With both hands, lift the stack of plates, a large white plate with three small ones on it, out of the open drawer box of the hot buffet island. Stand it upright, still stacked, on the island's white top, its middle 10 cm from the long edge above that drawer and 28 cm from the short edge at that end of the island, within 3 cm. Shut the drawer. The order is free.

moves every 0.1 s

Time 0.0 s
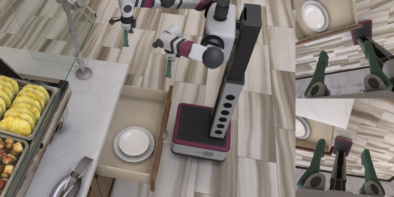C552 R476780572500600500519500598100e527735601 L531773510500600500519500598100e568709464

R500500500500500500460 L500500500500500500490
R500499498499501501500 L495499498500496500500
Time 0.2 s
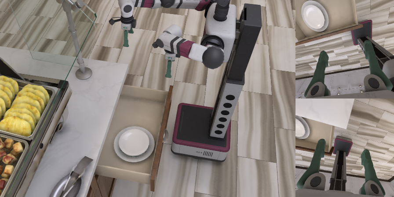C552 R476780572500600500519500598100e527735601 L531773510500600500519500598100e568709464

R500497495 L486498494501490499500
R499496490497502503500 L475497487501482498500
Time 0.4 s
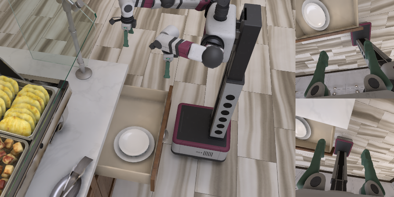C552 R476779570498600499520502598098e527736601 L527772508501600501508499600100e567709464

R497493485496504504500 L466497479501474499500
R497493484495504504500 L461498472499471500500
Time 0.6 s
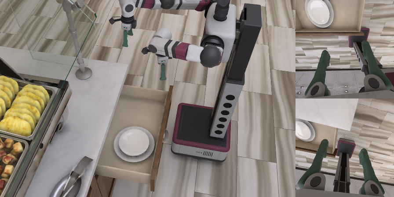C552 R475778568496600496522505597087e527737601 L521772504502600502492498600091e565709465

R499492483495504504500 L460499467498470500500
R500492484495504504500 L462500462497470501500
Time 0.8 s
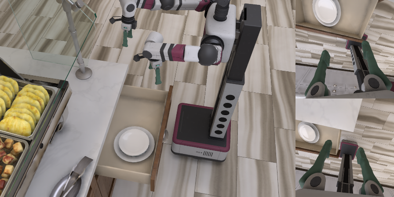C552 R475776563491599492526510596065e527738600 L510772495503600502464499593090e562708467

R501491485494504504500 L464501458496470502500
R502491484494504504500 L466501454494470502500
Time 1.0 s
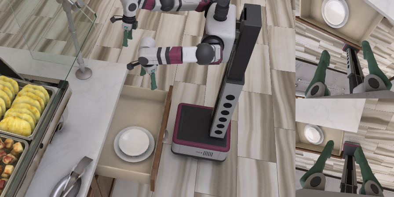C552 R475774560488598487528516595060e527740600 L502772485502600499444502583090e559708468

R502491484494504503500 L469501450493470503500
R502491485494504503500 L472500447491470504500
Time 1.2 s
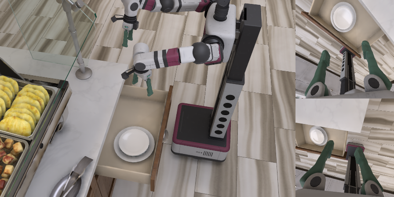C552 R475772556485597483531521593060e527742600 L496772474501600495427505568090e555709470

R503491485494504503500 L476499444490471504500
R504491485493503503500 L480498442489472505500
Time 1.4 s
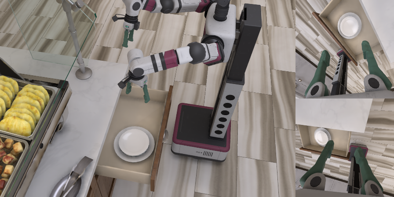C552 R476770553483597481533524591060e527743599 L492772465501599490416507555090e551710471

R505490486493503502500 L483496440488472506500
R506490486493503502500 L486492439486473507500
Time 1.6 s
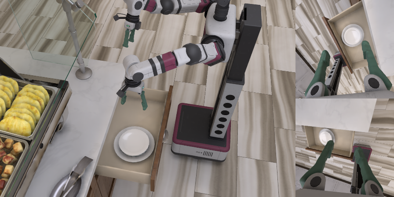C552 R477767549480595475535531589060e527745599 L488771448500598479405507530090e547712472

R506490486493503502500 L490489439484474507500
R506492488494503502500 L493488448485478507500
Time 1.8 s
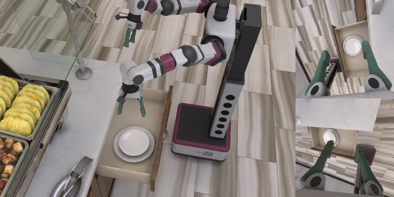C552 R478765546478593470536536586060e527746599 L486769435501595469401504511090e543715472

R505493492496502501500 L496489461487484506500
R503496496498501500500 L498492477491491504500
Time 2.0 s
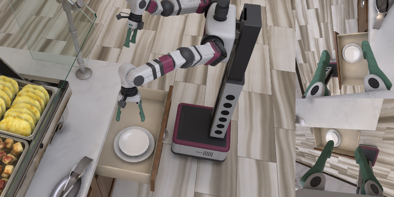C552 R479764545477592468537539584060e527747598 L485767428501592461400501500090e540718473

R501498499
R500499500499500500500
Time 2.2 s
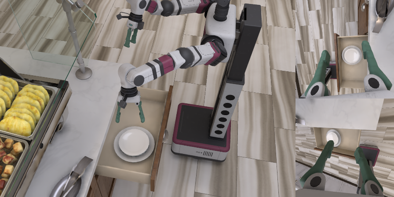C552 R480764544477592468537539584060e527747598 L485766427501591460400500499090e540718473

hold
hold
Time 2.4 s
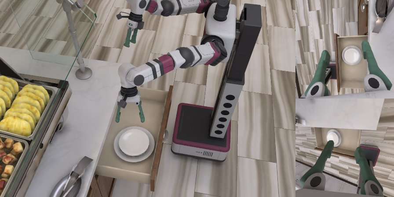C552 R479764545477592467537539584060e527747598 L485766427500591459400500499090e540718473

R500501500 L500501499
R501503500e500504500 L500503499e500504500
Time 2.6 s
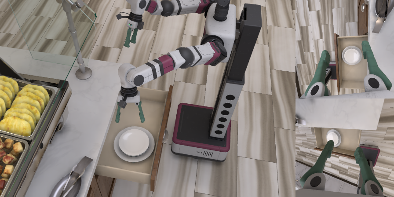C552 R479764545477592467537539584060e527747598 L485767427500591459400500499090e540718473

R501507500e500508500 L500506500e500507500
R500510500e500510500 L500510501e500510500
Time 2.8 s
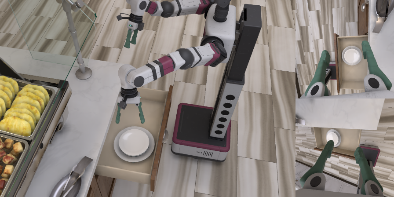C552 R480766544477592467537539584060e527749598 L485769427500591459400500499090e540720473

R500513501e500513500 L500513501e500513500
R500516501e500516500 L500516500e500517500
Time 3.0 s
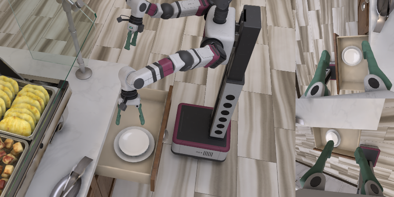C552 R480769545477592467537539584060e527752598 L485772427500591459400500499090e540723473

R500519500e500519500 L500518500e500519500
R500521500e500521500 L500521500e500520500
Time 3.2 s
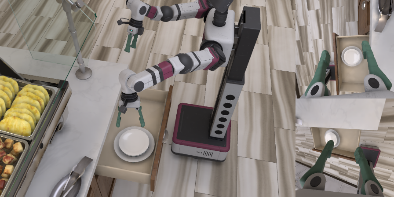C552 R480774544477592467537539584060e527756598 L485776427500591459400500499090e540727473

R500524500e500524500 L500524500e501520499
R500524500e500525500 L501524500e501520499
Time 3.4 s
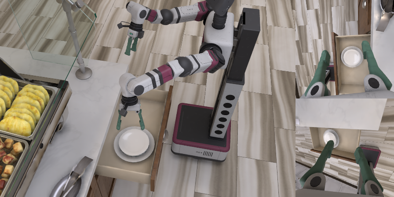C552 R479779544477592467537539584060e527761598 L485782427501591459400500499090e540731473

R500521500e500521500 L501521500e501520500
R500519500e500520500 L500520500e500520500
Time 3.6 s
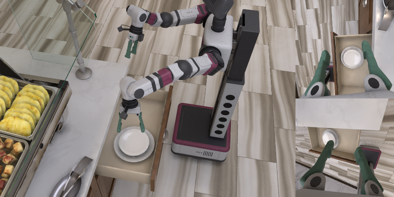C552 R479784544477592467537539584060e527766598 L485787427501591459400500499090e540736473

R501519501e500520500 L500519501e500520500
R501520501e500520500 L500519501e500520500
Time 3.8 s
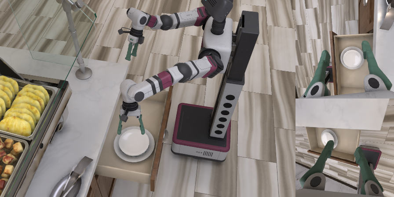C552 R480789545477592467537539584060e527771598 L485791427500591459400500499090e540740473

R500520500e500520500 L500519500e500520500
R500519500e500519500 L500519500e500520500
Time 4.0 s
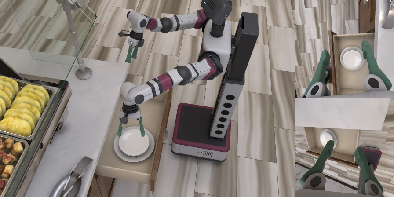C552 R480793545477592467537539584060e527775598 L485796427500591459400500499090e540745473

R500520500e500520500 L500520500e500520500
R500519500e500519500 L501519500e500520500
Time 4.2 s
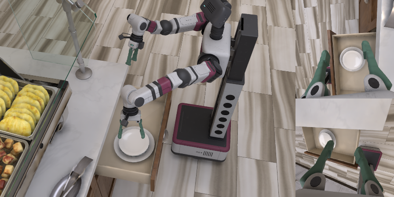C552 R480796544477592467537539584060e527780598 L485799427500591459400500499090e540749473

R500520500e500520500 L501520500e500520500
R500519501e500520500 L500520500e500520500
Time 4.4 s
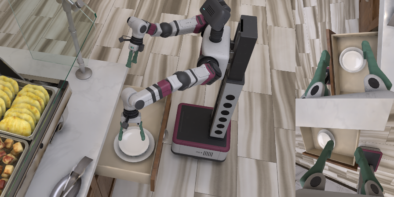C552 R479802544477592467537539584060e527784598 L485805427501591459400500499090e540754473

R500519501e500520500 L500519501e500520500
R500521500e500521500 L500520501e500521500
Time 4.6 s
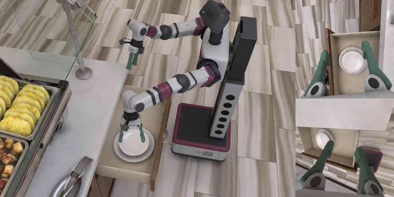C552 R479805545477592467537539584060e527789598 L485808427500591459400500499090e540758473

R501520500e500521500 L500520500e500521500
R501519500e500520500 L500519500e500520500
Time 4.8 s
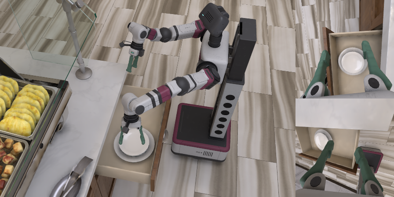C552 R480810545477592467537539584060e527793598 L485812427500591459400500499090e540763473

R500521500e500521500 L500521500e500520500
R500521500e500521500 L500521500e500520500
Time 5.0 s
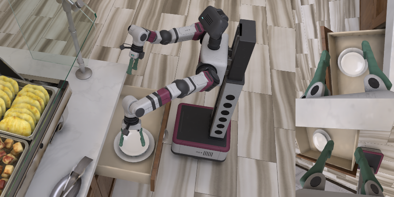C552 R480815544477592467537539584060e527798598 L485817427500591459400500499090e540767473

R500518500e500518500 L500518500e500519500
R500517500e500517500 L501517500e500519500
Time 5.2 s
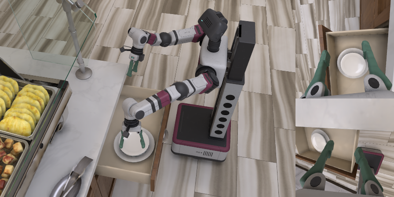C552 R479819544477592467537539584060e527802598 L485821427501591459400500499090e540772473

R500519501e500520500 L501519501e500520500
R500522501e500523500 L500522501e500521500
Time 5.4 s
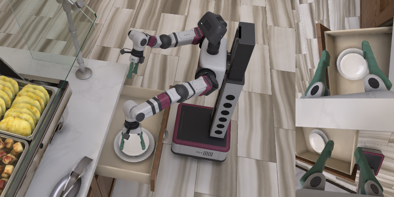C552 R480823545477592467537539584060e527806598 L485826427500591459400500499090e540776473

R500521500e500521500 L500520500e500521500
R500520500e500521500 L500520500e500521500
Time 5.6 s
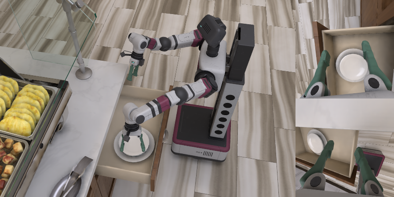C552 R479829544477592467537539584060e527811598 L485831427500591459400500499090e540781473

R501520500e500521500 L500521500e500521500
R501520500e500520500 L500520500e500520500
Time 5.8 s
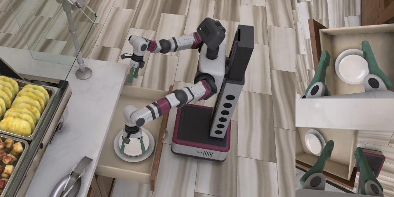C552 R480834545477592467537539584060e527816598 L485836427500591459400500499090e540786473

R500520500e500519500 L500519500e500519500
R500520500e500520500 L500519500e500519500
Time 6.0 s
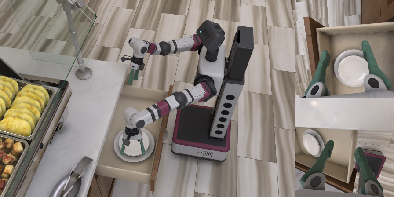C552 R480837544477592467537539584060e527820598 L485839427500591459400500499090e540790473

R500518500e500518500 L501518500e500519500
R500519500e500519500 L501519500e500520500
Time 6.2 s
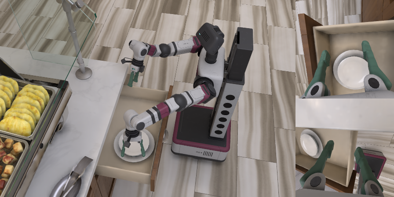C552 R480841544477592467537539584060e527825598 L485844427500591459400500499090e540794473

R500520501e500520500 L500520500e500521500
R500520501e500520500 L500520501e500520500
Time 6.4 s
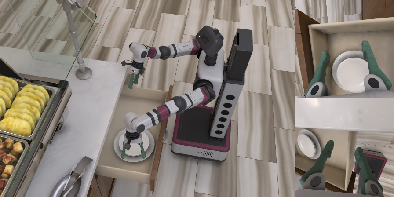C552 R480847545477592468537539584060e527829598 L485849427500591459400500499090e540799473

R500520500e500520500 L500520501e500520500
R500519500e500520500 L500520500e500520500
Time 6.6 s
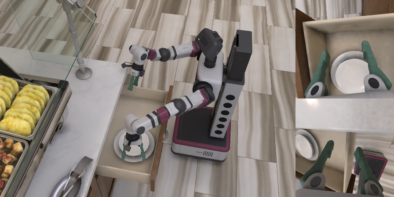C552 R479851545477592467537539584060e527834598 L485854427500591459400500499090e540803473

R500519500e500520500 L500519500e500520500
R500519500e500520500 L500519500e500520500
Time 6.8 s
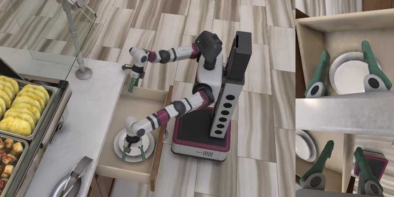C552 R479854544477592467537539584060e527838598 L485857427500591459400500499090e540808473

R500518500e500518500 L500517500e500520500
R500515500e500515500 L500515500e500519501
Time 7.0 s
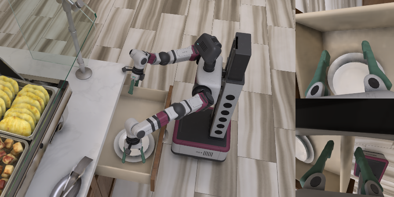C552 R479859544477592467537539584060e527842598 L485861427500591459400500499090e540812473

R501511501e500512500 L501511500e500516501
R501508501 L501508500e500511500
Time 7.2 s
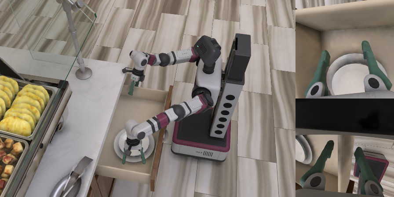C552 R480862545477592467537539584060e527845598 L485864427501591459400500499090e540816473

R500505500 L500505501e500505500
hold
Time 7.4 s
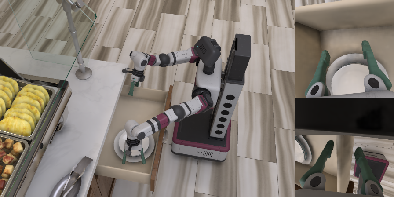C552 R479862545477592467537539584060e527846598 L485865427500591459400500499090e540817473

hold
L500501500
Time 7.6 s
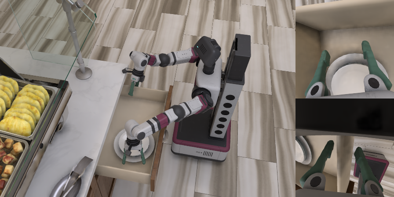C552 R479862545477592467537539584060e527846598 L485865427500591459400500499090e540817473

R500502500500501500500 L500504500
R500503500 L500508501500499500500
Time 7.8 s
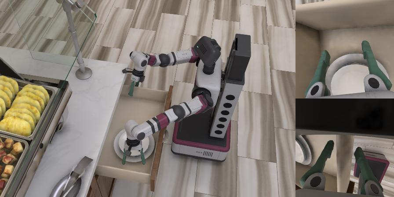C552 R479863545476592468538539584060e527846598 L485866427500591459400500499090e540817473

R499505500499502499500 L500512501
R498507499499503498500 L500515502500499500500
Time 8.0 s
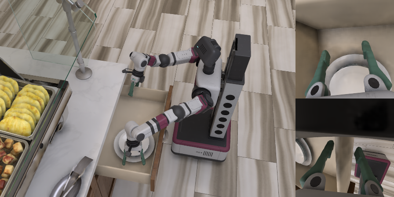C552 R479864544477592467540540583060e527847598 L485869427501591459400500498090e540817473

R498508499499503498500 L501515505500498500500
R498508499499503499500 L502513506500498500500
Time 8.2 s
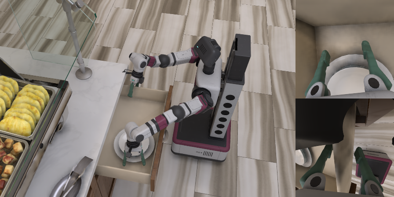C552 R479866544477592467542540582060e527847598 L485872428502591459400500496090e540817473

R498509500499503500500 L502507507500498500500
R498509500500503500500 L502503507500498500500
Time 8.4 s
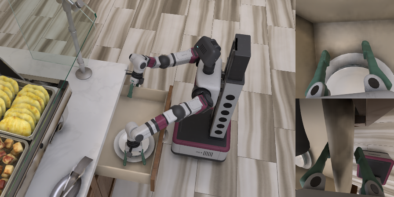C552 R478868544476592467544540580060e527849598 L486874430502591459400500495090e540817473

R498510500500502499500 L502501509501498501500
R498509500 L503500512502498501500
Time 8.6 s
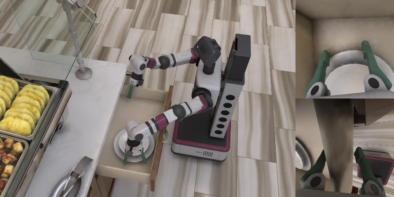C552 R478870544477592468546540580060e527851598 L486874432502591460400499493090e541816473

R498507500 L504500516503498500500
R499505501 L505500521504499500500
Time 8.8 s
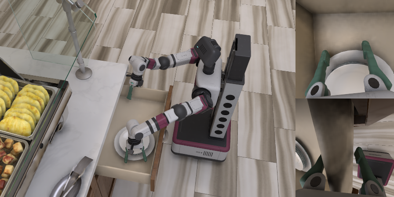C552 R477871544477592468545540580060e527852598 L487874434503592461400500492090e542815473

L506500527504499500500
R500501501 L507500532505498500500
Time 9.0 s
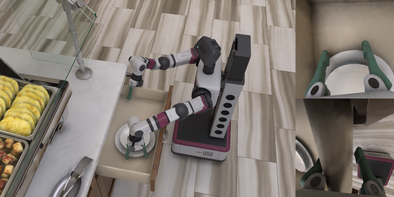C552 R477872544477592468545539580060e527852598 L488874441503593465400499491090e544813473

L507500533506498500500
L506500532506498500500
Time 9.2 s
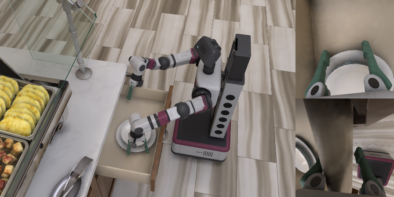C552 R477872544477592468545539580060e527852598 L490874448503595469401500489090e546811473

L506500532506498500500
L506500533506498500500
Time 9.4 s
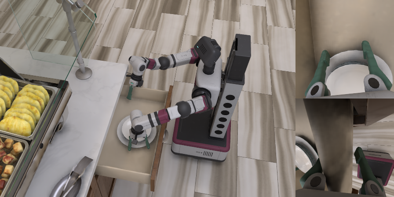C552 R477872544477592468545539580060e527852598 L491874454503596472401500487090e547809473

L507500533505498501500
L507500532505498501500
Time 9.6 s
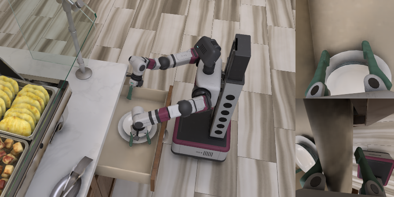C552 R477872544477592468545539580060e527852598 L493875463503597476401499485090e549807474

L506500532506498500500
L506500531506498500500
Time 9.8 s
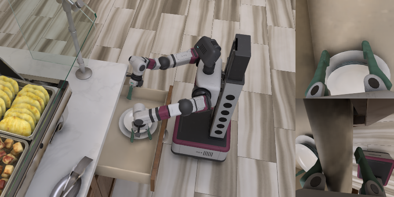C552 R477872544477592468546539580060e527852598 L494875468503598479401500484090e550806475

L505500528505498501500
L504500523504499501500
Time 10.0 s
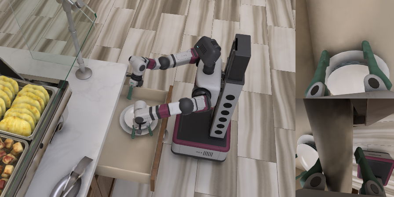C552 R477872544477592468545539580060e527852598 L495875475503599484402500482090e550805476

L503499517503499500500
L503499512502499500500
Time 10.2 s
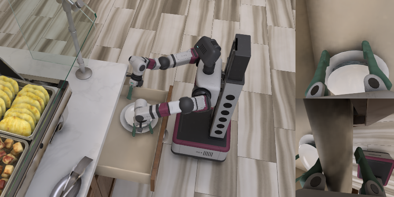C552 R477872544477592468545539580060e527852598 L496875478503599485402500481090e551804476

L501498504
L501496496501500500500
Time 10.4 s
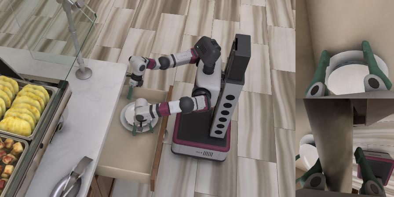C552 R477872544477592468545539580060e527852598 L496874479503599486402500481090e551804476

L505491497502496501500
L511488502502490501500
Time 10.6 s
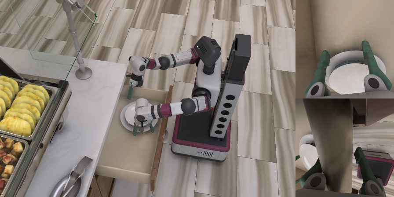C552 R477872544477592468545539580060e527852598 L497873478502599487402500478090e553804474

R500501501 L516490509502489500500
L519495513502491500500
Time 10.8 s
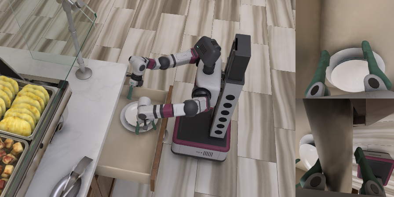C552 R477872544477592468545539580060e527852598 L501870481503599489405500468090e556805472

L515499512501494499500
L509501508501496498500
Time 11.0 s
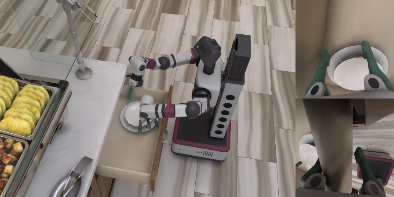C552 R477872544477592468545539580060e527852598 L504870483504599490407500464090e558805470

L504501504501498498500
hold
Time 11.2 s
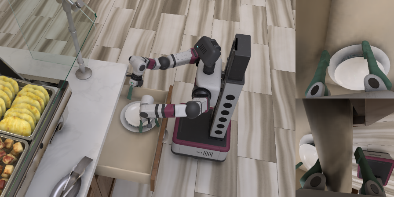C552 R477872544477592468545539580060e527852598 L505870484505599491407502463090e558805470

hold
L499502498
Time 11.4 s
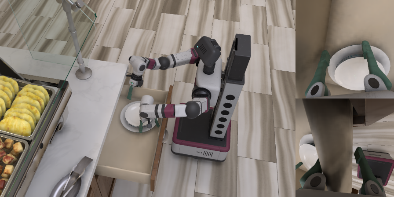C552 R477872544477592468545539580060e527852598 L505870483505599491407502463090e558805470

L498504495500502500500
L498506496
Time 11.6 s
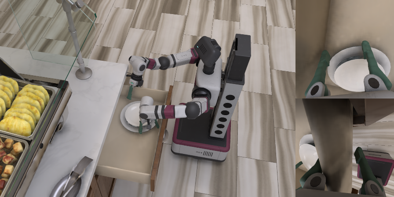C552 R477872544477592468545539580060e527852598 L505871482505599491406502465090e558806470

L499506499
L500506500500500499500
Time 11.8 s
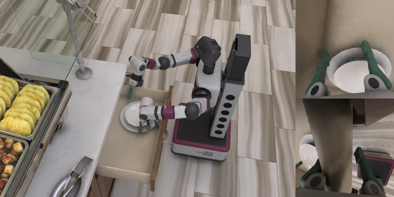C552 R477872544477592468546539580060e527852598 L504872482505599491406502465090e557806469

L500506500
L500508500
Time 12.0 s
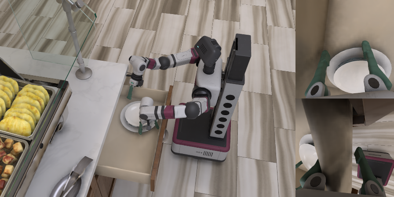C552 R477872544477592468546539580060e527852598 L504873482505599491406501465090e557806470

R499501499 L501510500
L501512500
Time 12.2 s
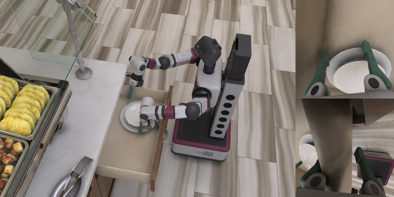C552 R478872544477592468546539580060e527852598 L504873482504599490407500464091e557806469

L500514500501500496500
hold
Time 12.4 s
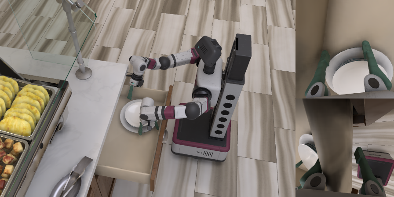C552 R478872544477592468545540580060e527852598 L504874482504599490407500464091e557806469

L501510500
hold
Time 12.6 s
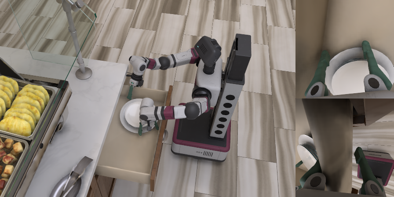C552 R478872544477592468545540580060e527852598 L504874482504599490407500464091e557807469

hold
hold
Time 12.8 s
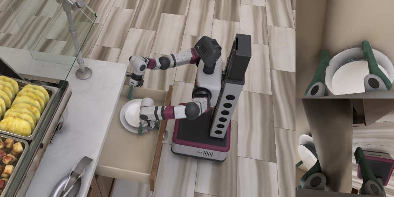C552 R478872544477592468545540580060e527852598 L504874482503599490407500464091e557807469

hold
L502509501
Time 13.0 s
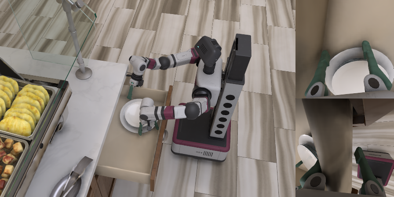C552 R478872544477592468545540580060e527852598 L504874482503599490407500464091e557807469

L501510501
L500510503
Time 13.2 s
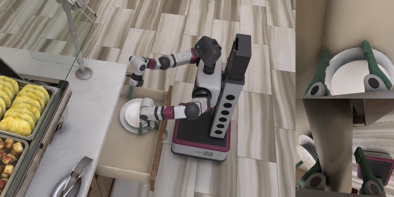C552 R478871544477592468545540580060e527852598 L504875482503599490407500463091e557807469

L499509505502500496500
L498508508
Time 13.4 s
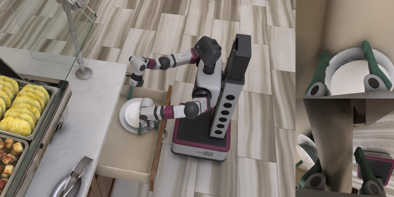C552 R478872544477592468545540580060e527852598 L503875482503599490408499462092e556806470

L497507510502500496500
L497507511
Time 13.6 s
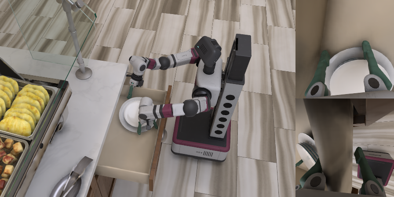C552 R478872544477592468545540580060e527852598 L503875484503599490408499461091e555805472

L497507510
L498508508502501496500
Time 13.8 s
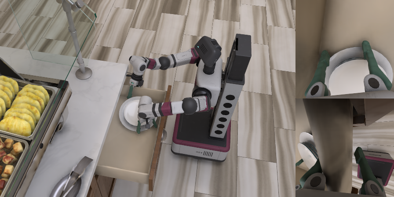C552 R478871544477592468545540580060e527852598 L501875486503599490408499461092e554803475

L499508506
hold
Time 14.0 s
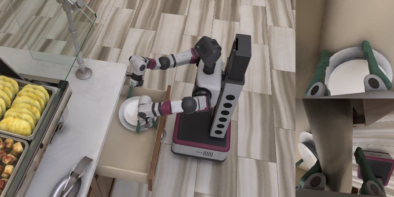C552 R477872544476592468546540580060e527852598 L501875486503599490408499460092e553803476

hold
hold
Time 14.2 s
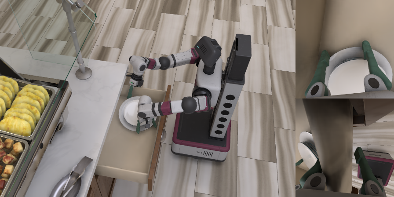C552 R477872544476592468546540580060e527852598 L501875486503599490408499460092e553803476

L501508505502501496500
L500507505
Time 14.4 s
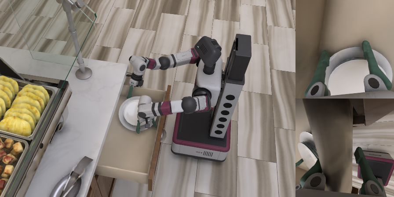C552 R477871544476592468546540580060e527852598 L501875486503599489408498460092e553803476

L499506505501499499500
L500504505500498502500
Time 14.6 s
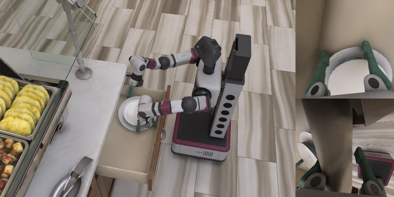C552 R477872544476592468546540579060e527852598 L501875486501599489409496459092e554803476

L501502503498496503500
L501499501496494504500
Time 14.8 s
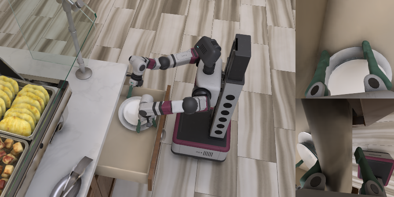C552 R477872544476592468546540579060e527852598 L501875487498599486410492457091e555802475

L502498500495491503500
R501501500 L502498498496489501500
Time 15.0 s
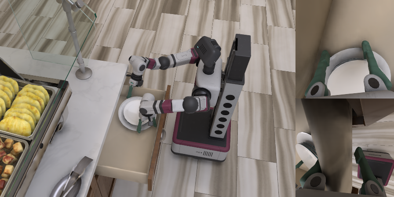C552 R477872544476592468546539580060e527852598 L501875486497598481413488452091e556802476

R501501499 L502499498497488498500
L502500498499489495500
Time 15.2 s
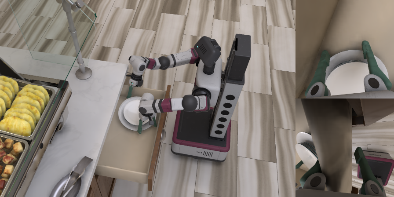C552 R477872544477592468546539580060e527852598 L502875486501598479417490446090e555801477

L501502499501493492500
L499503500503497492500
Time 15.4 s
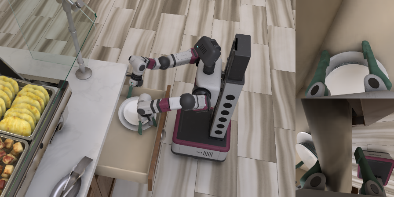C552 R477872544477592468546539580060e527852598 L503875485507598480418494443090e552801479

L499502501503498495500
hold
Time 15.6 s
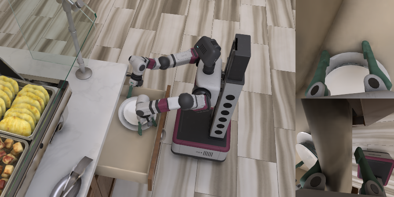C552 R477872544477592468546539580060e527852598 L503876485512598483419500442090e550801480

hold
L498500502501502501500
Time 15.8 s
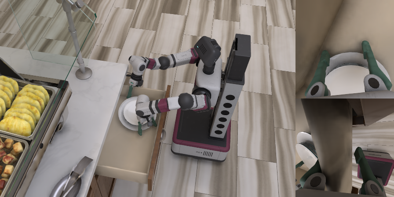C552 R477872544477592468546539580060e527852598 L503876485512598483418499442090e550801480

L497500503502504501500
hold
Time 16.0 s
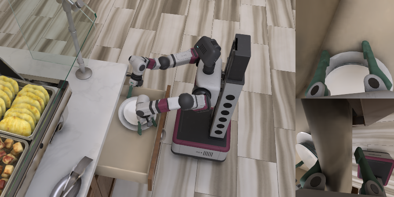C552 R477872544477592468546539580060e527852598 L502876486511598484416500445090e551801480

L498499502501500501500
hold
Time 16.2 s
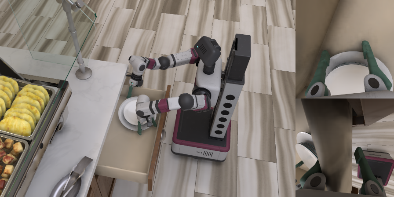C552 R477872544477592468546539580060e527852598 L502876486510598484416500446091e551801480

R500500500500500500500 L500500500500500500500
hold
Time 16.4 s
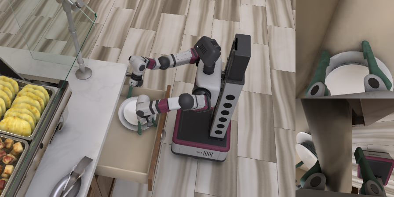C552 R477872545477592469546539580060e527852598 L502876486510598484416500446090e551801480

hold
hold
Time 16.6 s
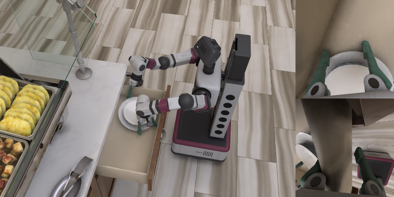C552 R477872545477592469546539580060e527852598 L502876485510598484416500446090e551801480

hold
hold
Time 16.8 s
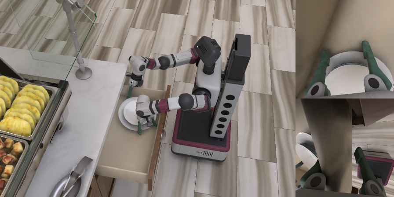C552 R477872545477592469546539580060e527852598 L502876485510598484416500446090e551801480

L499500501501501501500
L499500502502502501500
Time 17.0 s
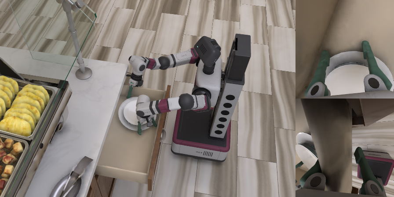C552 R477872545477592469546539580060e527852598 L502876486510598484415500447090e551801479

R501500499 L499500503503502501500
hold
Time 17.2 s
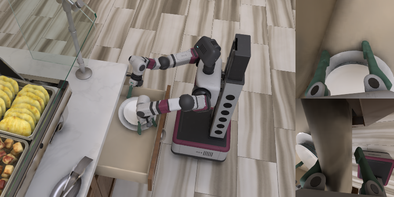C552 R477872545476592469547539579060e527852598 L502876486509599486414500448090e551802479

R501500498 L499499503502500501500
R502499497 L499499504
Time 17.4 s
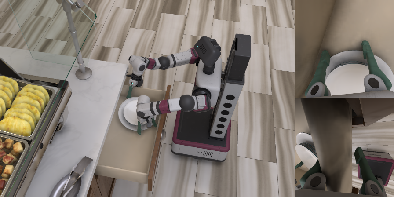C552 R477872544476592469547539579059e527852598 L502876486508599486414500449090e552802478

R503499496 L498499504
L498499505
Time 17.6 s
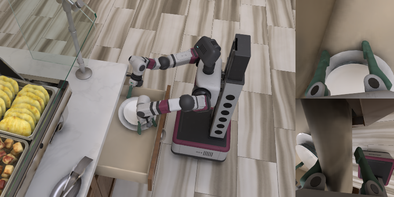C552 R477872544476592469547539579059e527852598 L502876486508599486414500449090e552802478

R503499496
hold
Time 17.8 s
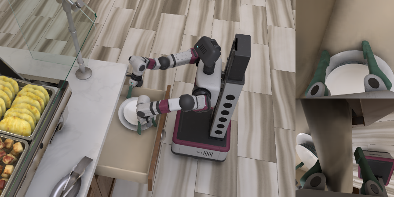C552 R477872544476592469548539579059e527852598 L502876486508599486414500449090e552802479

hold
L498499505503499502500
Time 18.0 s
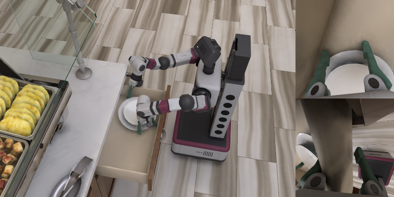C552 R477872544476592469548539579059e527852598 L502876486508599486414500449090e551802479

R504499496 L497498506506500503500
L497496506508499504500
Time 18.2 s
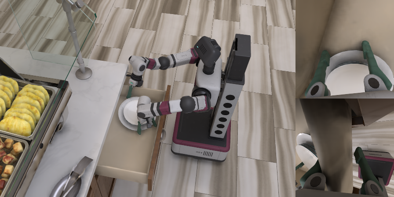C552 R477872545476592469548539579059e527852598 L502876486506599490414500449090e553803477

L498493505508499504500
L499489505508499505500
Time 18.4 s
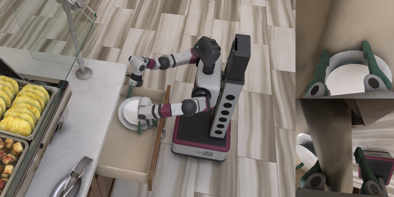C552 R477872545476592469548539579059e527852598 L502876487504600495414501449091e554804473

L499487504508499505500
R505498495 L499485504508499504500
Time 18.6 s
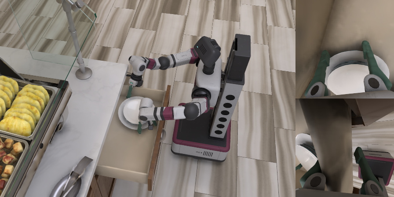C552 R477872545476592469548539579059e527852598 L502874487501600500414501449091e557807469

R505497495 L500485504507499504500
R506497496 L500485505506499503500
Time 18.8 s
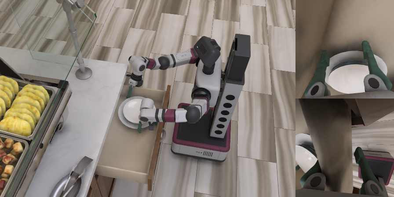C552 R477872545476592470549538579059e527852598 L502871487499600504414502449091e559809466

R507496496 L501485504505499502500
L500486504
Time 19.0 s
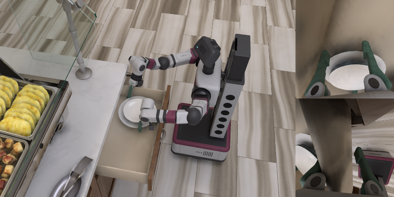C552 R477872545477592470549538579059e527852598 L503869486499600507414503449091e560810465

R506495495 L500489504503499502500
L500491504502499502500
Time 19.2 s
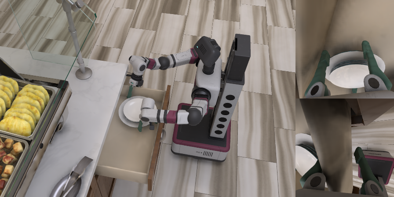C552 R477871545477592470549538579059e527852598 L503868487499600507414503449091e561811464

R505495495 L499493504
hold
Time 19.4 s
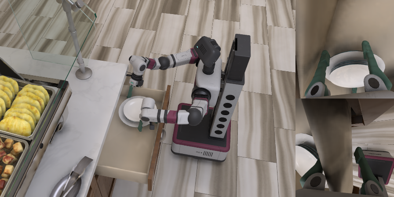C552 R478871545477592470549538579059e527852598 L503867486498600508414503449091e561811464

hold
L499496504
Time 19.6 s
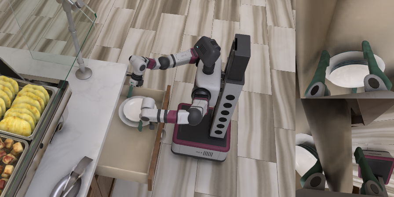C552 R478871545477592470549538579059e527852598 L503867487499600507414503449091e561811464

R505496495
hold
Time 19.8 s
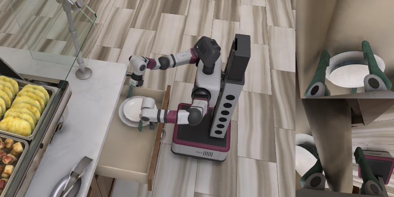C552 R478871545477592470549538579059e527852598 L503867486499600507414503449091e561811464

R505492495e501496498 L499491504e501495500
R505484495e501488498 L499484504e500487500
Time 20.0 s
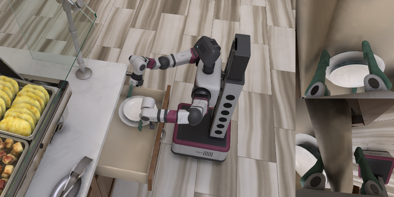C552 R478870545477592470549538579059e527851598 L503865486499600508414503449091e561810464

R505476495e501480498 L499476504e500480501
R505471495e500475498 L499471505e501477502
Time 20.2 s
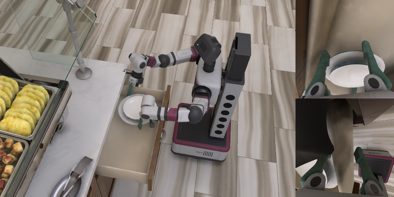C552 R478866545477592470549538579059e527847598 L503862486499600508414503449091e561806464

R505472495e500476499 L499472505e501477502
R505474495e500478498 L499475504e500478501
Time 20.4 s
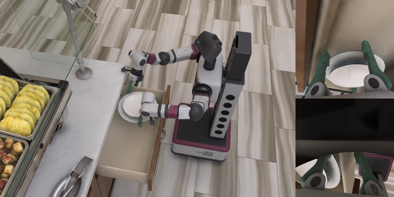C552 R478859545477592470549538579059e527841598 L503855487498600507414502449091e561801464

R505476495e501479498 L499476504e500478501
R505476495e501480498 L499476504e500478501
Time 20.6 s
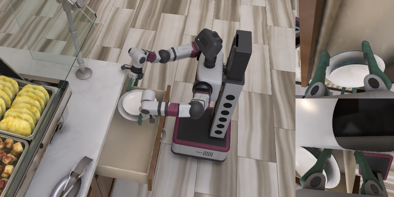C552 R478855545477592470549538579059e527836598 L503850486499600507414503449091e561796464

R505480495e501483498 L499480504e500480500
R505487495e501491498 L499487504e499486499
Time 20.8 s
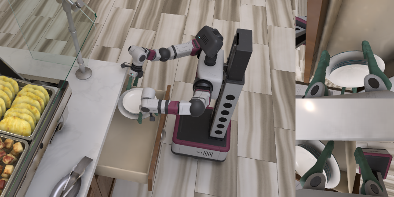C552 R478851545476592470549538579059e527832598 L503847487498600507414502449091e561792464

hold
R504497495 L498497504
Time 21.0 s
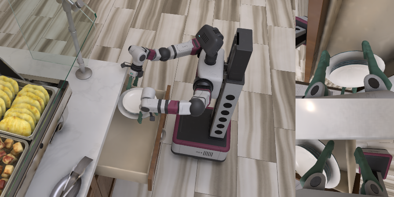C552 R478851545477592470549538579059e527832598 L503847486499600507414503449091e561791464

hold
hold
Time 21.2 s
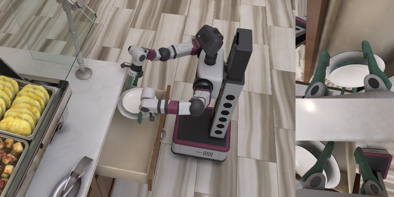C552 R477851545477592470549538579059e527832598 L503847486499600508414503449091e561791464

hold
R507494495498497502500 L501495505502499502500
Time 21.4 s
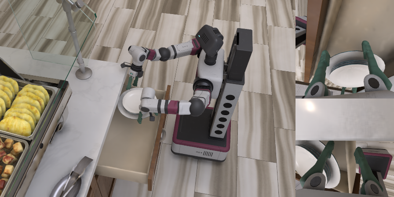C552 R478851545476592470549538579059e527832598 L503847487498600508414503449091e561791464

R510493495496497503500 L503494507
R512492495495497504500 L506492508503499502500
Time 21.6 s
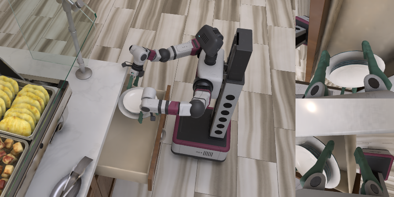C552 R479850545474591467548541577058e527834598 L504846487498600508414502449091e561792463

R513490496494497505500 L507489509504500503500
R514487498493496506500 L507486511505500504500
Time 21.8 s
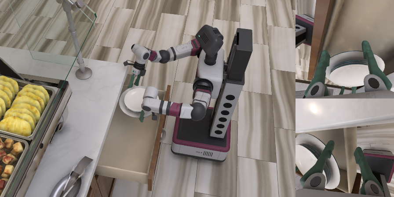C552 R480849545471589464547546575058e527838599 L506844488496599510414502449091e563795460

R512483499493496507500 L506483512506500504500
R510481500493496507500 L504480514507499504500
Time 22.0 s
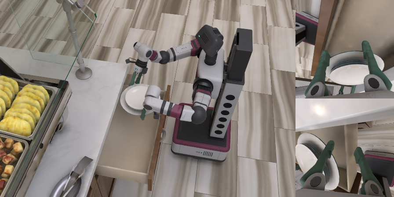C552 R482846547467585460545552573058e527841601 L507841490494599514414502449091e564798458

R508480501494496506500 L503479514507499504500
R508480502494496506500 L502479515507499504500
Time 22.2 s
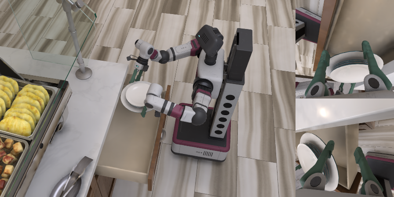C552 R482843548465583457543555571058e526842603 L508838491492598517414502449091e564799457

R507479503494497506500 L501480515508500504500
R506480504495497505500 L499480517508499504500
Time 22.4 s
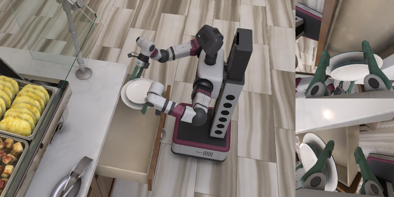C552 R482838551461579453541560568058e526843605 L508833494490597522414502450091e564800456

R504481505496497505500 L498481518507499505500
R503482507496497505500 L497482520507499505500
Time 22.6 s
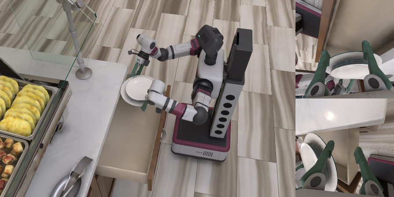C552 R482836552460578452541562567058e525842608 L508831496487596525414502450091e565798457

R502483510497497505500 L496484522508499505500
R501485511498498504500 L494487524508499505500
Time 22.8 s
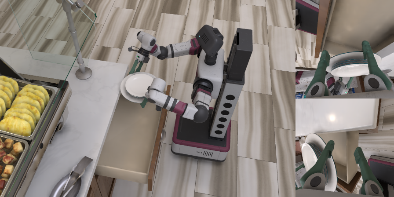C552 R481833557458576450540565565058e524841611 L507827501484594531414502450091e566796458

R500487512499499503500 L493489524508499504500
R500488510 L494490522507499504500
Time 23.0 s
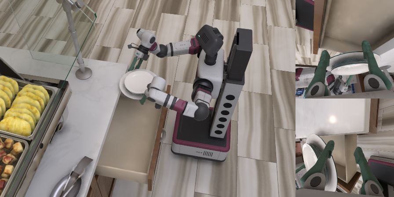C552 R480831561456575451541565564058e524840614 L506826505482592535414502450091e566794460

R501490507500498503500 L495491519506499504500
R502492504 L496492515505499503500
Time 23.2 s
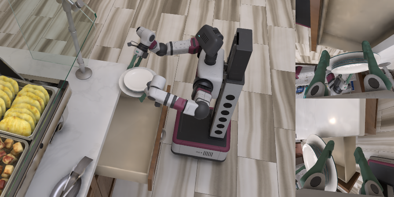C552 R479830563456575451541566563058e524839616 L505825508480591537414502449091e567792461

R503493501 L496494512504499502500
R504494498500497502500
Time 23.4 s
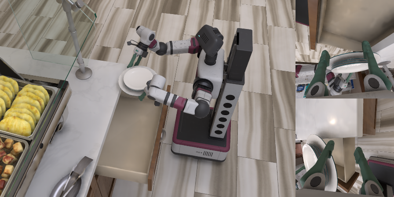C552 R478830565455575451541566563058e523838618 L504824510480590539414502449091e567791462

R505495495
hold
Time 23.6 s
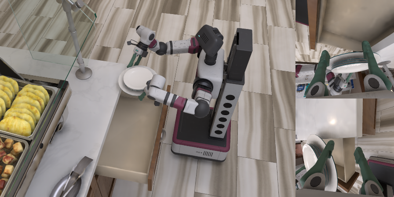C552 R478829565455575451541566563058e523838618 L504824510480590539414502449091e567791462

hold
hold
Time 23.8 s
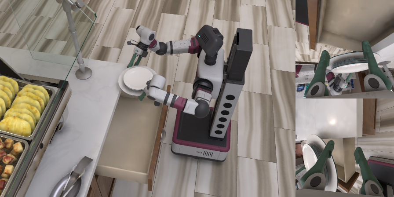C552 R478829565455575451541566563058e523838618 L504824510480590539414502449091e567791462

R504495496 L498496507502499502500
R502495499500497502500 L496496510503499503500
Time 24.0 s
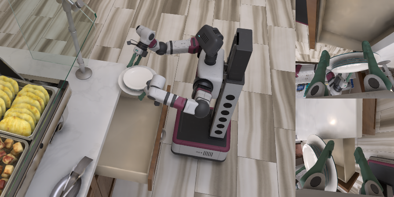C552 R478829565455575452542566563058e523838618 L504824510479589539414502449091e567791462

R500495502501497501500 L494496513504499503500
R499494504501498501500 L492496515505499503500
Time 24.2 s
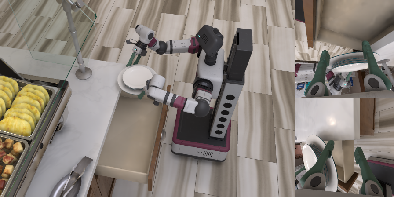C552 R477829567455576452542565563059e523837619 L503824512478588541414502449091e567790462

R496494506501498501500 L489497518506499504500
R493495507500498501500 L486497519507499505500
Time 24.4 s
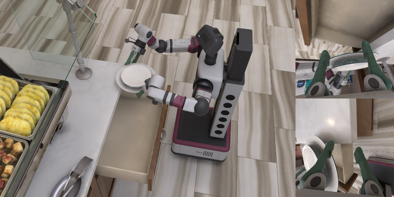C552 R474829570455576453544564563059e523836621 L500824516476586545414502449091e566789463

R491496506500498501500 L484497518507499505500
R489496504 L482497515506498505500
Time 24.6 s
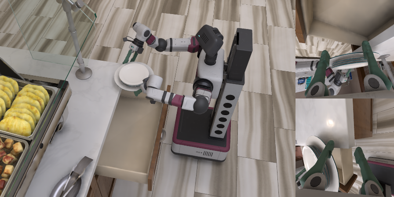C552 R471829573455576454545564562059e523835622 L497824519473583549414502449091e566788465

R487496501500498502500 L480498513506498504500
R486497500 L479499511506498504500
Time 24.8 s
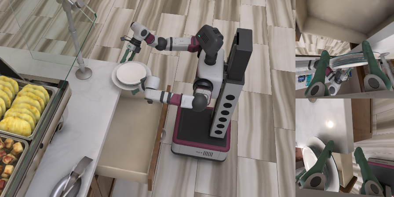C552 R467829574455577454546564562059e523833623 L493825521472581552414503449091e564786467

R486497500499498502500 L478499510506497505500
R486497499 L479499510505497504500
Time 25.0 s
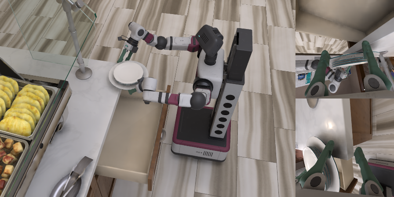C552 R463830575455576454546564561059e523831623 L489825522470579554414502449091e562785469

R486498498499498503500 L479499509505497504500
R486498498 L479499509505497504500
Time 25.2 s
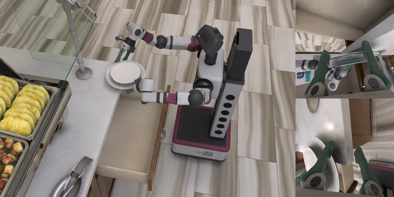C552 R459830576454576454547565560058e523829623 L485826523468576556414502449091e560783471

R486499498499498503500 L480500509505497504500
R486499497 L481502508505498504500
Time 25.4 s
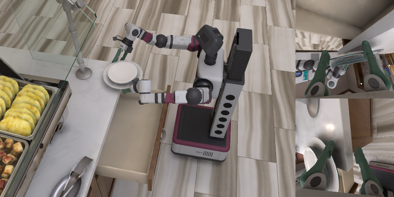C552 R455831577454576454547565560058e523827623 L481826524465573558415502447091e558782473

R489501497499498503500 L485504507504499503500
R493503496 L490505506503500503500
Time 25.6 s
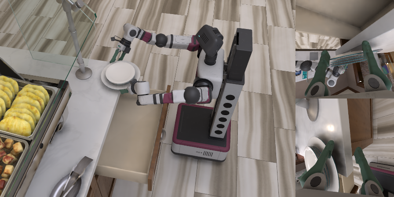C552 R452833578453575454547566559059e523825623 L477828525464571560416503446091e556782475

R498503495 L496505505
R502501494 L500504504
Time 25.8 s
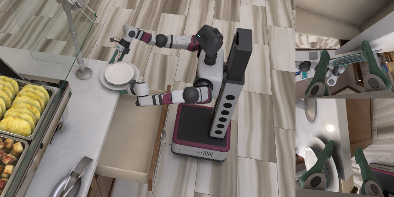C552 R450835578453575453546566559059e523826623 L476830526463570561416502446091e555782475

R504500493 L501503503500500501500
R504500494 L501503503
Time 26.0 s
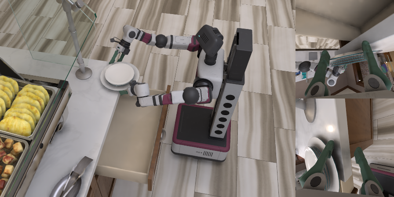C552 R450836578452574453546566559059e523827623 L476831526462570561416502446091e555783475

hold
hold
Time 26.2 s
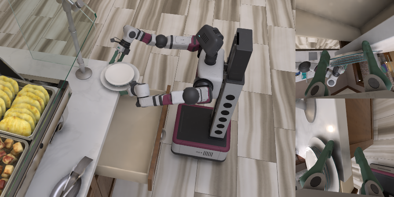C552 R450836578452574453546567559059e523827623 L476832526462570561416501446091e555783475

hold
R502499497 L501498502501501500509
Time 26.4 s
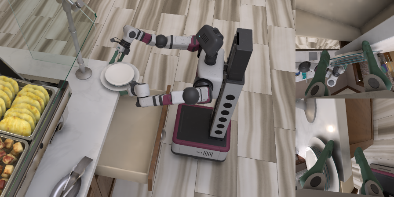C552 R450836578452574453546567559059e523827623 L476832526462570561416501446091e555783475

R500499500 L502498500
R498499503 L504498497
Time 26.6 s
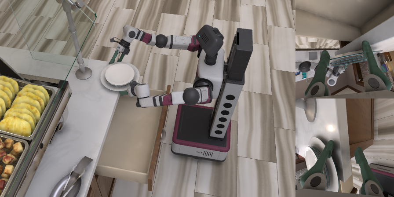C552 R450836578453574452545567559060e523827623 L476832525462569561416502446091e555783474

R496498507 L506497494
R496497509 L508497489
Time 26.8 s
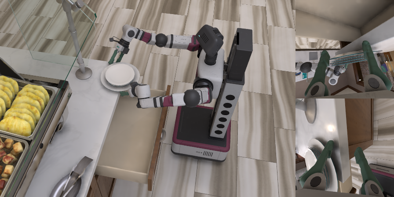C552 R449835580453574452544567560060e523826624 L477831524462569561416502446096e556785472

R497496507 L510497485500500499500
R499493504 L513499482498498496500
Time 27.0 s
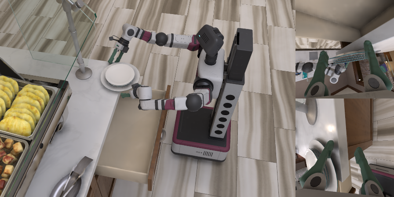C552 R448835581453574452544567560060e523824624 L479831521462569561416502446100e558787468

R500490502498499500500 L514500478495496493500
R501486501497498500500 L518500470492493489500
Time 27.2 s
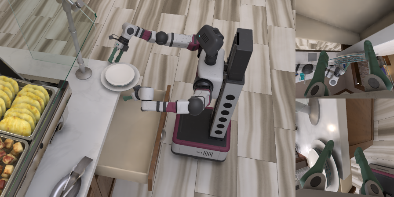C552 R448832581453573450543568559060e523822624 L483831515464575556419505442100e560790465

R503482501497498500500 L522501462489490486500
R506481500497498501500 L524503457488490484500
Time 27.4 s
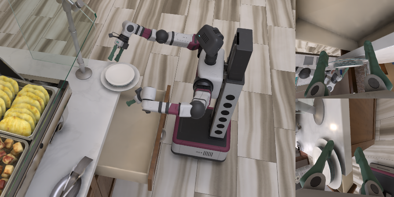C552 R449828581454572448542569558060e524819624 L488831506469582547424508435100e562793462

R509482499496498501500 L524504456488490483500
R513487497497499500500 L524504457488489483500
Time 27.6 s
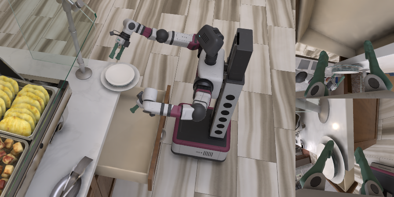C552 R451824581454570445541571557060e524818626 L493832496476589538431512429100e563795460

R517490495497499500500 L524504457487489484500
R520493494 L524503456487490484500
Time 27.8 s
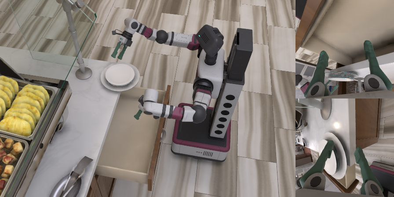C552 R455822580454569444541572556060e524821627 L498833487483595528438512422100e563797458

R521496494498499499500 L524503457488490484500
R521498494498498499500 L523503458488490484500
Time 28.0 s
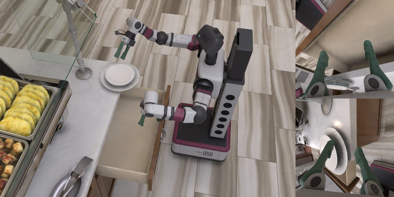C552 R460821578455568443541573555060e523825628 L503834477493598520446513417100e563798458

R521499493 L523502459488490484500
R521499493499499500500 L523502459488490484500
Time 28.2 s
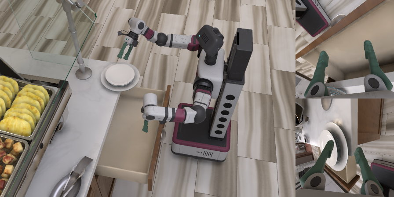C552 R465821577455568442540573555060e523828628 L508834468503599511454512412100e563798458

R521499493 L523501459487491483500
R521500492499499500500 L520500459484497482500
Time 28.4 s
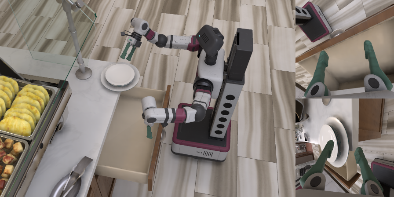C552 R469821575455567441540574555060e523831629 L513835459515599503461508408100e562796459

R520500491 L516499460481502482500
R518501490499499499500 L514500462480503482500
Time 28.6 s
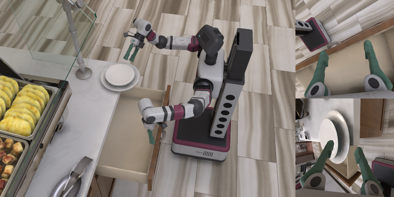C552 R473821574455567441539574554060e523833628 L515835452525596492460503408100e559792463

R516501487499499499500 L515503461481502483500
R510501486 L517510459486495486500
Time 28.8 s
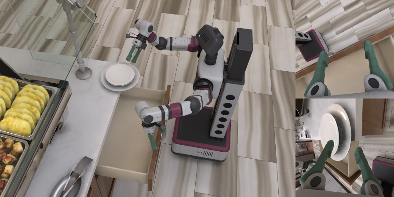C552 R477821571456566440539575554060e523835627 L519836442540589477460494408100e556791466

R504502489 L519518461492486490500
R501502493 L516522472498482496500
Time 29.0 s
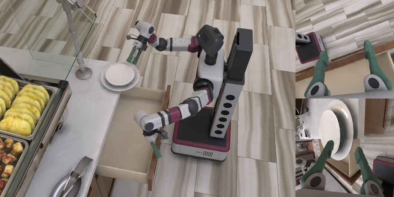C552 R478822569456567440539575554060e523836625 L523839435547586478469493405100e554794465

L511522485501483501500
L505517493501489502500
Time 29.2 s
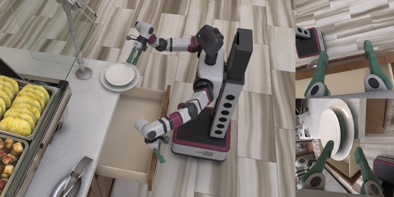C552 R477822568456567440539574554060e523836624 L525844432549586485482494402100e554797462

L501511496
hold
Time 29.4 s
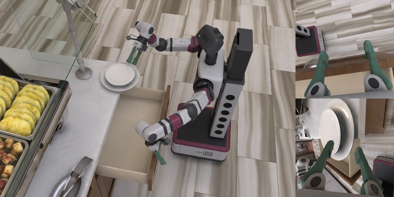C552 R478822568456567440539574554060e523836624 L526847431549586488486494401100e553799462

hold
hold
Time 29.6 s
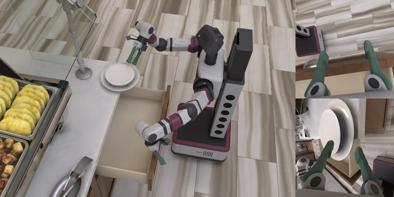C552 R477822568456567440539574554060e523836624 L526847430549586487485494401100e553799462

hold
hold
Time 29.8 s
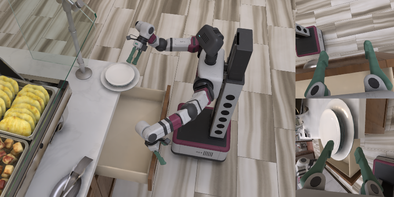C552 R478822568456567440539574554060e523836624 L526847430549586487485494401100e553799462

R500499496500501500500 L496501501501500503500
R500498491 L491502503503499507500
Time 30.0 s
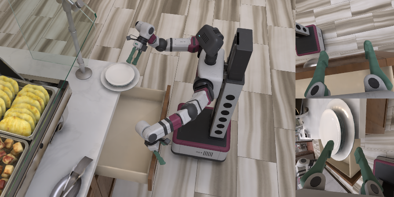C552 R477822567456567440540574554060e523836624 L524847431546588488486494401100e553799462

R498498490500501500500 L485503504504499509500
R496499493 L480504505504499511500
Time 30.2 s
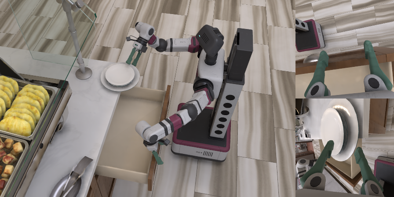C552 R477821565455567441540574553060e523835622 L521848432539591492487497401100e553799462

R495500495 L475504507504499512500
R495500494499500500500 L469504508505499513500
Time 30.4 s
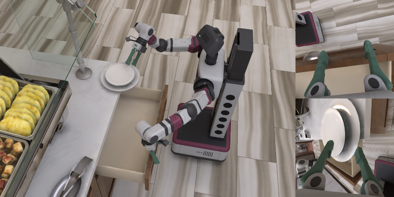C552 R476821564455567441540574553061e523834621 L516849433530595495488499401100e552799462

R492500491498500501500 L464504509504499515500
R489500488 L462504509503499517500
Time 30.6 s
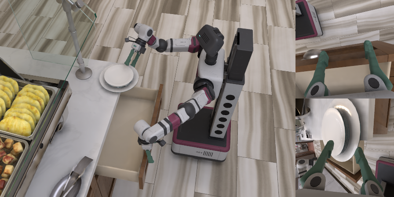C552 R475821562455566440540575552061e523834620 L507850435519598498488500401100e550799463

R488500485498500502500 L462504509502500518500
R487500482497500502500 L463503508502500519500
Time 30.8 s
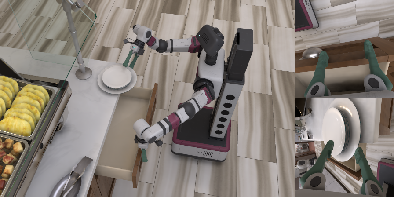C552 R472821559454564439539576551061e523833618 L499850437505600499488500401100e550799463

R486500482497500502500 L463503508502500519500
R485499482497500503500 L463503508502500518500
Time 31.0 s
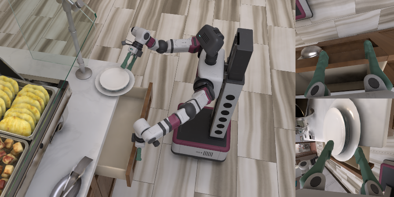C552 R469821555453563438538578550061e523832616 L491851439490600501488500401100e551799463

R485499483496500503500 L463502508502500518500
R486499483496500503500 L463502508503500518500
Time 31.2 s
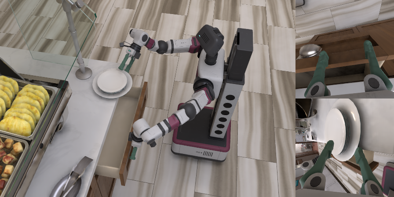C552 R466821551452560436536580548061e523831614 L483851441477597503488500401100e551799463

R487499483496501503500 L463502509503500518500
R487499483495500504500 L462502509502500518500
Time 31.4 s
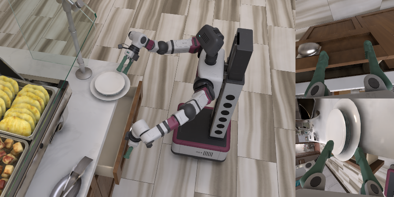C552 R464820547451557434534582545061e524831611 L475852443464593505488501401100e551800462

R486499483495500504500 L462501509501500517500
R486499483495500504500 L463501509501500516500
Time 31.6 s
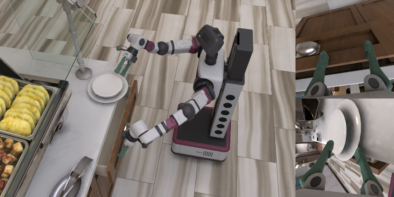C552 R461820543449553432532585542061e524830610 L467852445453588506488500401100e550800463

R486499483495500504500 L463501508502500514500
R487499484495500504500 L464501508502500512500
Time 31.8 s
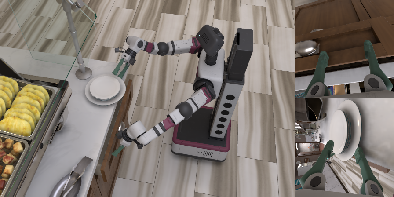C552 R458820539448549430529587539061e524829608 L459852446444583507488501401100e547800465

R487499484494500504500 L467500507501500511500
R487499484494501504500 L473500507501500509500
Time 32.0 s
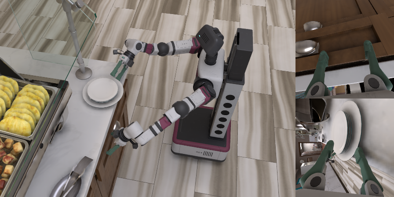C552 R455820536446544428527590535061e525829606 L452852448438578508488500401100e543801467

R489499486495500504500 L480500505500499507500
R491499488496500503500 L486500503500499505500
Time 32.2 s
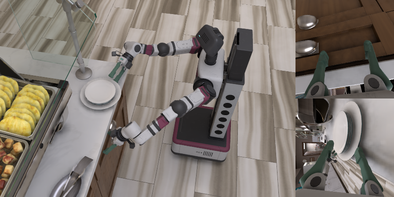C552 R453820534445541427525591533061e525828604 L449852449435576508488500401100e541802469

R493499492496500503500 L491500502
R496499494497500503500 L494500501
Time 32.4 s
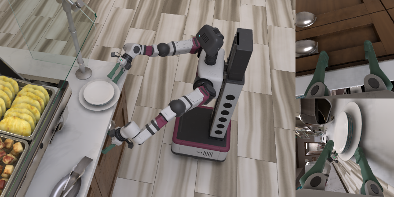C552 R451819532444537426523593529061e525827603 L447853449434575508489500401100e539802470

R498499497498501502500 L496500501
R499500498 L498500500
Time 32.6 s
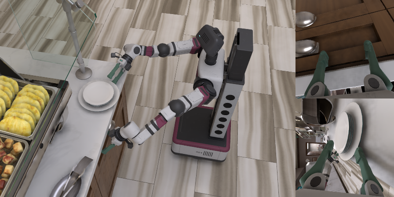C552 R451819531444536426522593529061e525828602 L447853449434575508488500401100e538803471

R499500500 L498500500
hold
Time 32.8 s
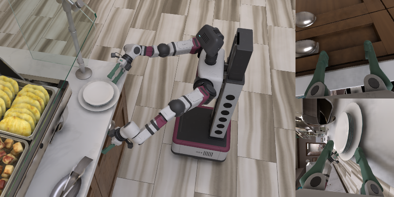C552 R451819531443536426522593528061e525828602 L447852449434574508488500401100e538803471

L500500499
R503499504500499500500 L505500498500499498500
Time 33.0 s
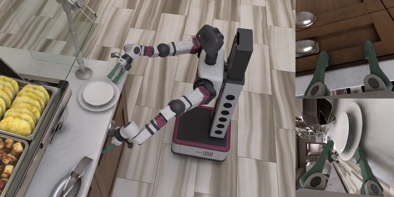C552 R451819531444536426522593528060e525828602 L447852449434575508488500401100e539803470

R507497510 L513499496499499495500
R512494517 L522497494499500492500
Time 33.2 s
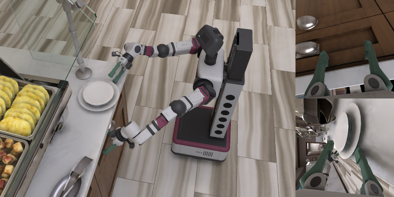C552 R453818534444536425522593529060e525830604 L450852448437578507488499401100e540802469

R516489521 L529496493499500490500
R518485523 L532496491498500488500
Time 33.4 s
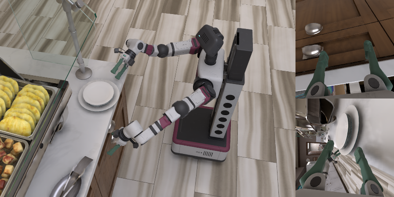C552 R456816538444535425521593528060e524834607 L455852447442581506488500401100e543801467

R518483523 L532496490497500488500
R517481523 L532495491498500488500
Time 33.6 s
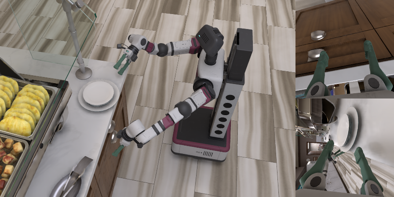C552 R461811544444535425521594528060e524835611 L464851444451587504488498401100e546800465

R516480522 L531493492498500488500
R514482518 L525494493498500490500
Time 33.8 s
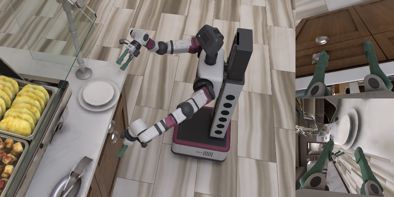C552 R464807549444536425521593528060e523834614 L470849443458591503488498401100e549799464

R510487512 L518495495499500493500
R505494506 L510498498
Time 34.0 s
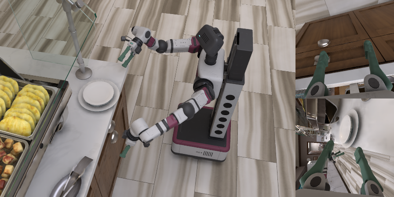C552 R466805551444536425522593528060e523833616 L473848442462592503488498401100e550799464

L503500500500500498500
R500499500 L500500500
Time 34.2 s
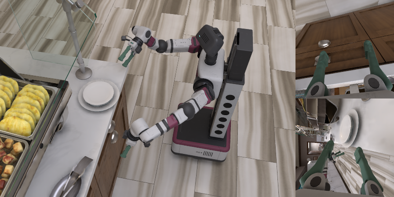C552 R466804551444536425522593528060e523833617 L473848442463593503488498401100e550799463

hold
hold
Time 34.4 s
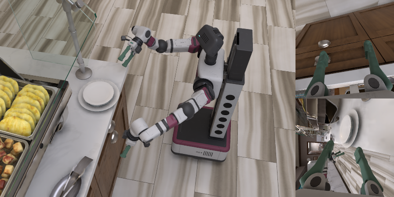C552 R466804551444536425522593528060e523832617 L473848442463593503488498401100e550799464

hold
hold
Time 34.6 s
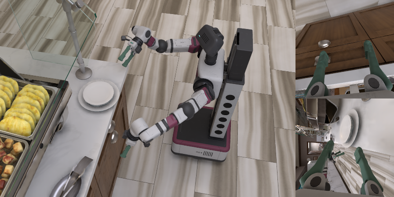C552 R466804551444536425522593529060e523832617 L473848442463593503488498401100e550799464

hold
hold
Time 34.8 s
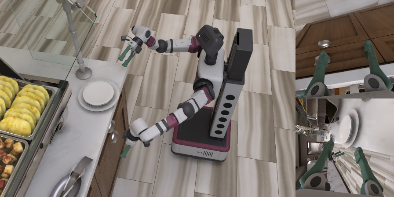C552 R466804551444536425522593529060e523832617 L473848442463593503488498401100e550799464

hold
hold
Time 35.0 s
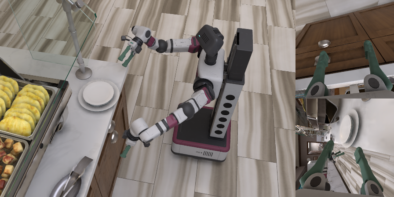C552 R466804551444536425522593529060e523832617 L473848442463593503488498401100e550799464

hold
hold
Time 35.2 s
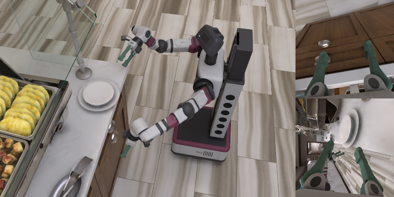C552 R466804551444536425522593529060e523832617 L473848442463593503488498401100e550799464

hold
hold
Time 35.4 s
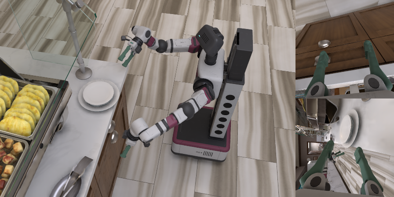C552 R466804551444536425522593529060e523832617 L473848442463593503488498401100e550799464

done
